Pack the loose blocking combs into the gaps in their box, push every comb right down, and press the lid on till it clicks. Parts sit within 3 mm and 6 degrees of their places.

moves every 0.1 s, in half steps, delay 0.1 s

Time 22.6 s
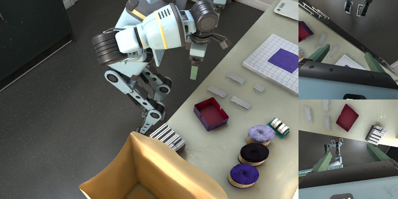C554 R538680418499600501471501404110e465645409 L570683494500600500529500596110e586653566

hold
Le506510495
Le514524487
Le518534480
Le516536480
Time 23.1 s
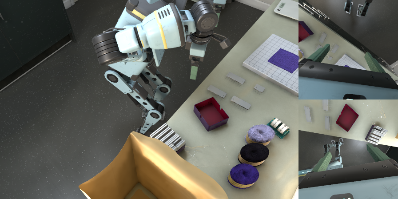C554 R538680418500600501471501404110e464644409 L570682494500600500529500596110e587655564

hold
hold
hold
B500499498
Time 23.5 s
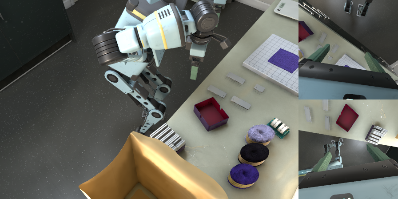C554 R538680418499600501471501404110e465645409 L570682494500600500529500596110e589660562

B499498491
B498495480
B496493469
B495490459
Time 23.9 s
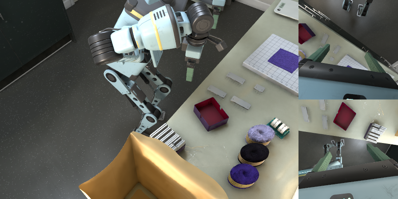C554 R533680415499600501467500405110e461645409 L567683490500600500533500594110e589660558

B493488450
B492486443
B492484436
B491483429
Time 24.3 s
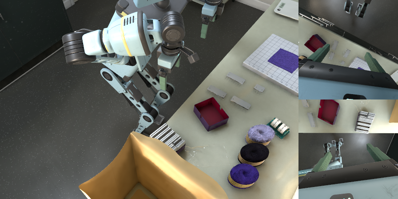C554 R510680405500600501453501412110e439645410 L555683473500600500547500588110e588660539

B490482424
B490482421
B489481420
B489481419
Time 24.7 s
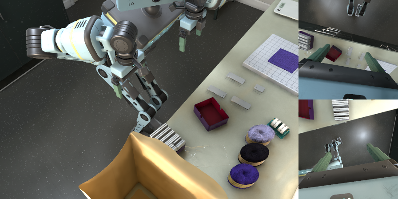C554 R469680396500600501432501427110e398645421 L530683451500600500568500573110e578660503

B489481420
B490482423
B491482427
B491484432
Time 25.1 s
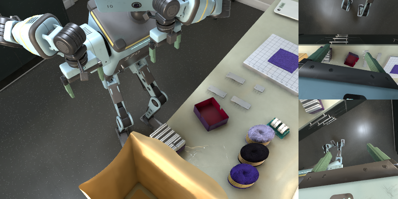C554 R436680397500600501418501442110e375645434 L507682438500600500582500558110e566660483

B492485437
B493487445
B494489454
B495491464
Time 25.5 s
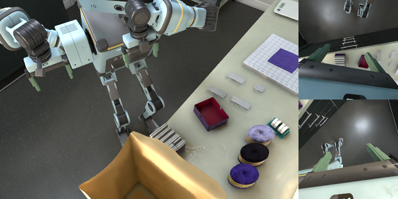C554 R407680404501600501409501458110e353645451 L484682431500600500591500542110e550660464

B497493473
B499496483
hold
hold
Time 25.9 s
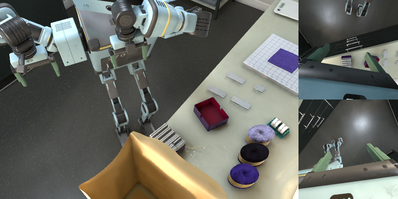C554 R396680408501600501407501464110e344645461 L475682430500600500593500535110e542660456

hold
hold
hold
hold
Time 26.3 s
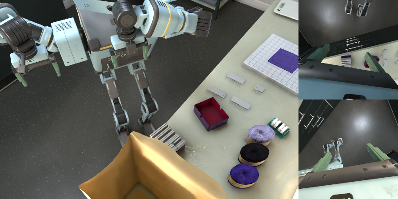C554 R397680408500600501407501464110e345645461 L476682430500600500593500536110e542660456

hold
L500500500500496500500
L500500500500478500500e504478516
L500500500500454500500e505466524
L500498500500428500500
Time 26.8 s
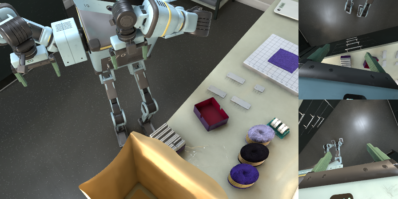C554 R397680408500600501407501464110e345645461 L476683430500600500591500542110e542658457

L500498500500410500500
L500500500500400500500e502488509
L500500500500398500500e501498502
L500500500500398500500e502500501
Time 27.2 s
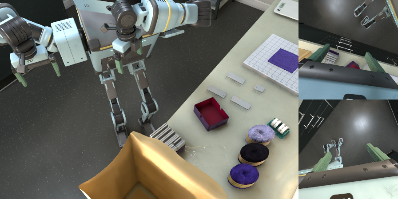C554 R397680408500600501407501464110e345645461 L476682430500600500549500587110e542653461

L500500500500398500500e502500501
L500500500500398500500e501502498
L500500500500398500500e501504498
L500500500500398500500e501502498
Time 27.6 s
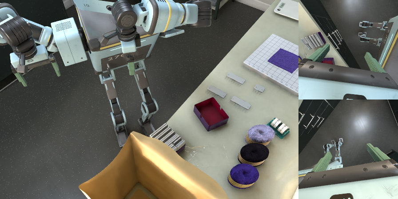C554 R397680408500600501407501464110e345645461 L476682430500600500476500597110e543653461

L500500500500398500500e500500500
L500500500500398500500e499498502
L500500500500398500500e499498502
L500500500500398500500e500498500
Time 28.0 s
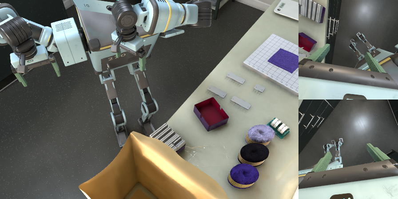C554 R397680408500600501407501464110e345645461 L476682430500600500411500546110e543653461

L500500500500398500500e500500500
L500500500500398500500e499502498
L500500500500398500500e498500499
L500500500500404500500e499502498
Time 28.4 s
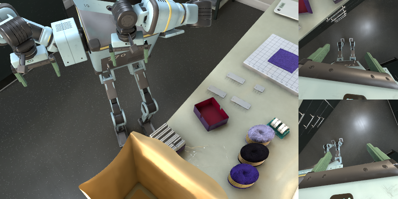C554 R397680408500600501407501464110e345645461 L476682430500600499402500482110e543653461

L500500500500422500500
L505502504502444501500
L521506508501466502500
L538510513500480506500e549512510
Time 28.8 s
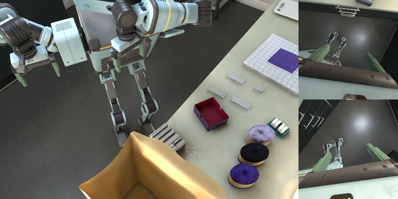C554 R397680408500600501407501464110e345645461 L476683430500600500428500430110e543652462

L555514520500482508500
L569518526499478510500
L582520532499474512500
L590522535500472513500
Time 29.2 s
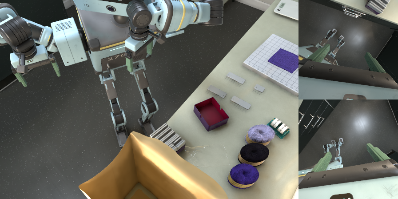C554 R397680408500600501407501464110e344645461 L489686435493600498443495418110e563657469

L592524535500472513500
L592524533500472515500
L592522533500470515500
L594522536500470513497
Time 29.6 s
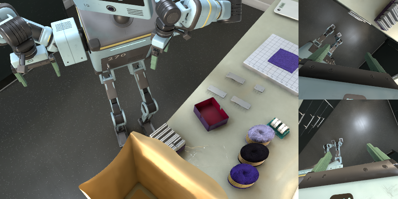C554 R397680408500600501407501464110e344645461 L509691442483598495462489408110e583666484

L594522536500470513500
L592524533500470513496
L592524533500470513500
L592524533499472512500
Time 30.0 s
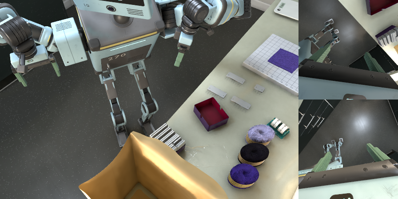C554 R397680408500600501407501464110e344645461 L527695448476597491482486403106e595674499

L592522533499472512500
L592522533500470513500
L592522533500470513500
L595522532500470513500
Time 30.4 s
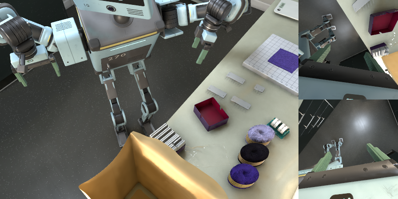C554 R397680408500600501407501464110e344645461 L547700456469594484506485401106e602686521

L595522532500470515500
L593522531498470514497
L593524531499470512500
L595524532500470513500
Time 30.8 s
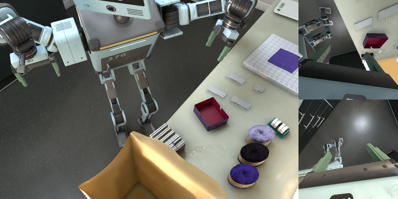C554 R397680408500600501407501464110e344645461 L568705462463590476529486405104e602695541

L595522532500472513500
L595524532499470512500e485522552
L593528531499470512500e485520544
L591534531499470512500e486518540
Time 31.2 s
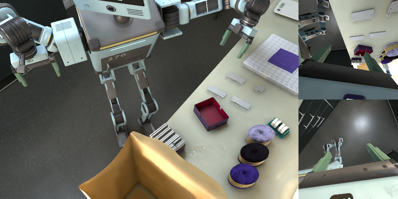C554 R397680408500600501407501464110e345645461 L591711470461585465553490416103e597701557

L584546527500468515500e485514537
L572562523500468515500e481514538
L551576517499470512500e481514536
Re502502501 L531576509499476510500e483514530
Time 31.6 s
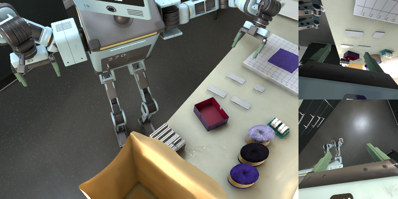C554 R397680408500600501407501464110e345645461 L606720475460581457569496428103e594703563

L513558504500484506500
L504536499501490502500
L500518500
hold
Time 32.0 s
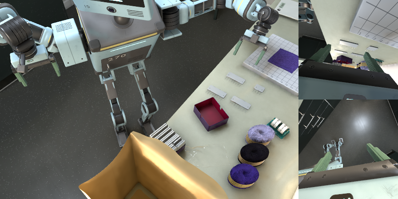C554 R397680408500600501407501464110e345645461 L610733476462579452579500438103e591705568

L500500500
hold
hold
L493508490500502500500
L486520477
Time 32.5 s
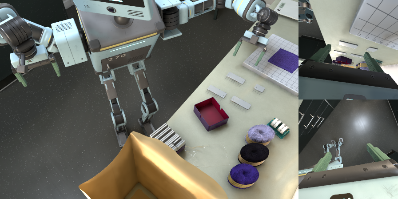C554 R397680408500600501407501464110e345645461 L610734476462579452579500438103e591705568

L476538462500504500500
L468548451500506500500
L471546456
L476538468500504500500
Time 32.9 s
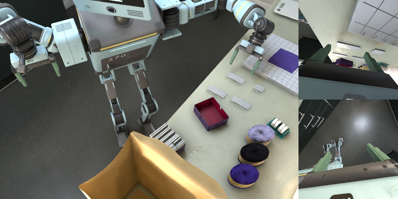C554 R397680408500600501407501464110e345645461 L605742468461579453576500435103e594705564

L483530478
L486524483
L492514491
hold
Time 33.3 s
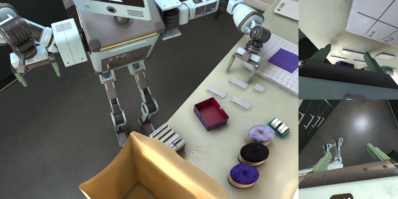C554 R397680408500600501407501464110e345645461 L601748463460579454576500434103e595704561

hold
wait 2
L502490501
L501476502
L492456498
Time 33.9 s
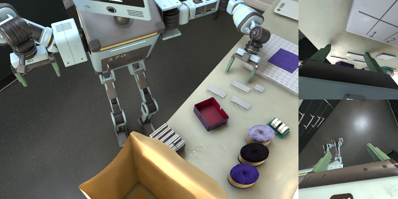C554 R397680408500600501407501464110e345645461 L601747463460579454576500435103e595704561

L476444489
L453450474500498500500
L436464461
L431480457
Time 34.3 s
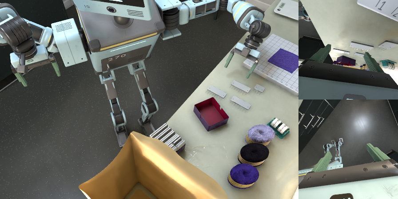C554 R397680408500600501407501464110e345645461 L596738461460579453576500435103e596703560

L436490461
L453496470
L470500481
L486500492
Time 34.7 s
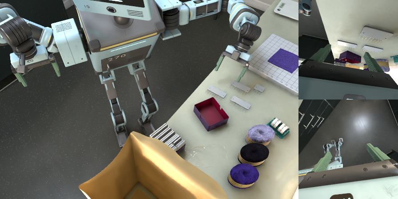C554 R397680408500600501407501464110e345645461 L582735452461579453576500435103e598702554

hold
L500500500
hold
hold
L495510494
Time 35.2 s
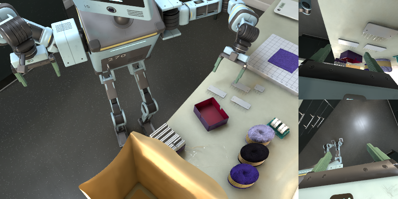C554 R397680408500600501407501464110e345645461 L581735451460579453576500435103e598702554

L491522487
L483536478
L477544472500502500500
L479544473
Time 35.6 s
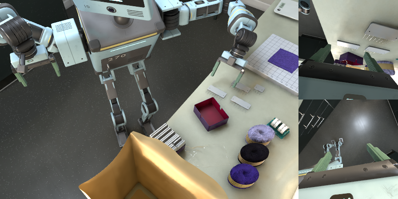C554 R397680408500600501407501464110e345645461 L579740448460579453576500435103e599702552

L483536478
L486528483
L489522486
L494512492
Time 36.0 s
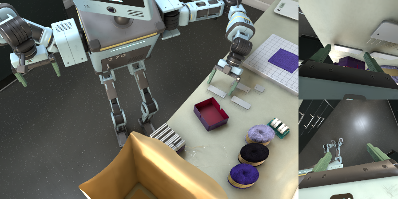C554 R397680408500600501407501464110e345645461 L575748443460579454576500435103e601703547

hold
hold
L500500500500500500479
hold
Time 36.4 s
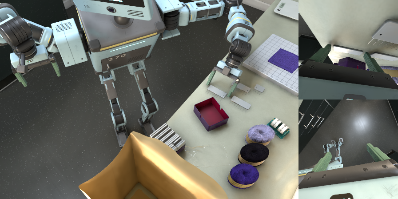C554 R397680408500600501407501464110e345645461 L575748443460579453576500435103e601703546

hold
hold
L500498500
L500486500499504498500
L500470500500508492490
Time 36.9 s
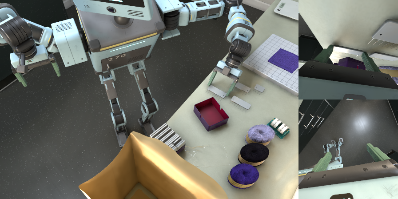C554 R397680408500600501407501464110e345645461 L575748443460579453576499435089e601703546

L502444501501512484500
L500422500501518475500
L497416495500522471500
L490424491500524471500
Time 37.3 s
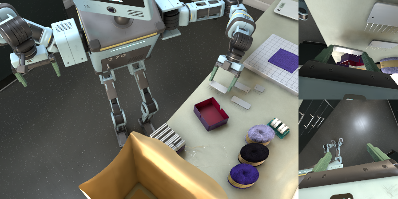C554 R397680408500600501407501464110e345645461 L575737443466583457569491428089e601702543

L482436484500524471500
L475448478500522471500e504474445
L470460473498522470500
L465468469498524470500
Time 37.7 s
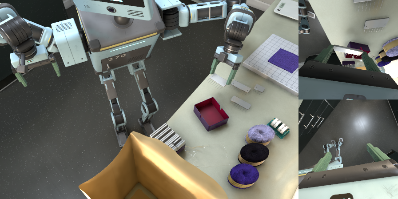C554 R397680408500600501407500464110e345645461 L571723440478590462552478418089e603697532

L458480465501524469500
L455486462501522469500
L450492458498522470500
L448496458498524470500e482470420
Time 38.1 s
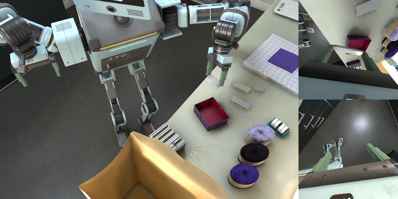C554 R397680408500600501407500464110e345645461 L561717431494593464528467410089e602691512

L448500458500524471500e477470420
L446500455500522471500e470470416
L445500453498522470500e464468417
L447498453498524470500e461474420
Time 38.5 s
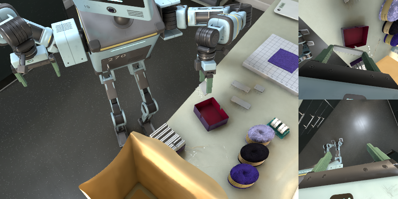C554 R397680408500600501407501464110e345645461 L550717422509593464505463407089e596684495

L446498455500524471500e456474423
L446500455500522471500
L446498455498522470500
L444498455498524470500
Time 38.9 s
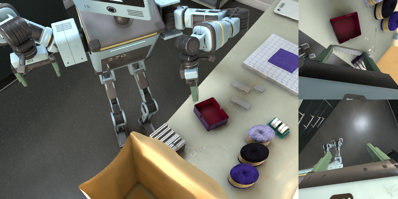C554 R397680408500600501407500464110e345645461 L538717412523589461481465408089e585679478

L445496453498524470500
L445498453500522471500
L445498453500522471500
L445498453499524468500e430476453
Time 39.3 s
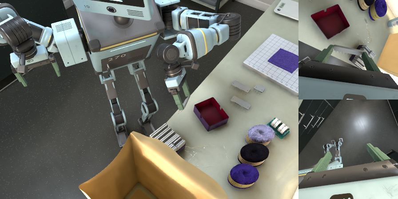C554 R397680408500600501407500464110e345645461 L526717402535583456458472414089e572675465

L445496453498524470500
L444496455498524470500
L446498455500524471500
L446502455500522471500
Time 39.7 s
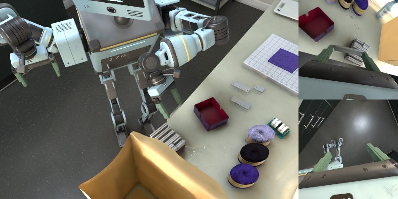C554 R397680408500600501407500464110e345645461 L514716392544573448438483423089e556671456

L450506458498522472500
L457510462500522473500
L474514476499516481500
L487516488500510487500
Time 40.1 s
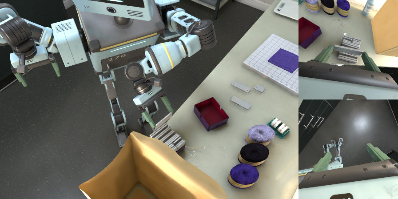C554 R397680408500600501407501464110e345645461 L505717384550564442426496433089e546671452

L495512496
L498504499
hold
hold
hold
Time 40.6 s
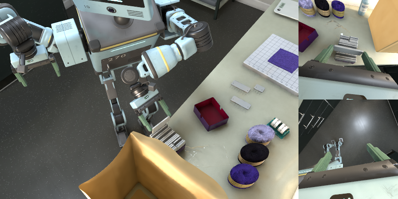C554 R397680408500600501407501464110e345645461 L503719383550562439423500436089e544672451

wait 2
L499508498
L497518497
L497530497
L499534498e493510494
L500530500501500498500
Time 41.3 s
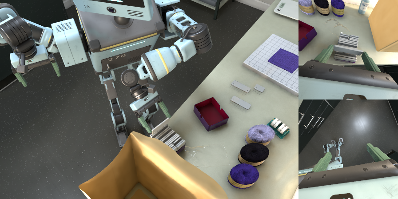C554 R397680408500600501407501464110e345645461 L503724382550562439423500436089e543674449

L499522502
L500518500
L500514500
L500508500
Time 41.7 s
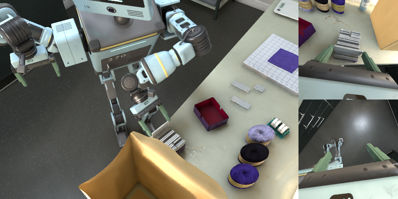C554 R397680408500600501407501464110e345645461 L503729382551561440423501436089e542676449

hold
hold
L500504500
L500510500
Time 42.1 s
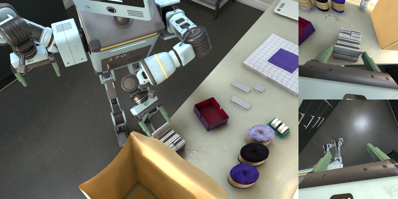C554 R397680408500600501407501464110e345645461 L503730382551561440423501436089e542677448

L500514500
L500512500
hold
L500504500500500500510
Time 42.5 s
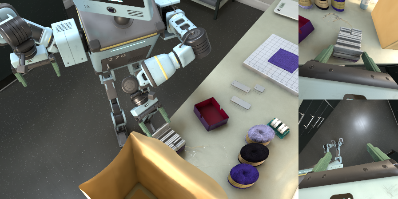C554 R397680408500600501407501464110e345645461 L503732382551561440423501436089e542678448

L502502501500500500509
hold
hold
L500496500
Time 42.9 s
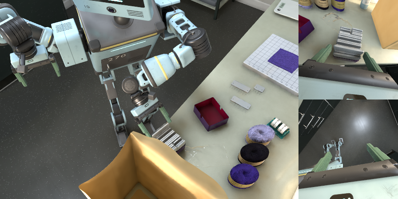C554 R397680408500600501407501464110e345645461 L503732382551561439423501436098e542678448

L500482500
L500468500
L505466504
L516472509
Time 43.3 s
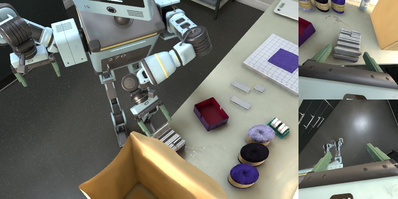C554 R397680408500600501407501464110e345645461 L503728382551561439423501436098e543676449

L541484522
L561496532
L552504528
L527508516
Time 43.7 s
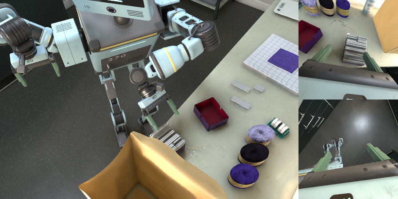C554 R397680408500600501407501464110e345645461 L513725388551561439423500436098e553673454

L509520505
L502530501e495508494
L500534500
L499534502502500501500
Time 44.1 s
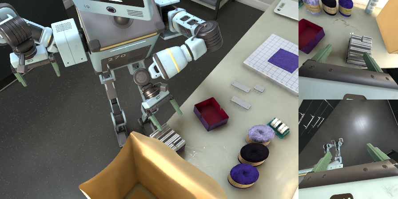C554 R397680408500600501407501464110e345645461 L514729388551561439423500436098e554674454

L500526500
hold
hold
hold
L499492502503496503500
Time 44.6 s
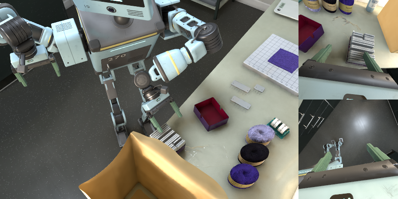C554 R397680408500600501407501464110e345645461 L515732388551561439423499436098e554676453

L501476502504492507500
L507454504501488517500
L518442511500482523500
L532444518500478527500
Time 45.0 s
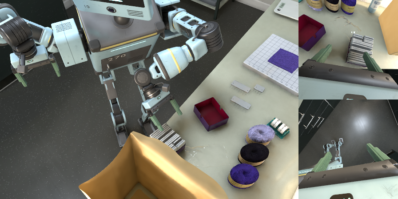C554 R397680408500600501407501464110e345645461 L516726389549566443428493431098e558674456

L541458522500478529500
L549472525499478531500
L556482529499476531500e557502541
L561492532502476530500e559506546
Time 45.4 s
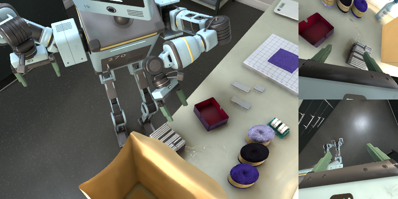C554 R397680408500600501407501464110e345645461 L523718394543575450442481421098e566673461

L565496535502476530500
L569500535500476529500
L569502535500478529500
L569504535499478531500
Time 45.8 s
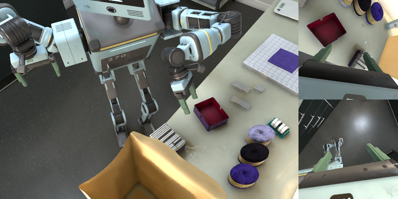C554 R397680408500600501407501464110e345645461 L537716401534584457462470412098e580676473

L569504535501476532500
L567502534502476530500e547520568
L567502534500476529503
L567500534500476529500
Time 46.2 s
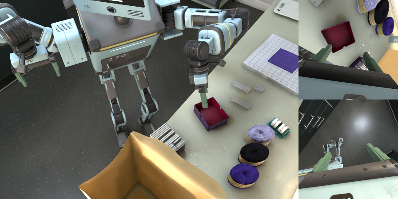C554 R397680408500600501407501464110e345645461 L552717408520590462485464408098e591681487

L567502534500478529500
L567502534500478529500
L568500532501476532500
L570500533501476532500
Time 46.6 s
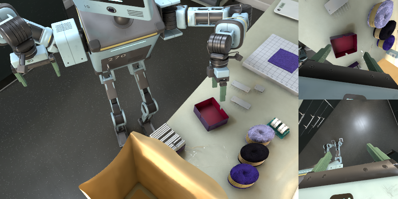C554 R397680408500600501407501464110e345645461 L567717416506593463509463408101e599687501

L568500532500478529500
L568500532500478529500e512516560
L568498532500476529500e508510552
L568500532500476529500
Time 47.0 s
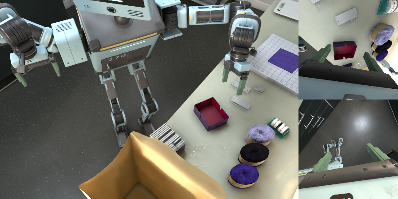C554 R397680408500600501407501464110e345645461 L583717423489592463536469412101e603692517

L564504531500476529500
L561510528500476529500
L557518525500478529500
L550528523500478529500
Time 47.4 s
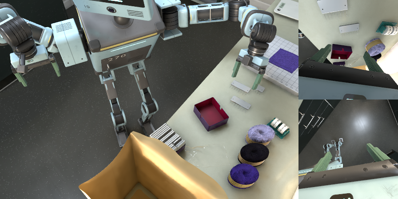C554 R397680408500600501407501464110e345645461 L597718430476588460557479420101e603696526

L542538521502478530500
L533550516500478529500
L522560509500478527500
L511554505501484519500
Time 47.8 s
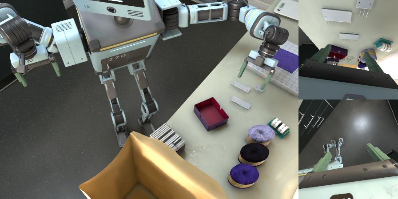C554 R397680408500600501407501464110e345645461 L605728434464582455572494431101e603700531

L502538501500490513500
L498520499
hold
hold
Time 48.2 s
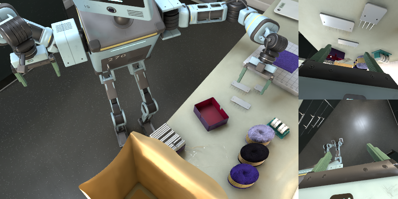C554 R397680408500600501407501464110e345645461 L606735434460579453576500436101e603701532

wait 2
L495510494
L489520486
L481536478
L477544472500502500500
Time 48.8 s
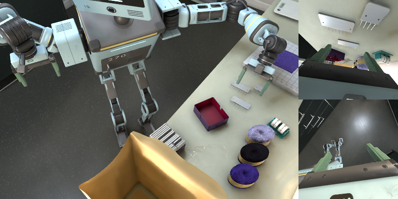C554 R397680408500600501407501464110e345645461 L605737433460579453576500435101e603702532

L476544474
L481536478
L486528483
L489522488
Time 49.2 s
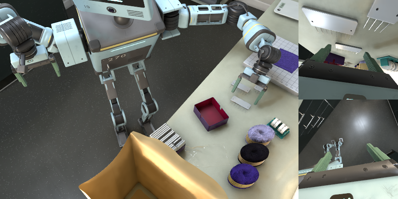C554 R397680408500600501407501464110e345645461 L600746427460579454576500435101e604704527

L493512494
L497504497
hold
hold
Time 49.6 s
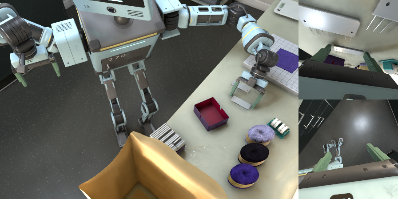C554 R397680408500600501407501464110e345645461 L599748426460579453576500435101e604704527

L500500500500500500481
hold
hold
hold
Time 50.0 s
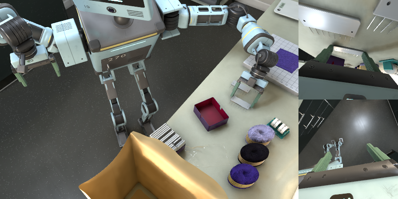C554 R397680408500600501407501464110e345645461 L599748425460579453576500435089e604704527

L500498500
L502486501499502496500e501490496
L502468501500506492490e501482498
L500440500500512485500
L498420499500518477500
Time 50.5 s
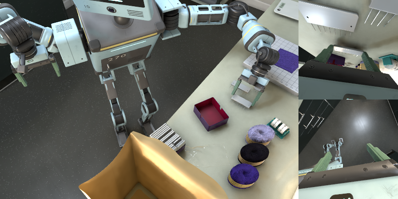C554 R397680408500600501407501464110e345645461 L599742426463581455573495431089e604702526

L493412496500522471500
L486418492500524471500
L475432486500524471500
L465446484500522471500
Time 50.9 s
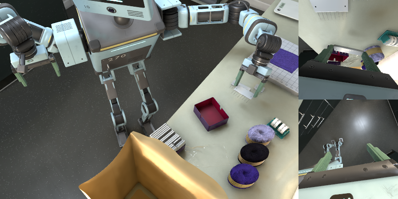C554 R397680408500600501407501464110e345645461 L596724424474588460557481420089e603696521

L456462479499522468500
L451472475499524468500
L444482471500524471500
L438490469500524471500
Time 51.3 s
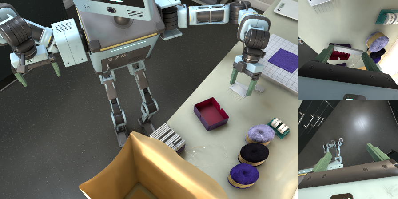C554 R397680408500600501407501464110e345645461 L587718420487592463540471413089e602693515

L435496466500522471500e486474448
L431498465500522471500e483472445
L431500465500524471500e479474442
L431502465498524470500
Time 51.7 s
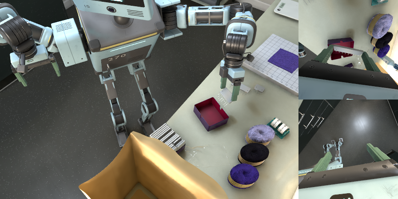C554 R397680408500600501407500464110e345645461 L573717413501593464517465408089e599687504

L433500466498522470500
L431500465500522471500
L432498463500524471500
L432498463499524468500
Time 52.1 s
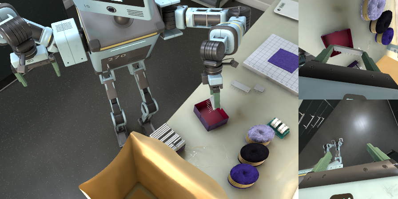C554 R397680408500600501407500464110e345645461 L558717405515591463493463407089e594683490

L432498463499522468500e452474436
L429498465500522471500e445468438
L431496465500524471500
L432496463498524470500
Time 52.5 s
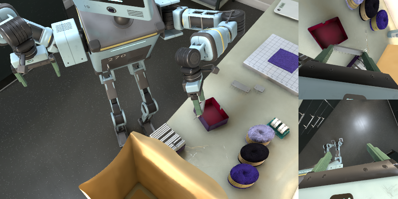C554 R397680408500600501407501464110e345645461 L543717397529586459469467411089e583677476

L430498463498524470500
L430496463500522471500
L430498463500522471500
L430498463498524470500
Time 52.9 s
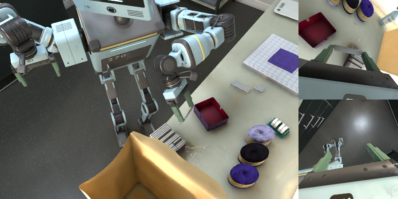C554 R397680408500600501407500464110e345645461 L528716390540578453448477418089e570673464

L432498463499524468500
L433500464501522469500e423486465
L437506467500522471500e427490471
L444510471499522475500e438496476
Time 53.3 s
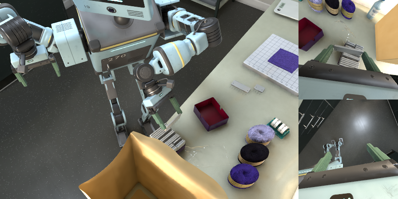C554 R397680408500600501407500464110e345645461 L511716381549567444430493429089e549670453

L464514479499516481500
L482516489500510487500
hold
L498504499
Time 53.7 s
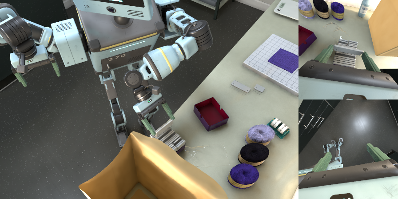C554 R397680408500600501407501464110e345645461 L506719378551561440423500436089e544671451

hold
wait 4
L499508502501500498500
L499520502
L500530500
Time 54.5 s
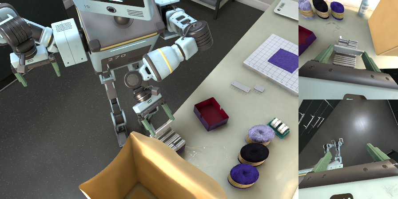C554 R397680408500600501407501464110e345645461 L506721378551561440423501436089e543672450

L502534501502500501500
L500530500
L500522500
L500518500
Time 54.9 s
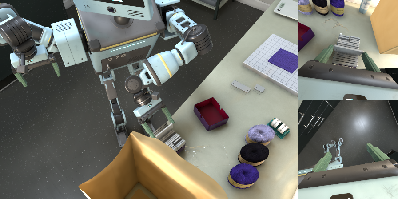C554 R397680408500600501407501464110e345645461 L506727378551562440423501436089e543675449

L500514500
L500508500
hold
hold
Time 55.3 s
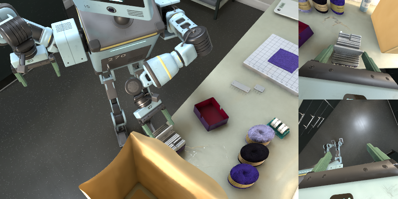C554 R397680408500600501407501464110e345645461 L506729378551562440423501436089e543676449

hold
L500504500
L502510501
L500512500
L500510500
L500506500
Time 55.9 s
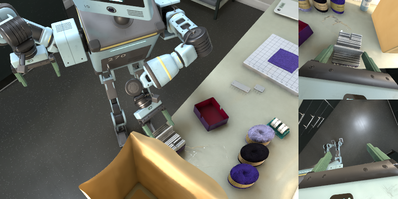C554 R397680408500600501407501464110e345645461 L506731378551562440423501436089e543677448

L500504500500500500510
L500502500500500500509
hold
hold
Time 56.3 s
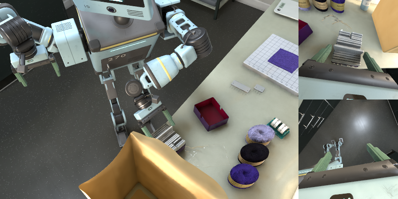C554 R397680408500600501407501464110e345645461 L506732378551562440423501436098e543678448

L500496500
L500482500
L502466501
L507464504
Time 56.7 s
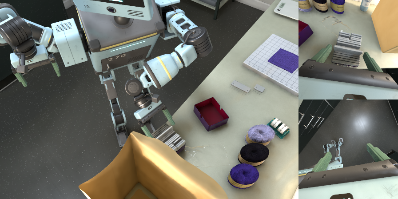C554 R397680408500600501407501464110e345645461 L506728378551562440423501436098e544676449

L518472509
L539486522
L557496533e556484529
L550502527
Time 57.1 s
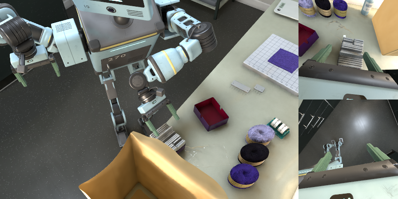C554 R397680408500600501407501464110e345645461 L514725382551562440423501436098e551673453

L528508517
L508522507
L502532501
L500534500
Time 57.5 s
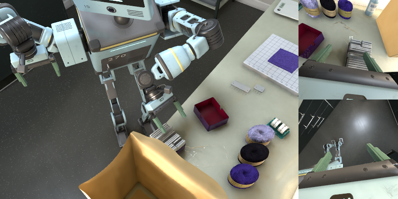C554 R397680408500600501407501464110e345645461 L518727385551561440423501436098e555673455

L502534501
L500526500
hold
hold
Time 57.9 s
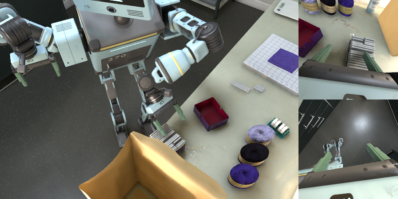C554 R397680408500600501407501464110e345645461 L518732385551561439423500436098e555676454

hold
L502490501501498502500
L504474501502494507500
L512448508502488515500
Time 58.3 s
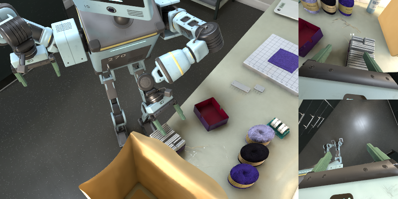C554 R397680408500600501407501464110e345645461 L518731385550562440424499435098e555676454

L524434517502482523500e531470530
L542440529500478527500e547476539
L554458535500476529493e560488545
L567476540499476531500e570500552
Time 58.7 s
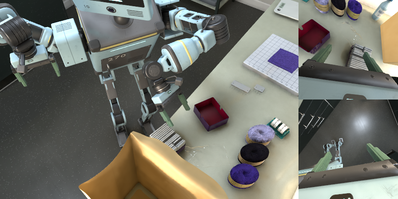C554 R397680408500600501407501464110e345645461 L525719389547571447435487425098e562671459

L576488545499476531492e576510560
L579496550502478530500e577516566
L581502553502478530497e576520574
L583502551500476529500e569522576
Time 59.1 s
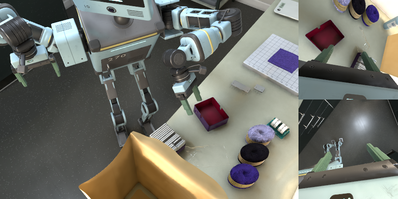C554 R397680408500600501407501464110e345645461 L541716399537581454453474416085e578673472

L585504552500476529497e564530579
L583502551501476532500e557528583
L581504551501476532497e550528585
L581500551500476529500
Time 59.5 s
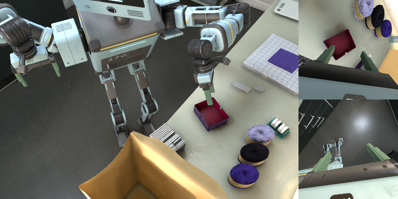C554 R397680408500600501407501464110e345645461 L559717410525588460476466409079e592678490

L581502551500476529496
L582504549502476530500
L584502549501478532497
L582500549499478531500
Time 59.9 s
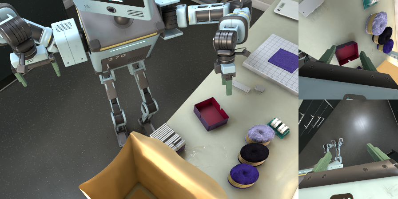C554 R397680408500600501407501464110e345645461 L579717422510593464503463407072e601687512

L581500551500476529497
L582500549500476529500
L582500549500476529497
L582500549502476530500e500512550
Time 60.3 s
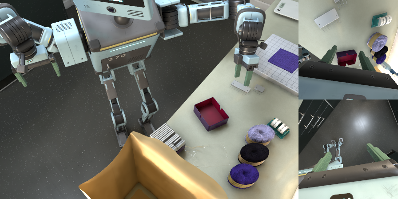C554 R397680408500600501407501464110e345645461 L597717433495593464527466410066e603693526

L582500549502476530496e499506539
L582498547500476529500
L582500547500478529494
L578504546500478529500
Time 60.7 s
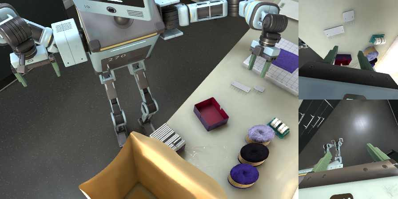C554 R397680408500600501407501464110e345645461 L614717443480590462549475416056e603695533

L575512543499476531500
L566524538500476529500
L559538534502476530500
L545556525500478527500
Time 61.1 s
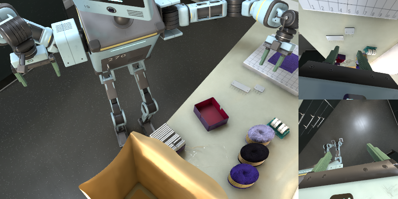C554 R397680408500600501407501464110e345645461 L628720451469585458565487425056e603696535

L528566517499480525500
L514560508501484519500
L506542502501490511500
L500520500501496504500
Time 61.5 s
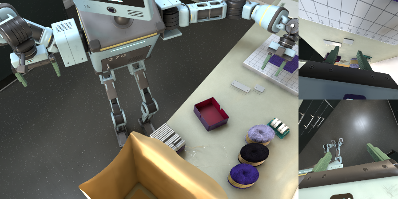C554 R397680408500600501407501464110e345645461 L633733454461579454575499434056e603700536

hold
hold
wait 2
L495510494
L489522486
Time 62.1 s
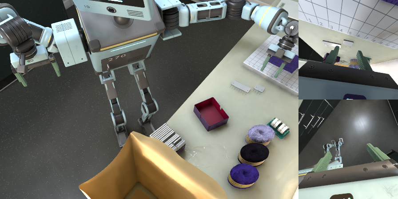C554 R397680408500600501407501464110e345645461 L633735454460579453576500435056e603700536

L481536478
L474544474
L476544474
L481536478
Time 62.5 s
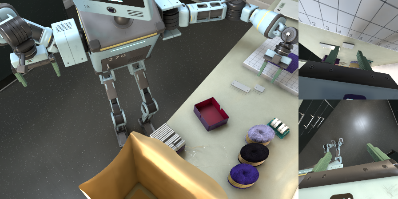C554 R397680408500600501407501464110e345645461 L629741450460579453576500435056e603702536

L486528483
L489522488
L494512492
hold
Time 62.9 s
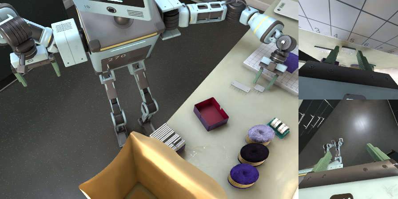C554 R397680408500600501407501464110e345645461 L626748446460579453576500435056e603703535

hold
hold
L500500500500500500480
hold
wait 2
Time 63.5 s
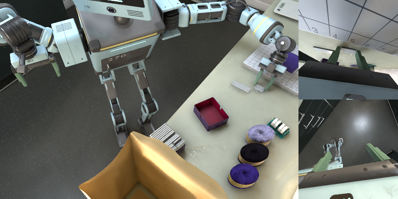C554 R397680408500600501407501464110e345645461 L626748446460579453576500435044e603703535

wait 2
L500492500499502498490
L500478500499504496500
L500454500501508490500
L500426500501514484500
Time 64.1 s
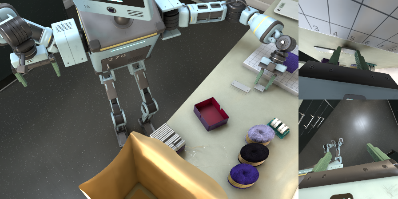C554 R397680408500600501407501464110e345645461 L626745446461580454575498434043e603702535

Re498500499 L495410496500518477500e500472494
L486408490500520473500
L474418482500522471500
L462438474501524469500
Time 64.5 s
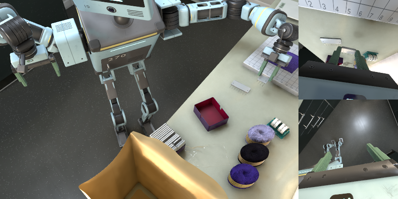C554 R397680408500600501407501464110e345645461 L625729445469585458566487426043e603698534

L450456465501524469500
L441470458500524471500
L434482454498524470500
L429492450498524470500
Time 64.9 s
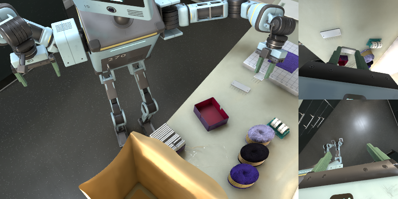C554 R397680408500600501407501464110e345645461 L614718438482591463547475415043e603694529

L424498447500524471500
L424502447500524471500e496478451
L424502447498524470500e493474452
L424500447498522470500
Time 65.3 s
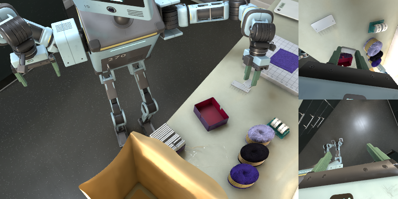C554 R397680408500600501407501464110e345645461 L597717425498593464521465409043e602689518

L424500447501522469500
L424500445501524469500
L423500444498524470500
L422498446498524470500
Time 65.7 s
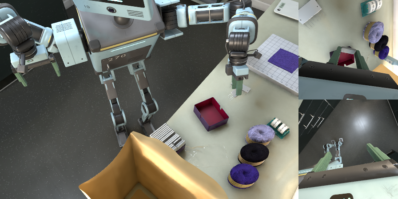C554 R397680408500600501407500464110e345645461 L582717415512592463500463407043e600685507

L424498447500524471500e466472423
L424498445501524469500e458468421
L424498445499522468500e453468424
L424498445498522470500
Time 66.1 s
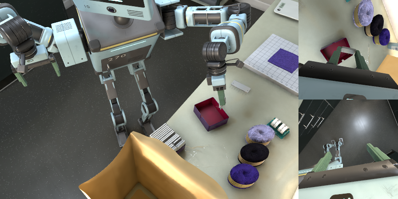C554 R397680408500600501407500464110e345645461 L565717403525588460475466409043e593680490

L424496445500524471500
L423498444501524469500
L423498444499524468500
L423498444498524470500
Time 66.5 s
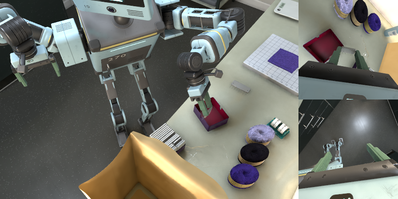C554 R397680408500600501407500464110e345645461 L549716391538581454453474416043e580675474

L423498444500524471500e422482440
L423498444500524471500
L426500447498522470500
L431506451498522470500
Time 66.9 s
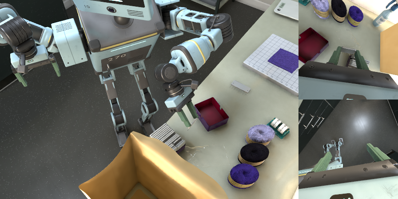C554 R397680408500600501407500464110e345645461 L530716378547570446433488427043e560672458

L447510462498520477500
L467514476498514485500
L486514490500506492500
L497508497501502496500
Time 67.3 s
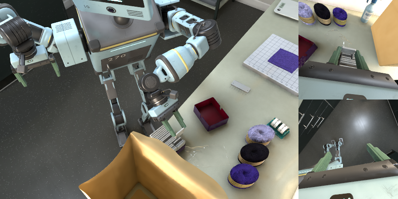C554 R397680408500600501407501464110e345645461 L520718371550562440424498435043e552673453

hold
L500500500
hold
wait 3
L500510500
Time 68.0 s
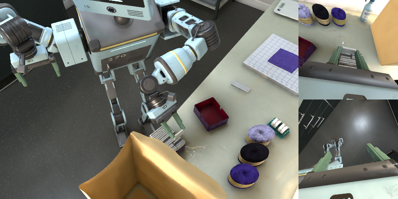C554 R397680408500600501407501464110e345645461 L520719371551562440423500436043e551673453

L502520499
L502530499
L502536501
L500532500
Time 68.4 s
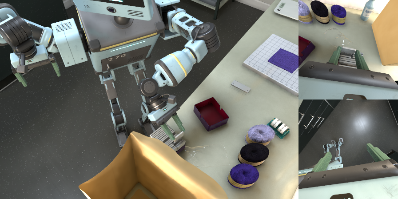C554 R397680408500600501407501464110e345645461 L520725371551562440423500436043e551676452

L500522500
L500516500
L500514500e498500499
L500508500
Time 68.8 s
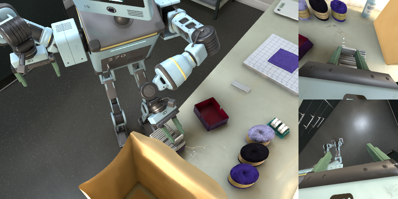C554 R397680408500600501407501464110e345645461 L520729371551562440423500436043e552678451

hold
hold
L500504500
L500508500
hold
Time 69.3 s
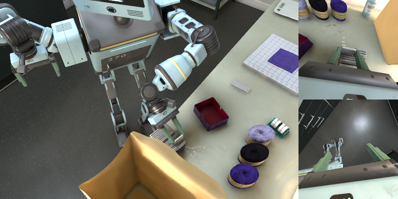C554 R397680408500600501407501464110e345645461 L520730371551562440423500436043e551678451

L498502499500500500510
L498500499500500500509
hold
hold
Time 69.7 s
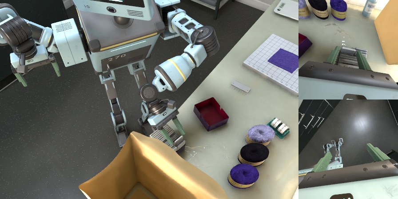C554 R397680408500600501407501464110e345645461 L520730370551562440423500436053e551678451

L500496500
L500482500
L502468501
L506466502
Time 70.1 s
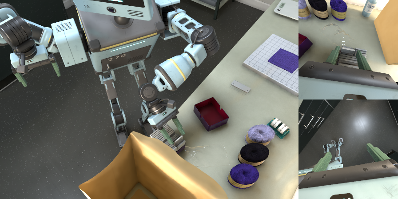C554 R397680408500600501407501464110e345645461 L520729370551562440423500436052e551678451

L512472503
L524484509
L535496514
L532504511
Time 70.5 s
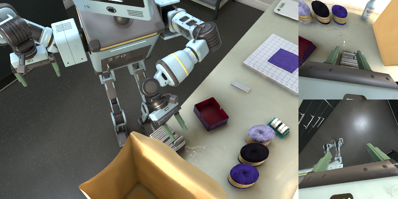C554 R397680408500600501407501464110e345645461 L524723372551562440423500436052e556675454

L517510505
L506524502
L502536501
L500542500
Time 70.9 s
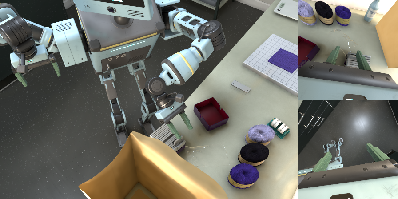C554 R397680408500600501407501464110e345645461 L527725373551562440423500436052e558676455

L499540502e496514493
L499528502
hold
hold
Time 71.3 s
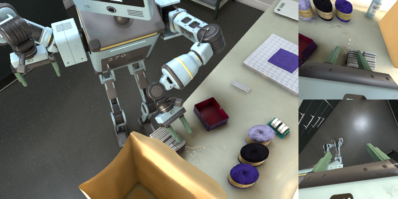C554 R397680408500600501407501464110e345645461 L527732373551561439423499436052e557679454

hold
hold
L500492500501498502500
L502476501502494509500
L510450509501486517500
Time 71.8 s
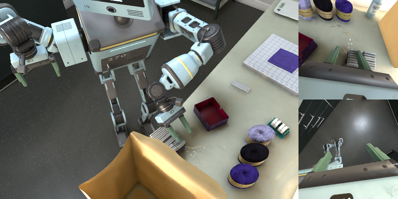C554 R397680408500600501407501464110e345645461 L527730373550563440425497434052e558678454

L519436520502482523500
L530442532500478527500
L540456541500476529507
L548474549500478529500e556490545
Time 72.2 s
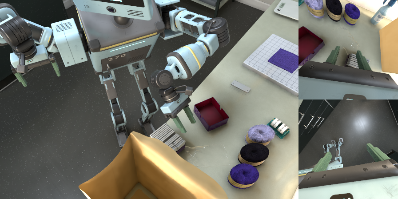C554 R397680408500600501407501464110e345645461 L533718380545572448437484424059e565674461

L555484555499478531504e562498551
L557492560501476532500e566504559
L561500562502476530504
L561504562502476530500
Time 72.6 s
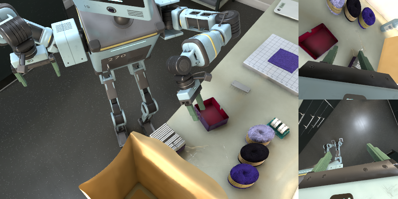C554 R397680408500600501407501464110e345645461 L544716391537581454454473416067e576674470

L563504562501476532504
L563502564499476531500
L561502563500478529504
L561502563502478530500e547522582
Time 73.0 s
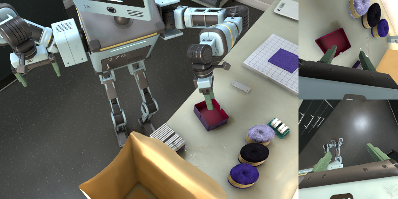C554 R397680408500600501407501464110e345645461 L557717404525588459476465410075e589678485

L561502562502476530504e541522583
L561500562500476529500e534524583
L561502562502478530504e530528584
L561502562502478530500e523526584
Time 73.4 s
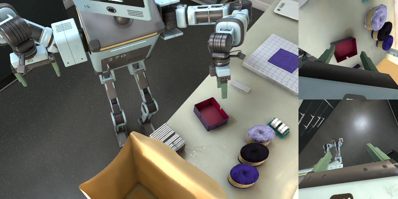C554 R397680408500600501407501464110e345645461 L570717418512592463500462407083e598684503

L561500562501476532504
L561500562499476531500
L561500562500476529504
L562500560502478530500
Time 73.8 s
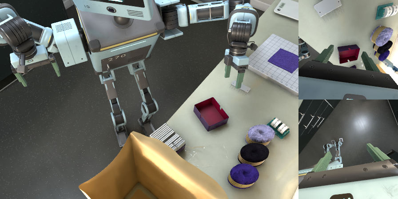C554 R397680408500600501407501464110e345645461 L585717433495593463528466410091e603691525

L562500560502478530504
L562500560502476530500
L560502559500476529507
L557506556500478529500
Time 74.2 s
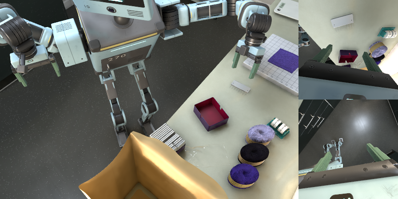C554 R397680408500600501407501464110e345645461 L597717444482591462547474416101e603695535

L553514553499478531500
L547526545501476532500
L541538539502476530500
L531554530500478527500
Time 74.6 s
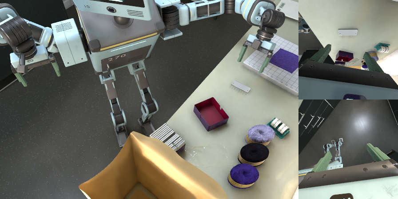C554 R397680408500600501407501464110e345645461 L608721454469585458565487425102e601700546

L521564521501480525500
L509556511501486519500
L503540503499490512500
L500520500
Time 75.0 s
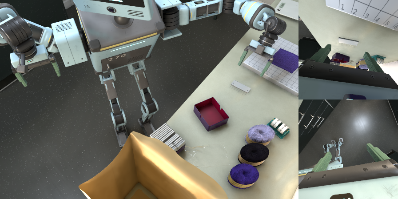C554 R397680408500600501407501464110e345645461 L612733458461579454575499434102e599702552

L500506500
hold
hold
hold
L494510492
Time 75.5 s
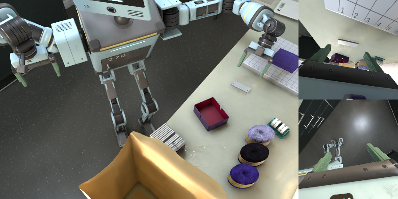C554 R397680408500600501407501464110e345645461 L612735458460579453576499435102e599703553

L487522486
L480536477502500501500
L475544470
L475542470
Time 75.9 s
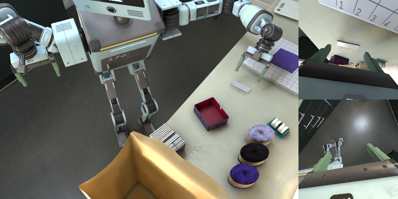C554 R397680408500600501407501464110e345645461 L608742454460579453576500435102e599703551

L480534477
L484528483
L489524486
L494514492
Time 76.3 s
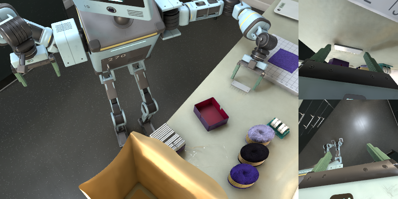C554 R397680408500600501407501464110e345645461 L605747450460579453576500435102e600703549

hold
hold
L500500500500502500480
hold
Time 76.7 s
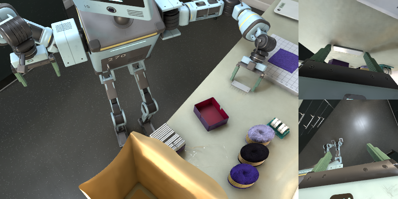C554 R397680408500600501407501464110e345645461 L605748449461579453576500435102e600703548

hold
hold
L500492500
L500478500499504496500
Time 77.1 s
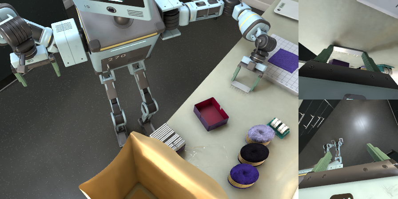C554 R397680408500600501407501464110e345645461 L604748449460579453576500435089e600703548

L500454500499508489490
L500428500501514482500
L495410496501518475500
L488410490500522471500
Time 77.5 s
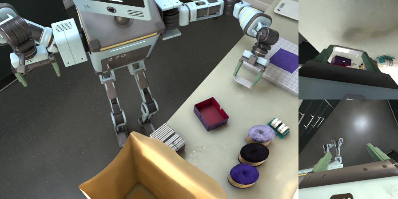C554 R397680408500600501407501464110e345645461 L604734449466584457569490428089e601701546

L478422481500524471500
Re501500498 L469438472500524471500e507474460
L458454465500522471500
L449466460499524468500
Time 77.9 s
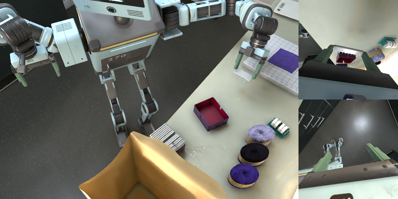C554 R397680408500600501407500464110e345645461 L598720444479590461552477418089e602696538

L440482455501524469500
L437492451500522471500
L434498447498522470500
L432500447498524470500e495470432
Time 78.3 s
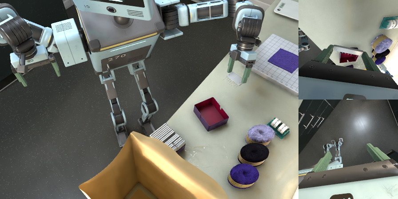C554 R397680408500600501407501464110e345645461 L586717435492593464533468411089e603693529

L430500446500524471500e492466429
L431500444500524471500
L431500444501524469500
L433500445499524468500
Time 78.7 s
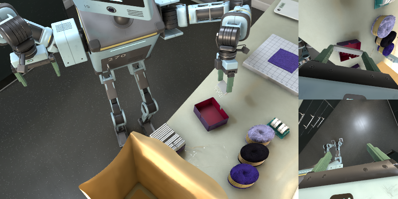C554 R397680408500600501407500464110e345645461 L569717422508593464506463407089e600685508

L433498445498522470500
L433500445500522471500e462468416
L431498444500524471500e454466416
L431496444498524470500e449470418
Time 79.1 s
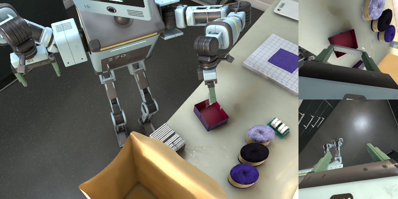C554 R397680408500600501407500464110e345645461 L556717411521590462485464408089e594680494

L431498444498524470500e445472424
L431498444499524468500
L431496444501524469500
L431496443500522471500
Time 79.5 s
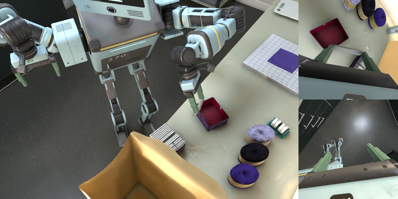C554 R397680408500600501407500464110e345645461 L541717399534583456461470413089e582674477

L431498443498522470500
L429498442498524470500
L429496444498524470500e418486447
L431498444498524470500e415484455
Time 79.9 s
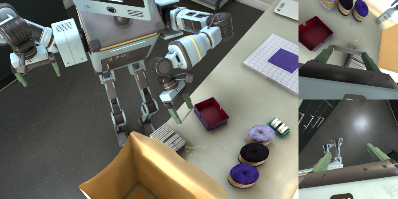C554 R397680408500600501407500464110e345645461 L524716385544574449439483423089e562670460

L434502447498524470500
L439508451500522471500
L453512461500518477500
L469516476501514484500
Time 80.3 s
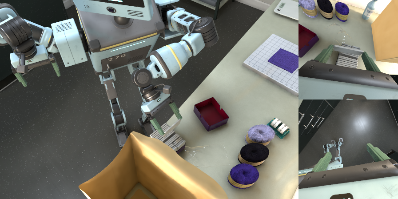C554 R397680408500600501407500464110e345645461 L512717376550564442427496432089e549669454

L486514490498508491500
L497506497
hold
hold
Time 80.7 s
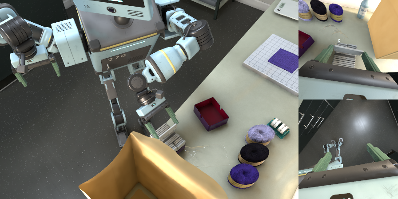C554 R397680408500600501407501464110e345645461 L510719374550561439423500436089e544671451

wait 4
L502510501502500499500
L501520502503500497500
L501530502
L500534500
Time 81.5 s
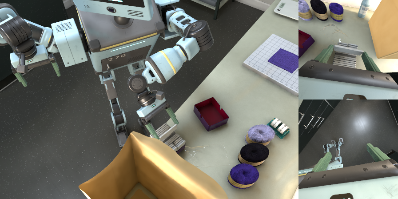C554 R397680408500600501407501464110e345645461 L510721374551562440423501436089e544672451

L500530500
L500522500
L500516500
L500514500
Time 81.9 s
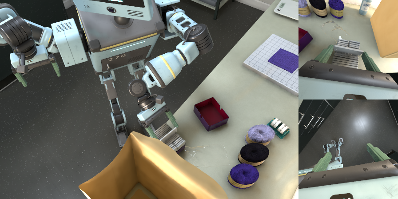C554 R397680408500600501407501464110e345645461 L510727374551561440423501436089e544675450

L500510500
hold
hold
hold
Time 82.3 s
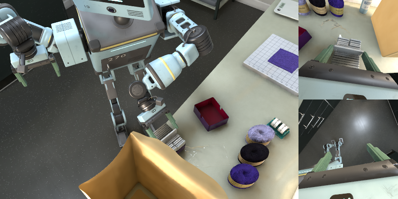C554 R397680408500600501407501464110e345645461 L510729374551561440423502436089e544676449

L500504500
L500508500
L500512500
L500512500
hold
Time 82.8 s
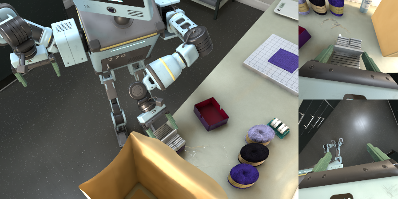C554 R397680408500600501407501464110e345645461 L510731374551561440423501436089e544677449

L500502500500500500510
L500502500500500500509
hold
hold
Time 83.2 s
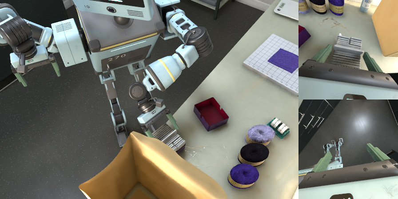C554 R397680408500600501407501464110e345645461 L510732374551561440423501436099e544677449

L500496500
L500482500
L502466501
L507464504
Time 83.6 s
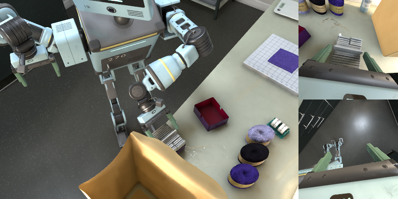C554 R397680408500600501407501464110e345645461 L510729374551561440423502436098e544676449

L516472511
L539486522e538480521
L559496532e556480531
L550504527
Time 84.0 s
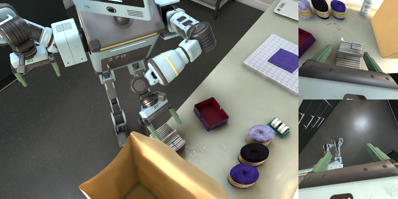C554 R397680408500600501407501464110e345645461 L514725376551561440423502436098e548672452

L527508516
L509518505
L502530501
L500536500
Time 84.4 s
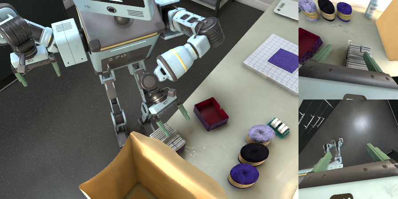C554 R397680408500600501407501464110e345645461 L521726380551561440423501436098e555672455

L502536501
L502526501
hold
hold
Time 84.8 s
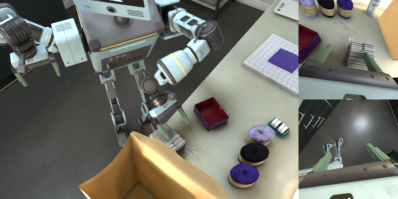C554 R397680408500600501407501464110e345645461 L521732380551561439423501436098e555675454

hold
L500490500
L500472500
L501440498
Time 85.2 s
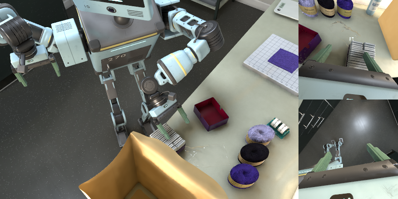C554 R397680408500600501407501464110e345645461 L521729380551561440423501436098e555674455

L500422500
L498432499e496464515
L498456499
L498478499
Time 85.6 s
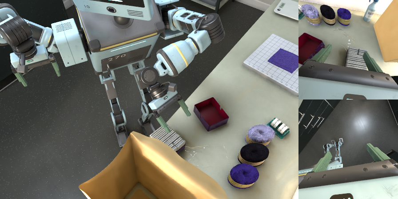C554 R397680408500600501407501464110e345645461 L521717380551561440423501436098e555668457

hold
hold
hold
B501501504
B503503515
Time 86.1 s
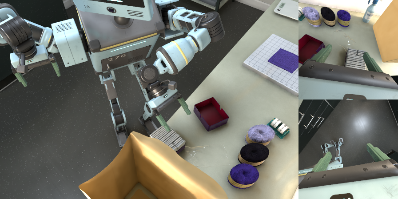C554 R397680408500600501407501464110e345645460 L522715380552561440423502436098e555667458

B506506530
B509509545
B511512557
B512514566
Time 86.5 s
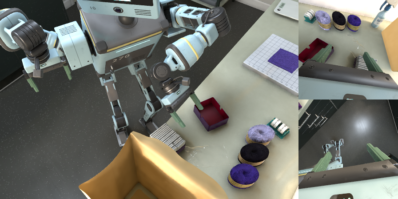C554 R416680399500600501412501453110e358645445 L543715388559561447432502427098e566667469

L502500501 B513514571
B513514571
B513514567
B511513560
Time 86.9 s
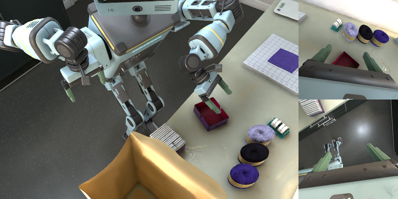C554 R445680392500600501422501437110e376645429 L572715404567561459447501415098e579667485

B509510549
B507507536
B504504521
hold
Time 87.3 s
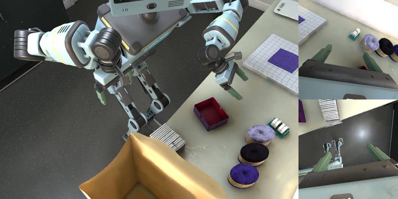C554 R468680390500600501431500427110e397645416 L592715419572561468458501409098e588667502

hold
hold
hold
hold
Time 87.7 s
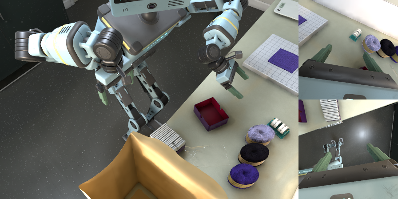C554 R468680390500600501431501427110e398645415 L592715419572561468459502409098e589667504

R511508497500500500495 L497502497501504502496
R523516492500502500480 L491504495503510503486
R544530486500504500500 L484510491507516506500
R561542478500506500482 L479514486508522509489
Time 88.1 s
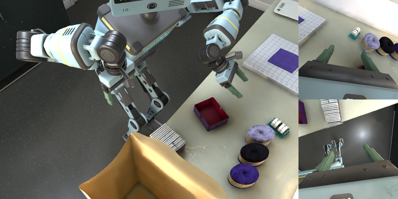C554 R471682389500600501431501428090e400645414 L591716419570563466454502411084e589667504

R574552474500508500500e556498458 L476516483509528511500
R579554473498508499477e559510446 L473518484511530514489
R579558473499508498500e562518443 L472518483513530514500
R576560474499508498477e563518449 L470516483511530512488
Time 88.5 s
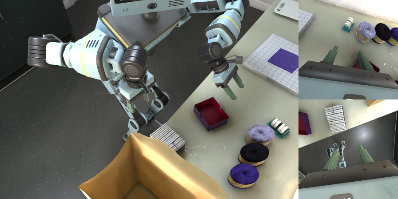C554 R487693384499600500427500432053e412644406 L585719415556571458437504422062e591669505

R572566475501506498500e562516458 L470516483511532512500
R567570478498506499500e560524457 L471518485511532514489
R555574483498506499500e549526462 L471518485511530514500
R539574486 L471518485511530512490
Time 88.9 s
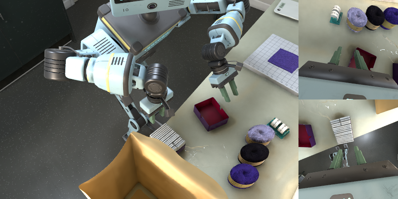C554 R502708379499600500424499435036e425648396 L579723412539580454421504439039e593672506

R521558492 L471516485511528512500
R507538498 L472512488509526511496
R502518501 L479510492506520508500
L489506495505512506500
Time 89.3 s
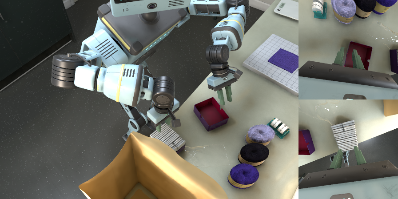C554 R506719377500600500423500436036e431651392 L573726409523586454410501457025e594676504

L497504497
hold
hold
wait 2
R506506493
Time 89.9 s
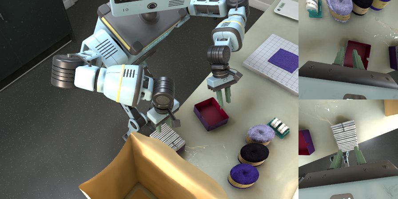C554 R506719377500600500423500436036e431652392 L572727408520587455408500460025e594677504

R513512485
R526524474e525524480 L500500500
R535536464e537532473
R539542457e543534473
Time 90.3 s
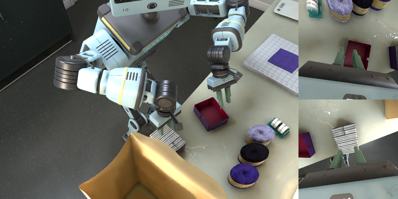C554 R509721374500600500423500436036e434654390 L572727408520587454409500460025e594677504

R541538460e541536474
R530530469e530530482
R518520482
R509516492
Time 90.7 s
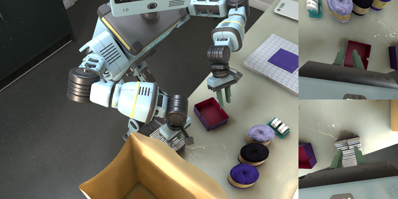C554 R516730366499600500423500436036e443661384 L572727408520587455409500460025e594677504

R502518499
R500520500
R500520500501500498500
R500522500
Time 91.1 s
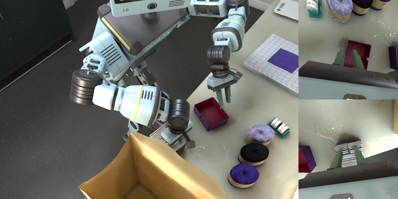C554 R517733365500600500423500436036e445662384 L572727408520587454409500460025e594677504

R500522500
R500518500
hold
hold
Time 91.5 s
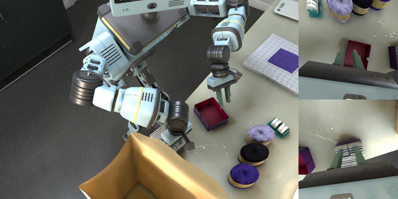C554 R517736365501600499423500436036e444663383 L572727409520587454409500460025e594677504

R498500499
R498488499
R500480500
R496480505
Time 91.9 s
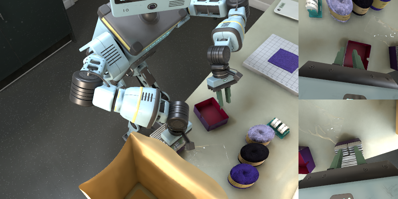C554 R517734365500600500423500436036e444662384 L572727408520587455409500460025e594677504

R490486514
R484494520
R484502518
R488504511
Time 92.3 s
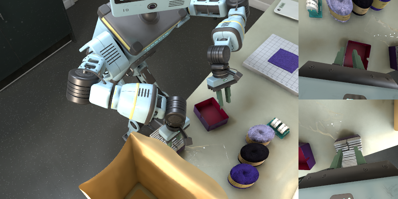C554 R515732368501600500423500436036e442661384 L572727408520587454409500460025e594677504

R494508505
R499514502
R500522500
R500526500
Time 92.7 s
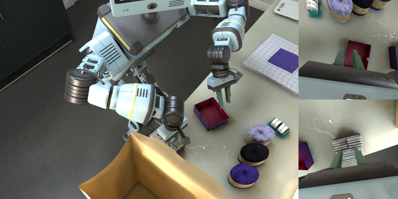C554 R514735369500600500423500436036e440662384 L572727408520587455409500460025e594677504

R500518500
R500516500
hold
hold
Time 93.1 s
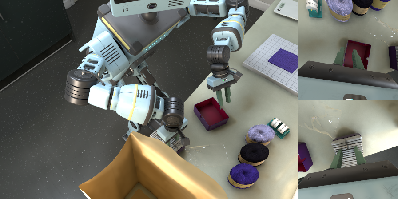C554 R514736369501600499423500436036e440662384 L572727409520587454409500460025e594677504

R500506500 L501514498
R500500500 L502528499
R500492500 L505544497
R499486502 L506554493
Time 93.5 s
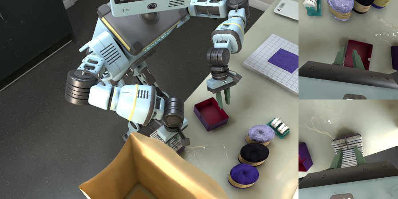C554 R514735369500600500423500436036e440662384 L573732408520587455409500460025e595680503

R494488507 L507556490500498500500e499520489
R487496515 L508548486e497518489
R476502526 L507536483
R469500535 L506526485
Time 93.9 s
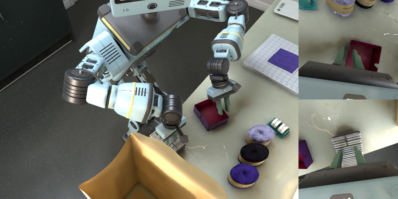C554 R511734373500600500423500436036e437661384 L574743405521587455409500459025e594685501

R474500532 L504514493
R481500522
R491500510
hold
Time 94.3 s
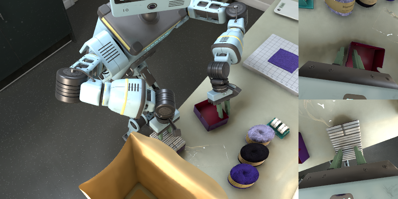C554 R507734378501600500423500436036e433661385 L575744404521587455409500459025e594686500

hold
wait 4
L500500500500500500474
hold
hold
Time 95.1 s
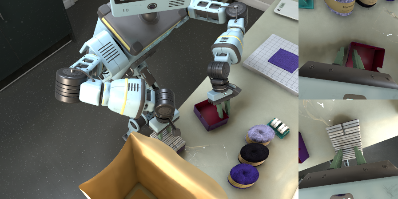C554 R507734378501600500423500436036e432661385 L575744404521587455409500459021e594686500

hold
hold
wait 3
L500492500
L500478500
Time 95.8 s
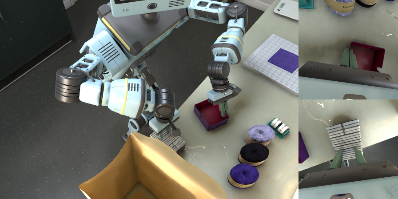C554 R507734378500600500423500436036e432661385 L575744404521587455409500459001e594686500

L496454499496500505500
L488430497491500516500
R499492502 L485424496486498525500
R501478502 L481434494485498531500
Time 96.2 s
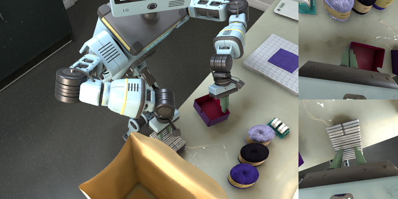C554 R507733378500600500423500436036e432661385 L573731404512586450410489459001e595683503

R505458506504500495500 L478450496484498533500
R511436514511502484500 L479462494482498534500
R517430520517502476513 L479468494482498534500
R520440523520502473500 L476472495482500534500
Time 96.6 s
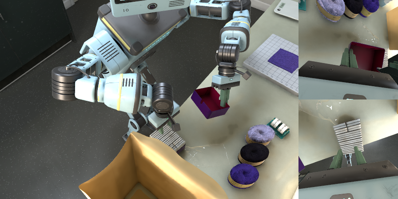C554 R509723380508600505423510437036e429660386 L569723403495580441415465460001e599685507

R522452525521504471518 L476472495484500535500e517524522
R524458526522504469500 L481472494484498535500e516524523
R524458526522504469508 L479472494482498534500
R522458525522504469500 L478474496481498536500
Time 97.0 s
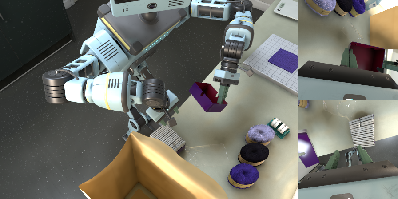C554 R514713385530593520426536443063e422663386 L564716402476568431428440466001e602690512

R524456526522502469507 L478470496481498536500
R524458526522502469500 L480470496482498534500
R522458525524504469507 L480470496482498534500
R520456523524504469500 L482470497484498535500
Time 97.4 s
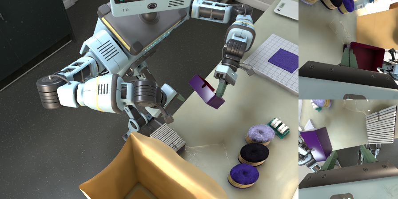C554 R519702391553577534438563454078e415670385 L559709401460547421450417476001e605700516

R522456523522502469508 L480470496484500535500
R522456523522502469500 L480468496482500534500
R520456525522504469507 L483468495482498534500
R520454523522504469500 L484468497482498534500
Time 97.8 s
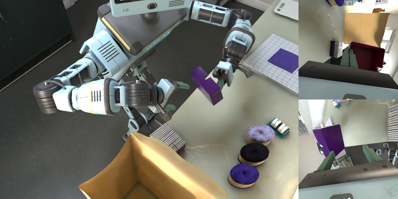C554 R524693396570557543454582467093e411675384 L555702400451525416473405487001e606708517

R519454522522504469508 L482470499482498534500
R519454522522504469500 L484468497482498534500
R519454522522502469506 L486470498482498532500
R517456520521502471500 L486472498485498531500
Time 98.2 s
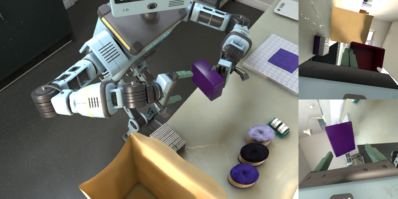C554 R528682401581532548473595482107e409680384 L552696400449501414498400500001e605716518

R514466517517502476500 L488476499486500525500
R509476511511502482500 L492480500490500520500
R505484506507502490500 L496490499494500513500
R501492502
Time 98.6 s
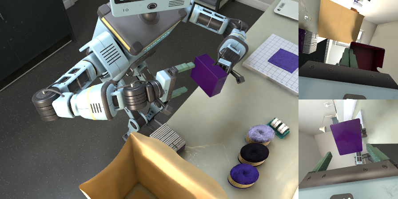C554 R531677403586516549486599492107e408683383 L550692399450487414513401507001e603721517

hold
hold
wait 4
L498498501
hold
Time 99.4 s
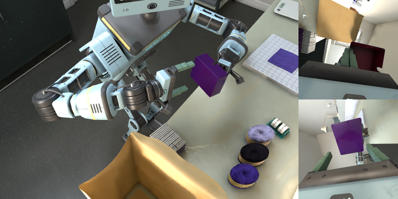C554 R531676403586516549486599492107e408683383 L550692399450487414514401507001e603722516

L498500499
hold
hold
R511504505
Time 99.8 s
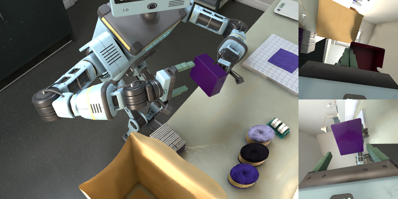C554 R531676403586516549486599492107e408683383 L550692399450487414514401507001e603721516

R526510512502498501500
R540514520504498501500
R550516523503500503500
R549514525
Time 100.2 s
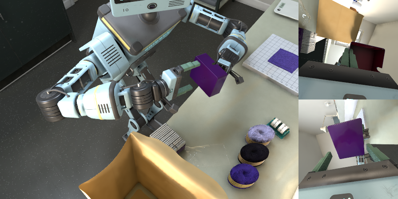C554 R537679406585515550486599494107e413681382 L550692399450487414514401507001e603721516

R545510525
R536506521
R527504516
R514502508
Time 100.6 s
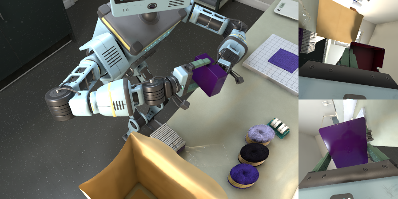C554 R546681411585516550485599494107e421678380 L550692399450487414514401507001e603721516

R505502504
hold
hold
R500500500500500500488
hold
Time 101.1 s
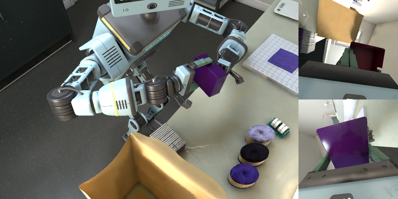C554 R547681412585516550485599494107e423677379 L550692399450487414514401507001e603721516

hold
hold
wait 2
R500498500500500500490 L500502500500498500519
hold
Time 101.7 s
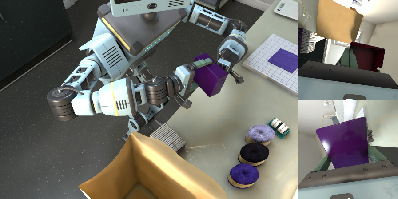C554 R547681412585516550485599494101e423677379 L550691399450487414514401507001e603721516

L502498501498500499500
hold
L505500504
L516502511
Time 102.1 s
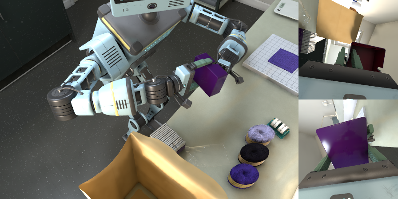C554 R547681412585516550485599494101e423677379 L550692399451486414513401508020e603721517

R493500496 L536506521504500499500
R481500488 L557508533510500495500
R468506480494498507500 L560508536515500490500
R458518471486498519500 L554506530522500488500
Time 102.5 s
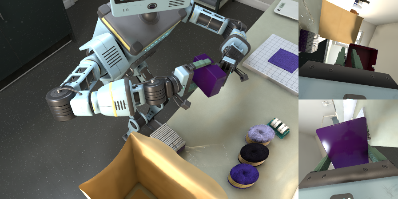C554 R545681410585516550485599494101e421678380 L557693404451490414512401504020e605724522

R458530465480496527500 L539502522522500488500
R464536467478496531500 L527502514517500490500
R471540471478496531500 L514502508510500495500
R472540473476496531500
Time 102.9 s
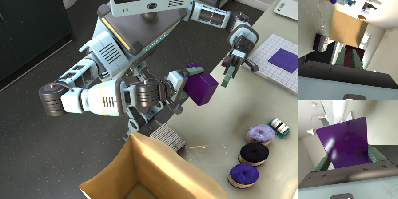C554 R536688403578540548466592480101e417672383 L567694409451508413503401489020e608717528

R470540473476496533500 L502500501
R471538471476496533500
R471538471476496531500
R469538470476496531500
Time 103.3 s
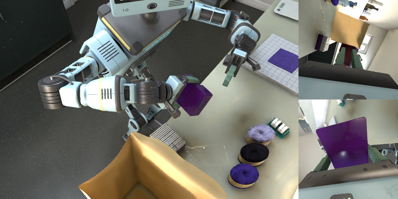C554 R529696397564564542447577463101e418666386 L567694409451509414503401488020e608716528

R469536470476496531500e515478506
R469534470478496531500
R469536470478498531500
R467536470476496531500
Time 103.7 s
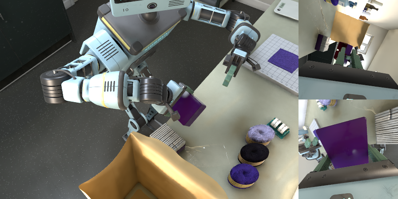C554 R523703392549581533435559452101e421662387 L567694409451509414503401488020e608716528

R467534470476496533500
R467534470476496533500
R467536470476496531500
R468538468478496531500
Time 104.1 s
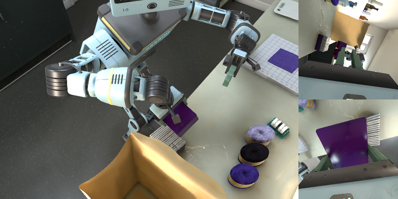C554 R515712384524596516425529441101e427656389 L567694409451509414503401488020e608716528

R470548468479496529500
R471562471480496527500
R479562479484498520500
R490550491493500510500
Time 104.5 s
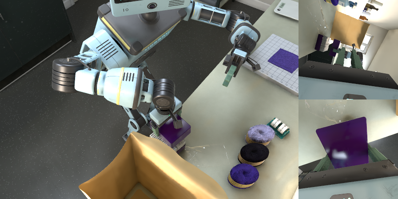C554 R509723378503600502423504436101e433654390 L567694409451509414503401488020e608716528

R497532497497500503500
hold
hold
hold
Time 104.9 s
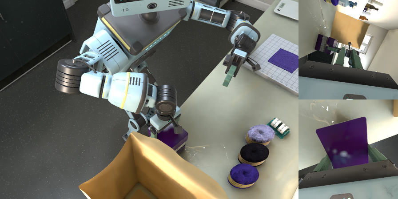C554 R508729377500600500423500436101e434654389 L567694409451509414503401488020e608716528

hold
hold
R500500500
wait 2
R498512499502500501500
R498526499503500503500
R498532499
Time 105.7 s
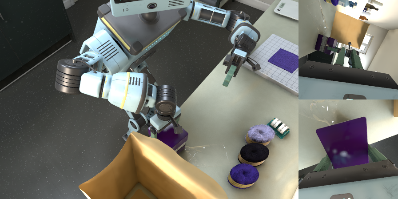C554 R508729377500600500423500436101e434655389 L567694409451509414503401488020e608716528

R500528500
R500524500
R500520500
R500512500
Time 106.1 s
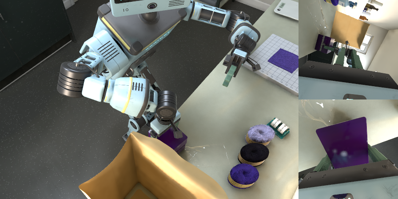C554 R508736377499600501423500436101e436657387 L567694409451509414503401488020e608716528

hold
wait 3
R500500500
R500504500
R500508500
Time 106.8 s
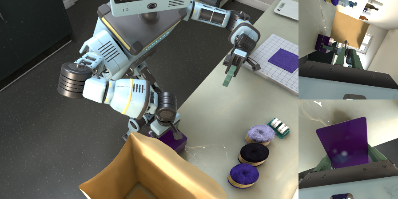C554 R508737377499600501423500436101e436657387 L567694409451509414503401488020e608716528

R500512500
R500508500
R500504500
hold
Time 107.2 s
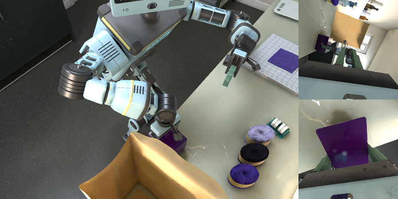C554 R508739377499600501423500436101e436658386 L567694409451509414503401488020e608716528

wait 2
R500508500
R500516500
R500520500
R501520498
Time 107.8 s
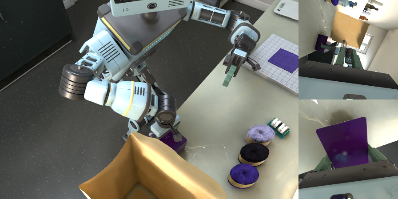C554 R508742377499600501423500436101e437658386 L567694409451509414503401488020e608716528

R500522500
R500528500
R500528500
hold
hold
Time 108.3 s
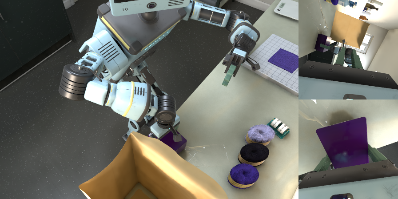C554 R508742377500600500423500436101e437659386 L567694410451509414503401489020e608716528

R500518500
R500510500
R500500500
R500494500 L501500498
R500492500
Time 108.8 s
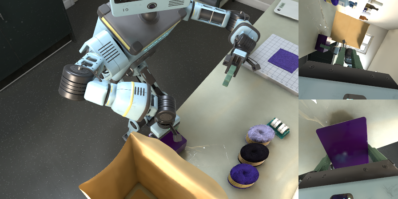C554 R508742377500600500423500436101e437659386 L567694409451509413503401488020e608716528

hold
hold
hold
hold
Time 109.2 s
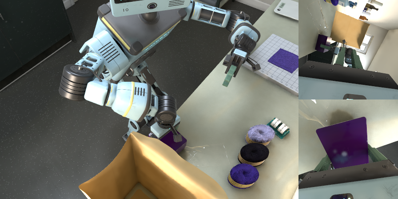C554 R508742377499600501423500436101e437659386 L567694409451509414503401488020e608716528

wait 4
R500496500
hold
hold
hold
R500500500
R500504500
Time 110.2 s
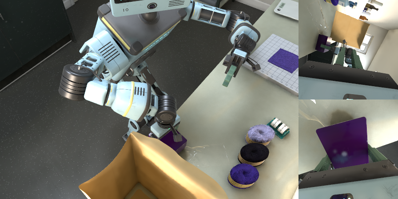C554 R508741377499600501423500436101e437658386 L567694409451509414503401488020e608716528

R500508500
R499508502
hold
R498504501502500501510
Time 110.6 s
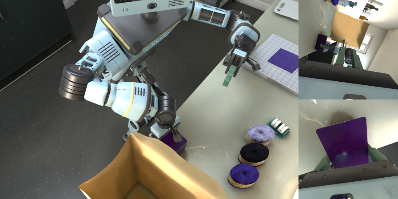C554 R508742377500600500423500436101e437659386 L567694409451509414503401488020e608716528

hold
hold
hold
R500498500
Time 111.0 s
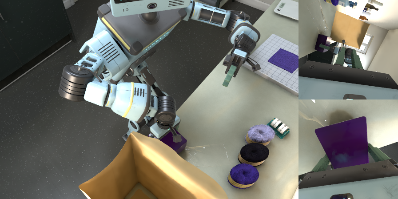C554 R507743377500600501423500436110e437659386 L567694409451509414503401488020e608716528

R500488500
R500474500
R499450502
R496430505
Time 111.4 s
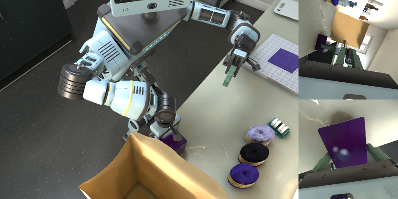C554 R507737377499600501423500436110e435657387 L567694409451509414503401488020e608716528

R487418515
R475416528
R468424537
R468436539
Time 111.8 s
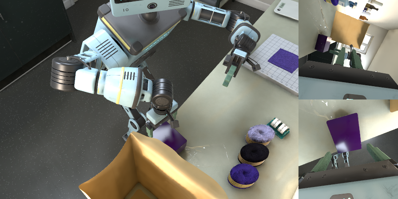C554 R504721381500600501423500436110e430653391 L567694409451509414503401488020e608716528

R475456528
R485474516
R493488508
hold
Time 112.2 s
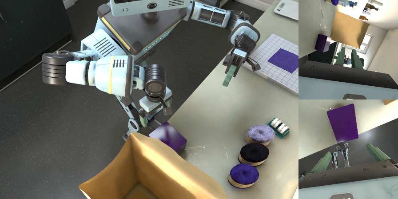C554 R499713387500600501423500436110e423650394 L567694409451509414503401488020e608716528

R500500500
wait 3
R500502500
hold
hold
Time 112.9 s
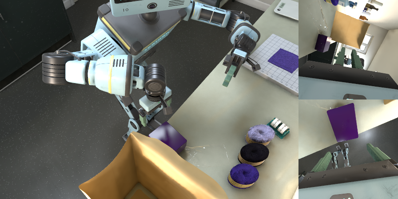C554 R499713387500600501423500436110e423650394 L567694409451509414503401488020e608716528

hold
hold
hold
hold
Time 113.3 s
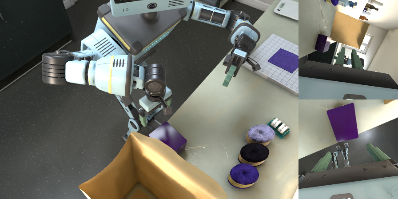C554 R499713387499600501423500436110e423650394 L567694409451509414503401488020e608716528

hold
hold
hold
hold
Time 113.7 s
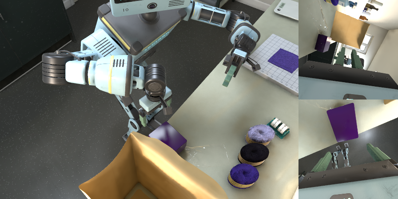C554 R499713387499600501423500436110e423650394 L567694409451509414503401488020e608716528

done
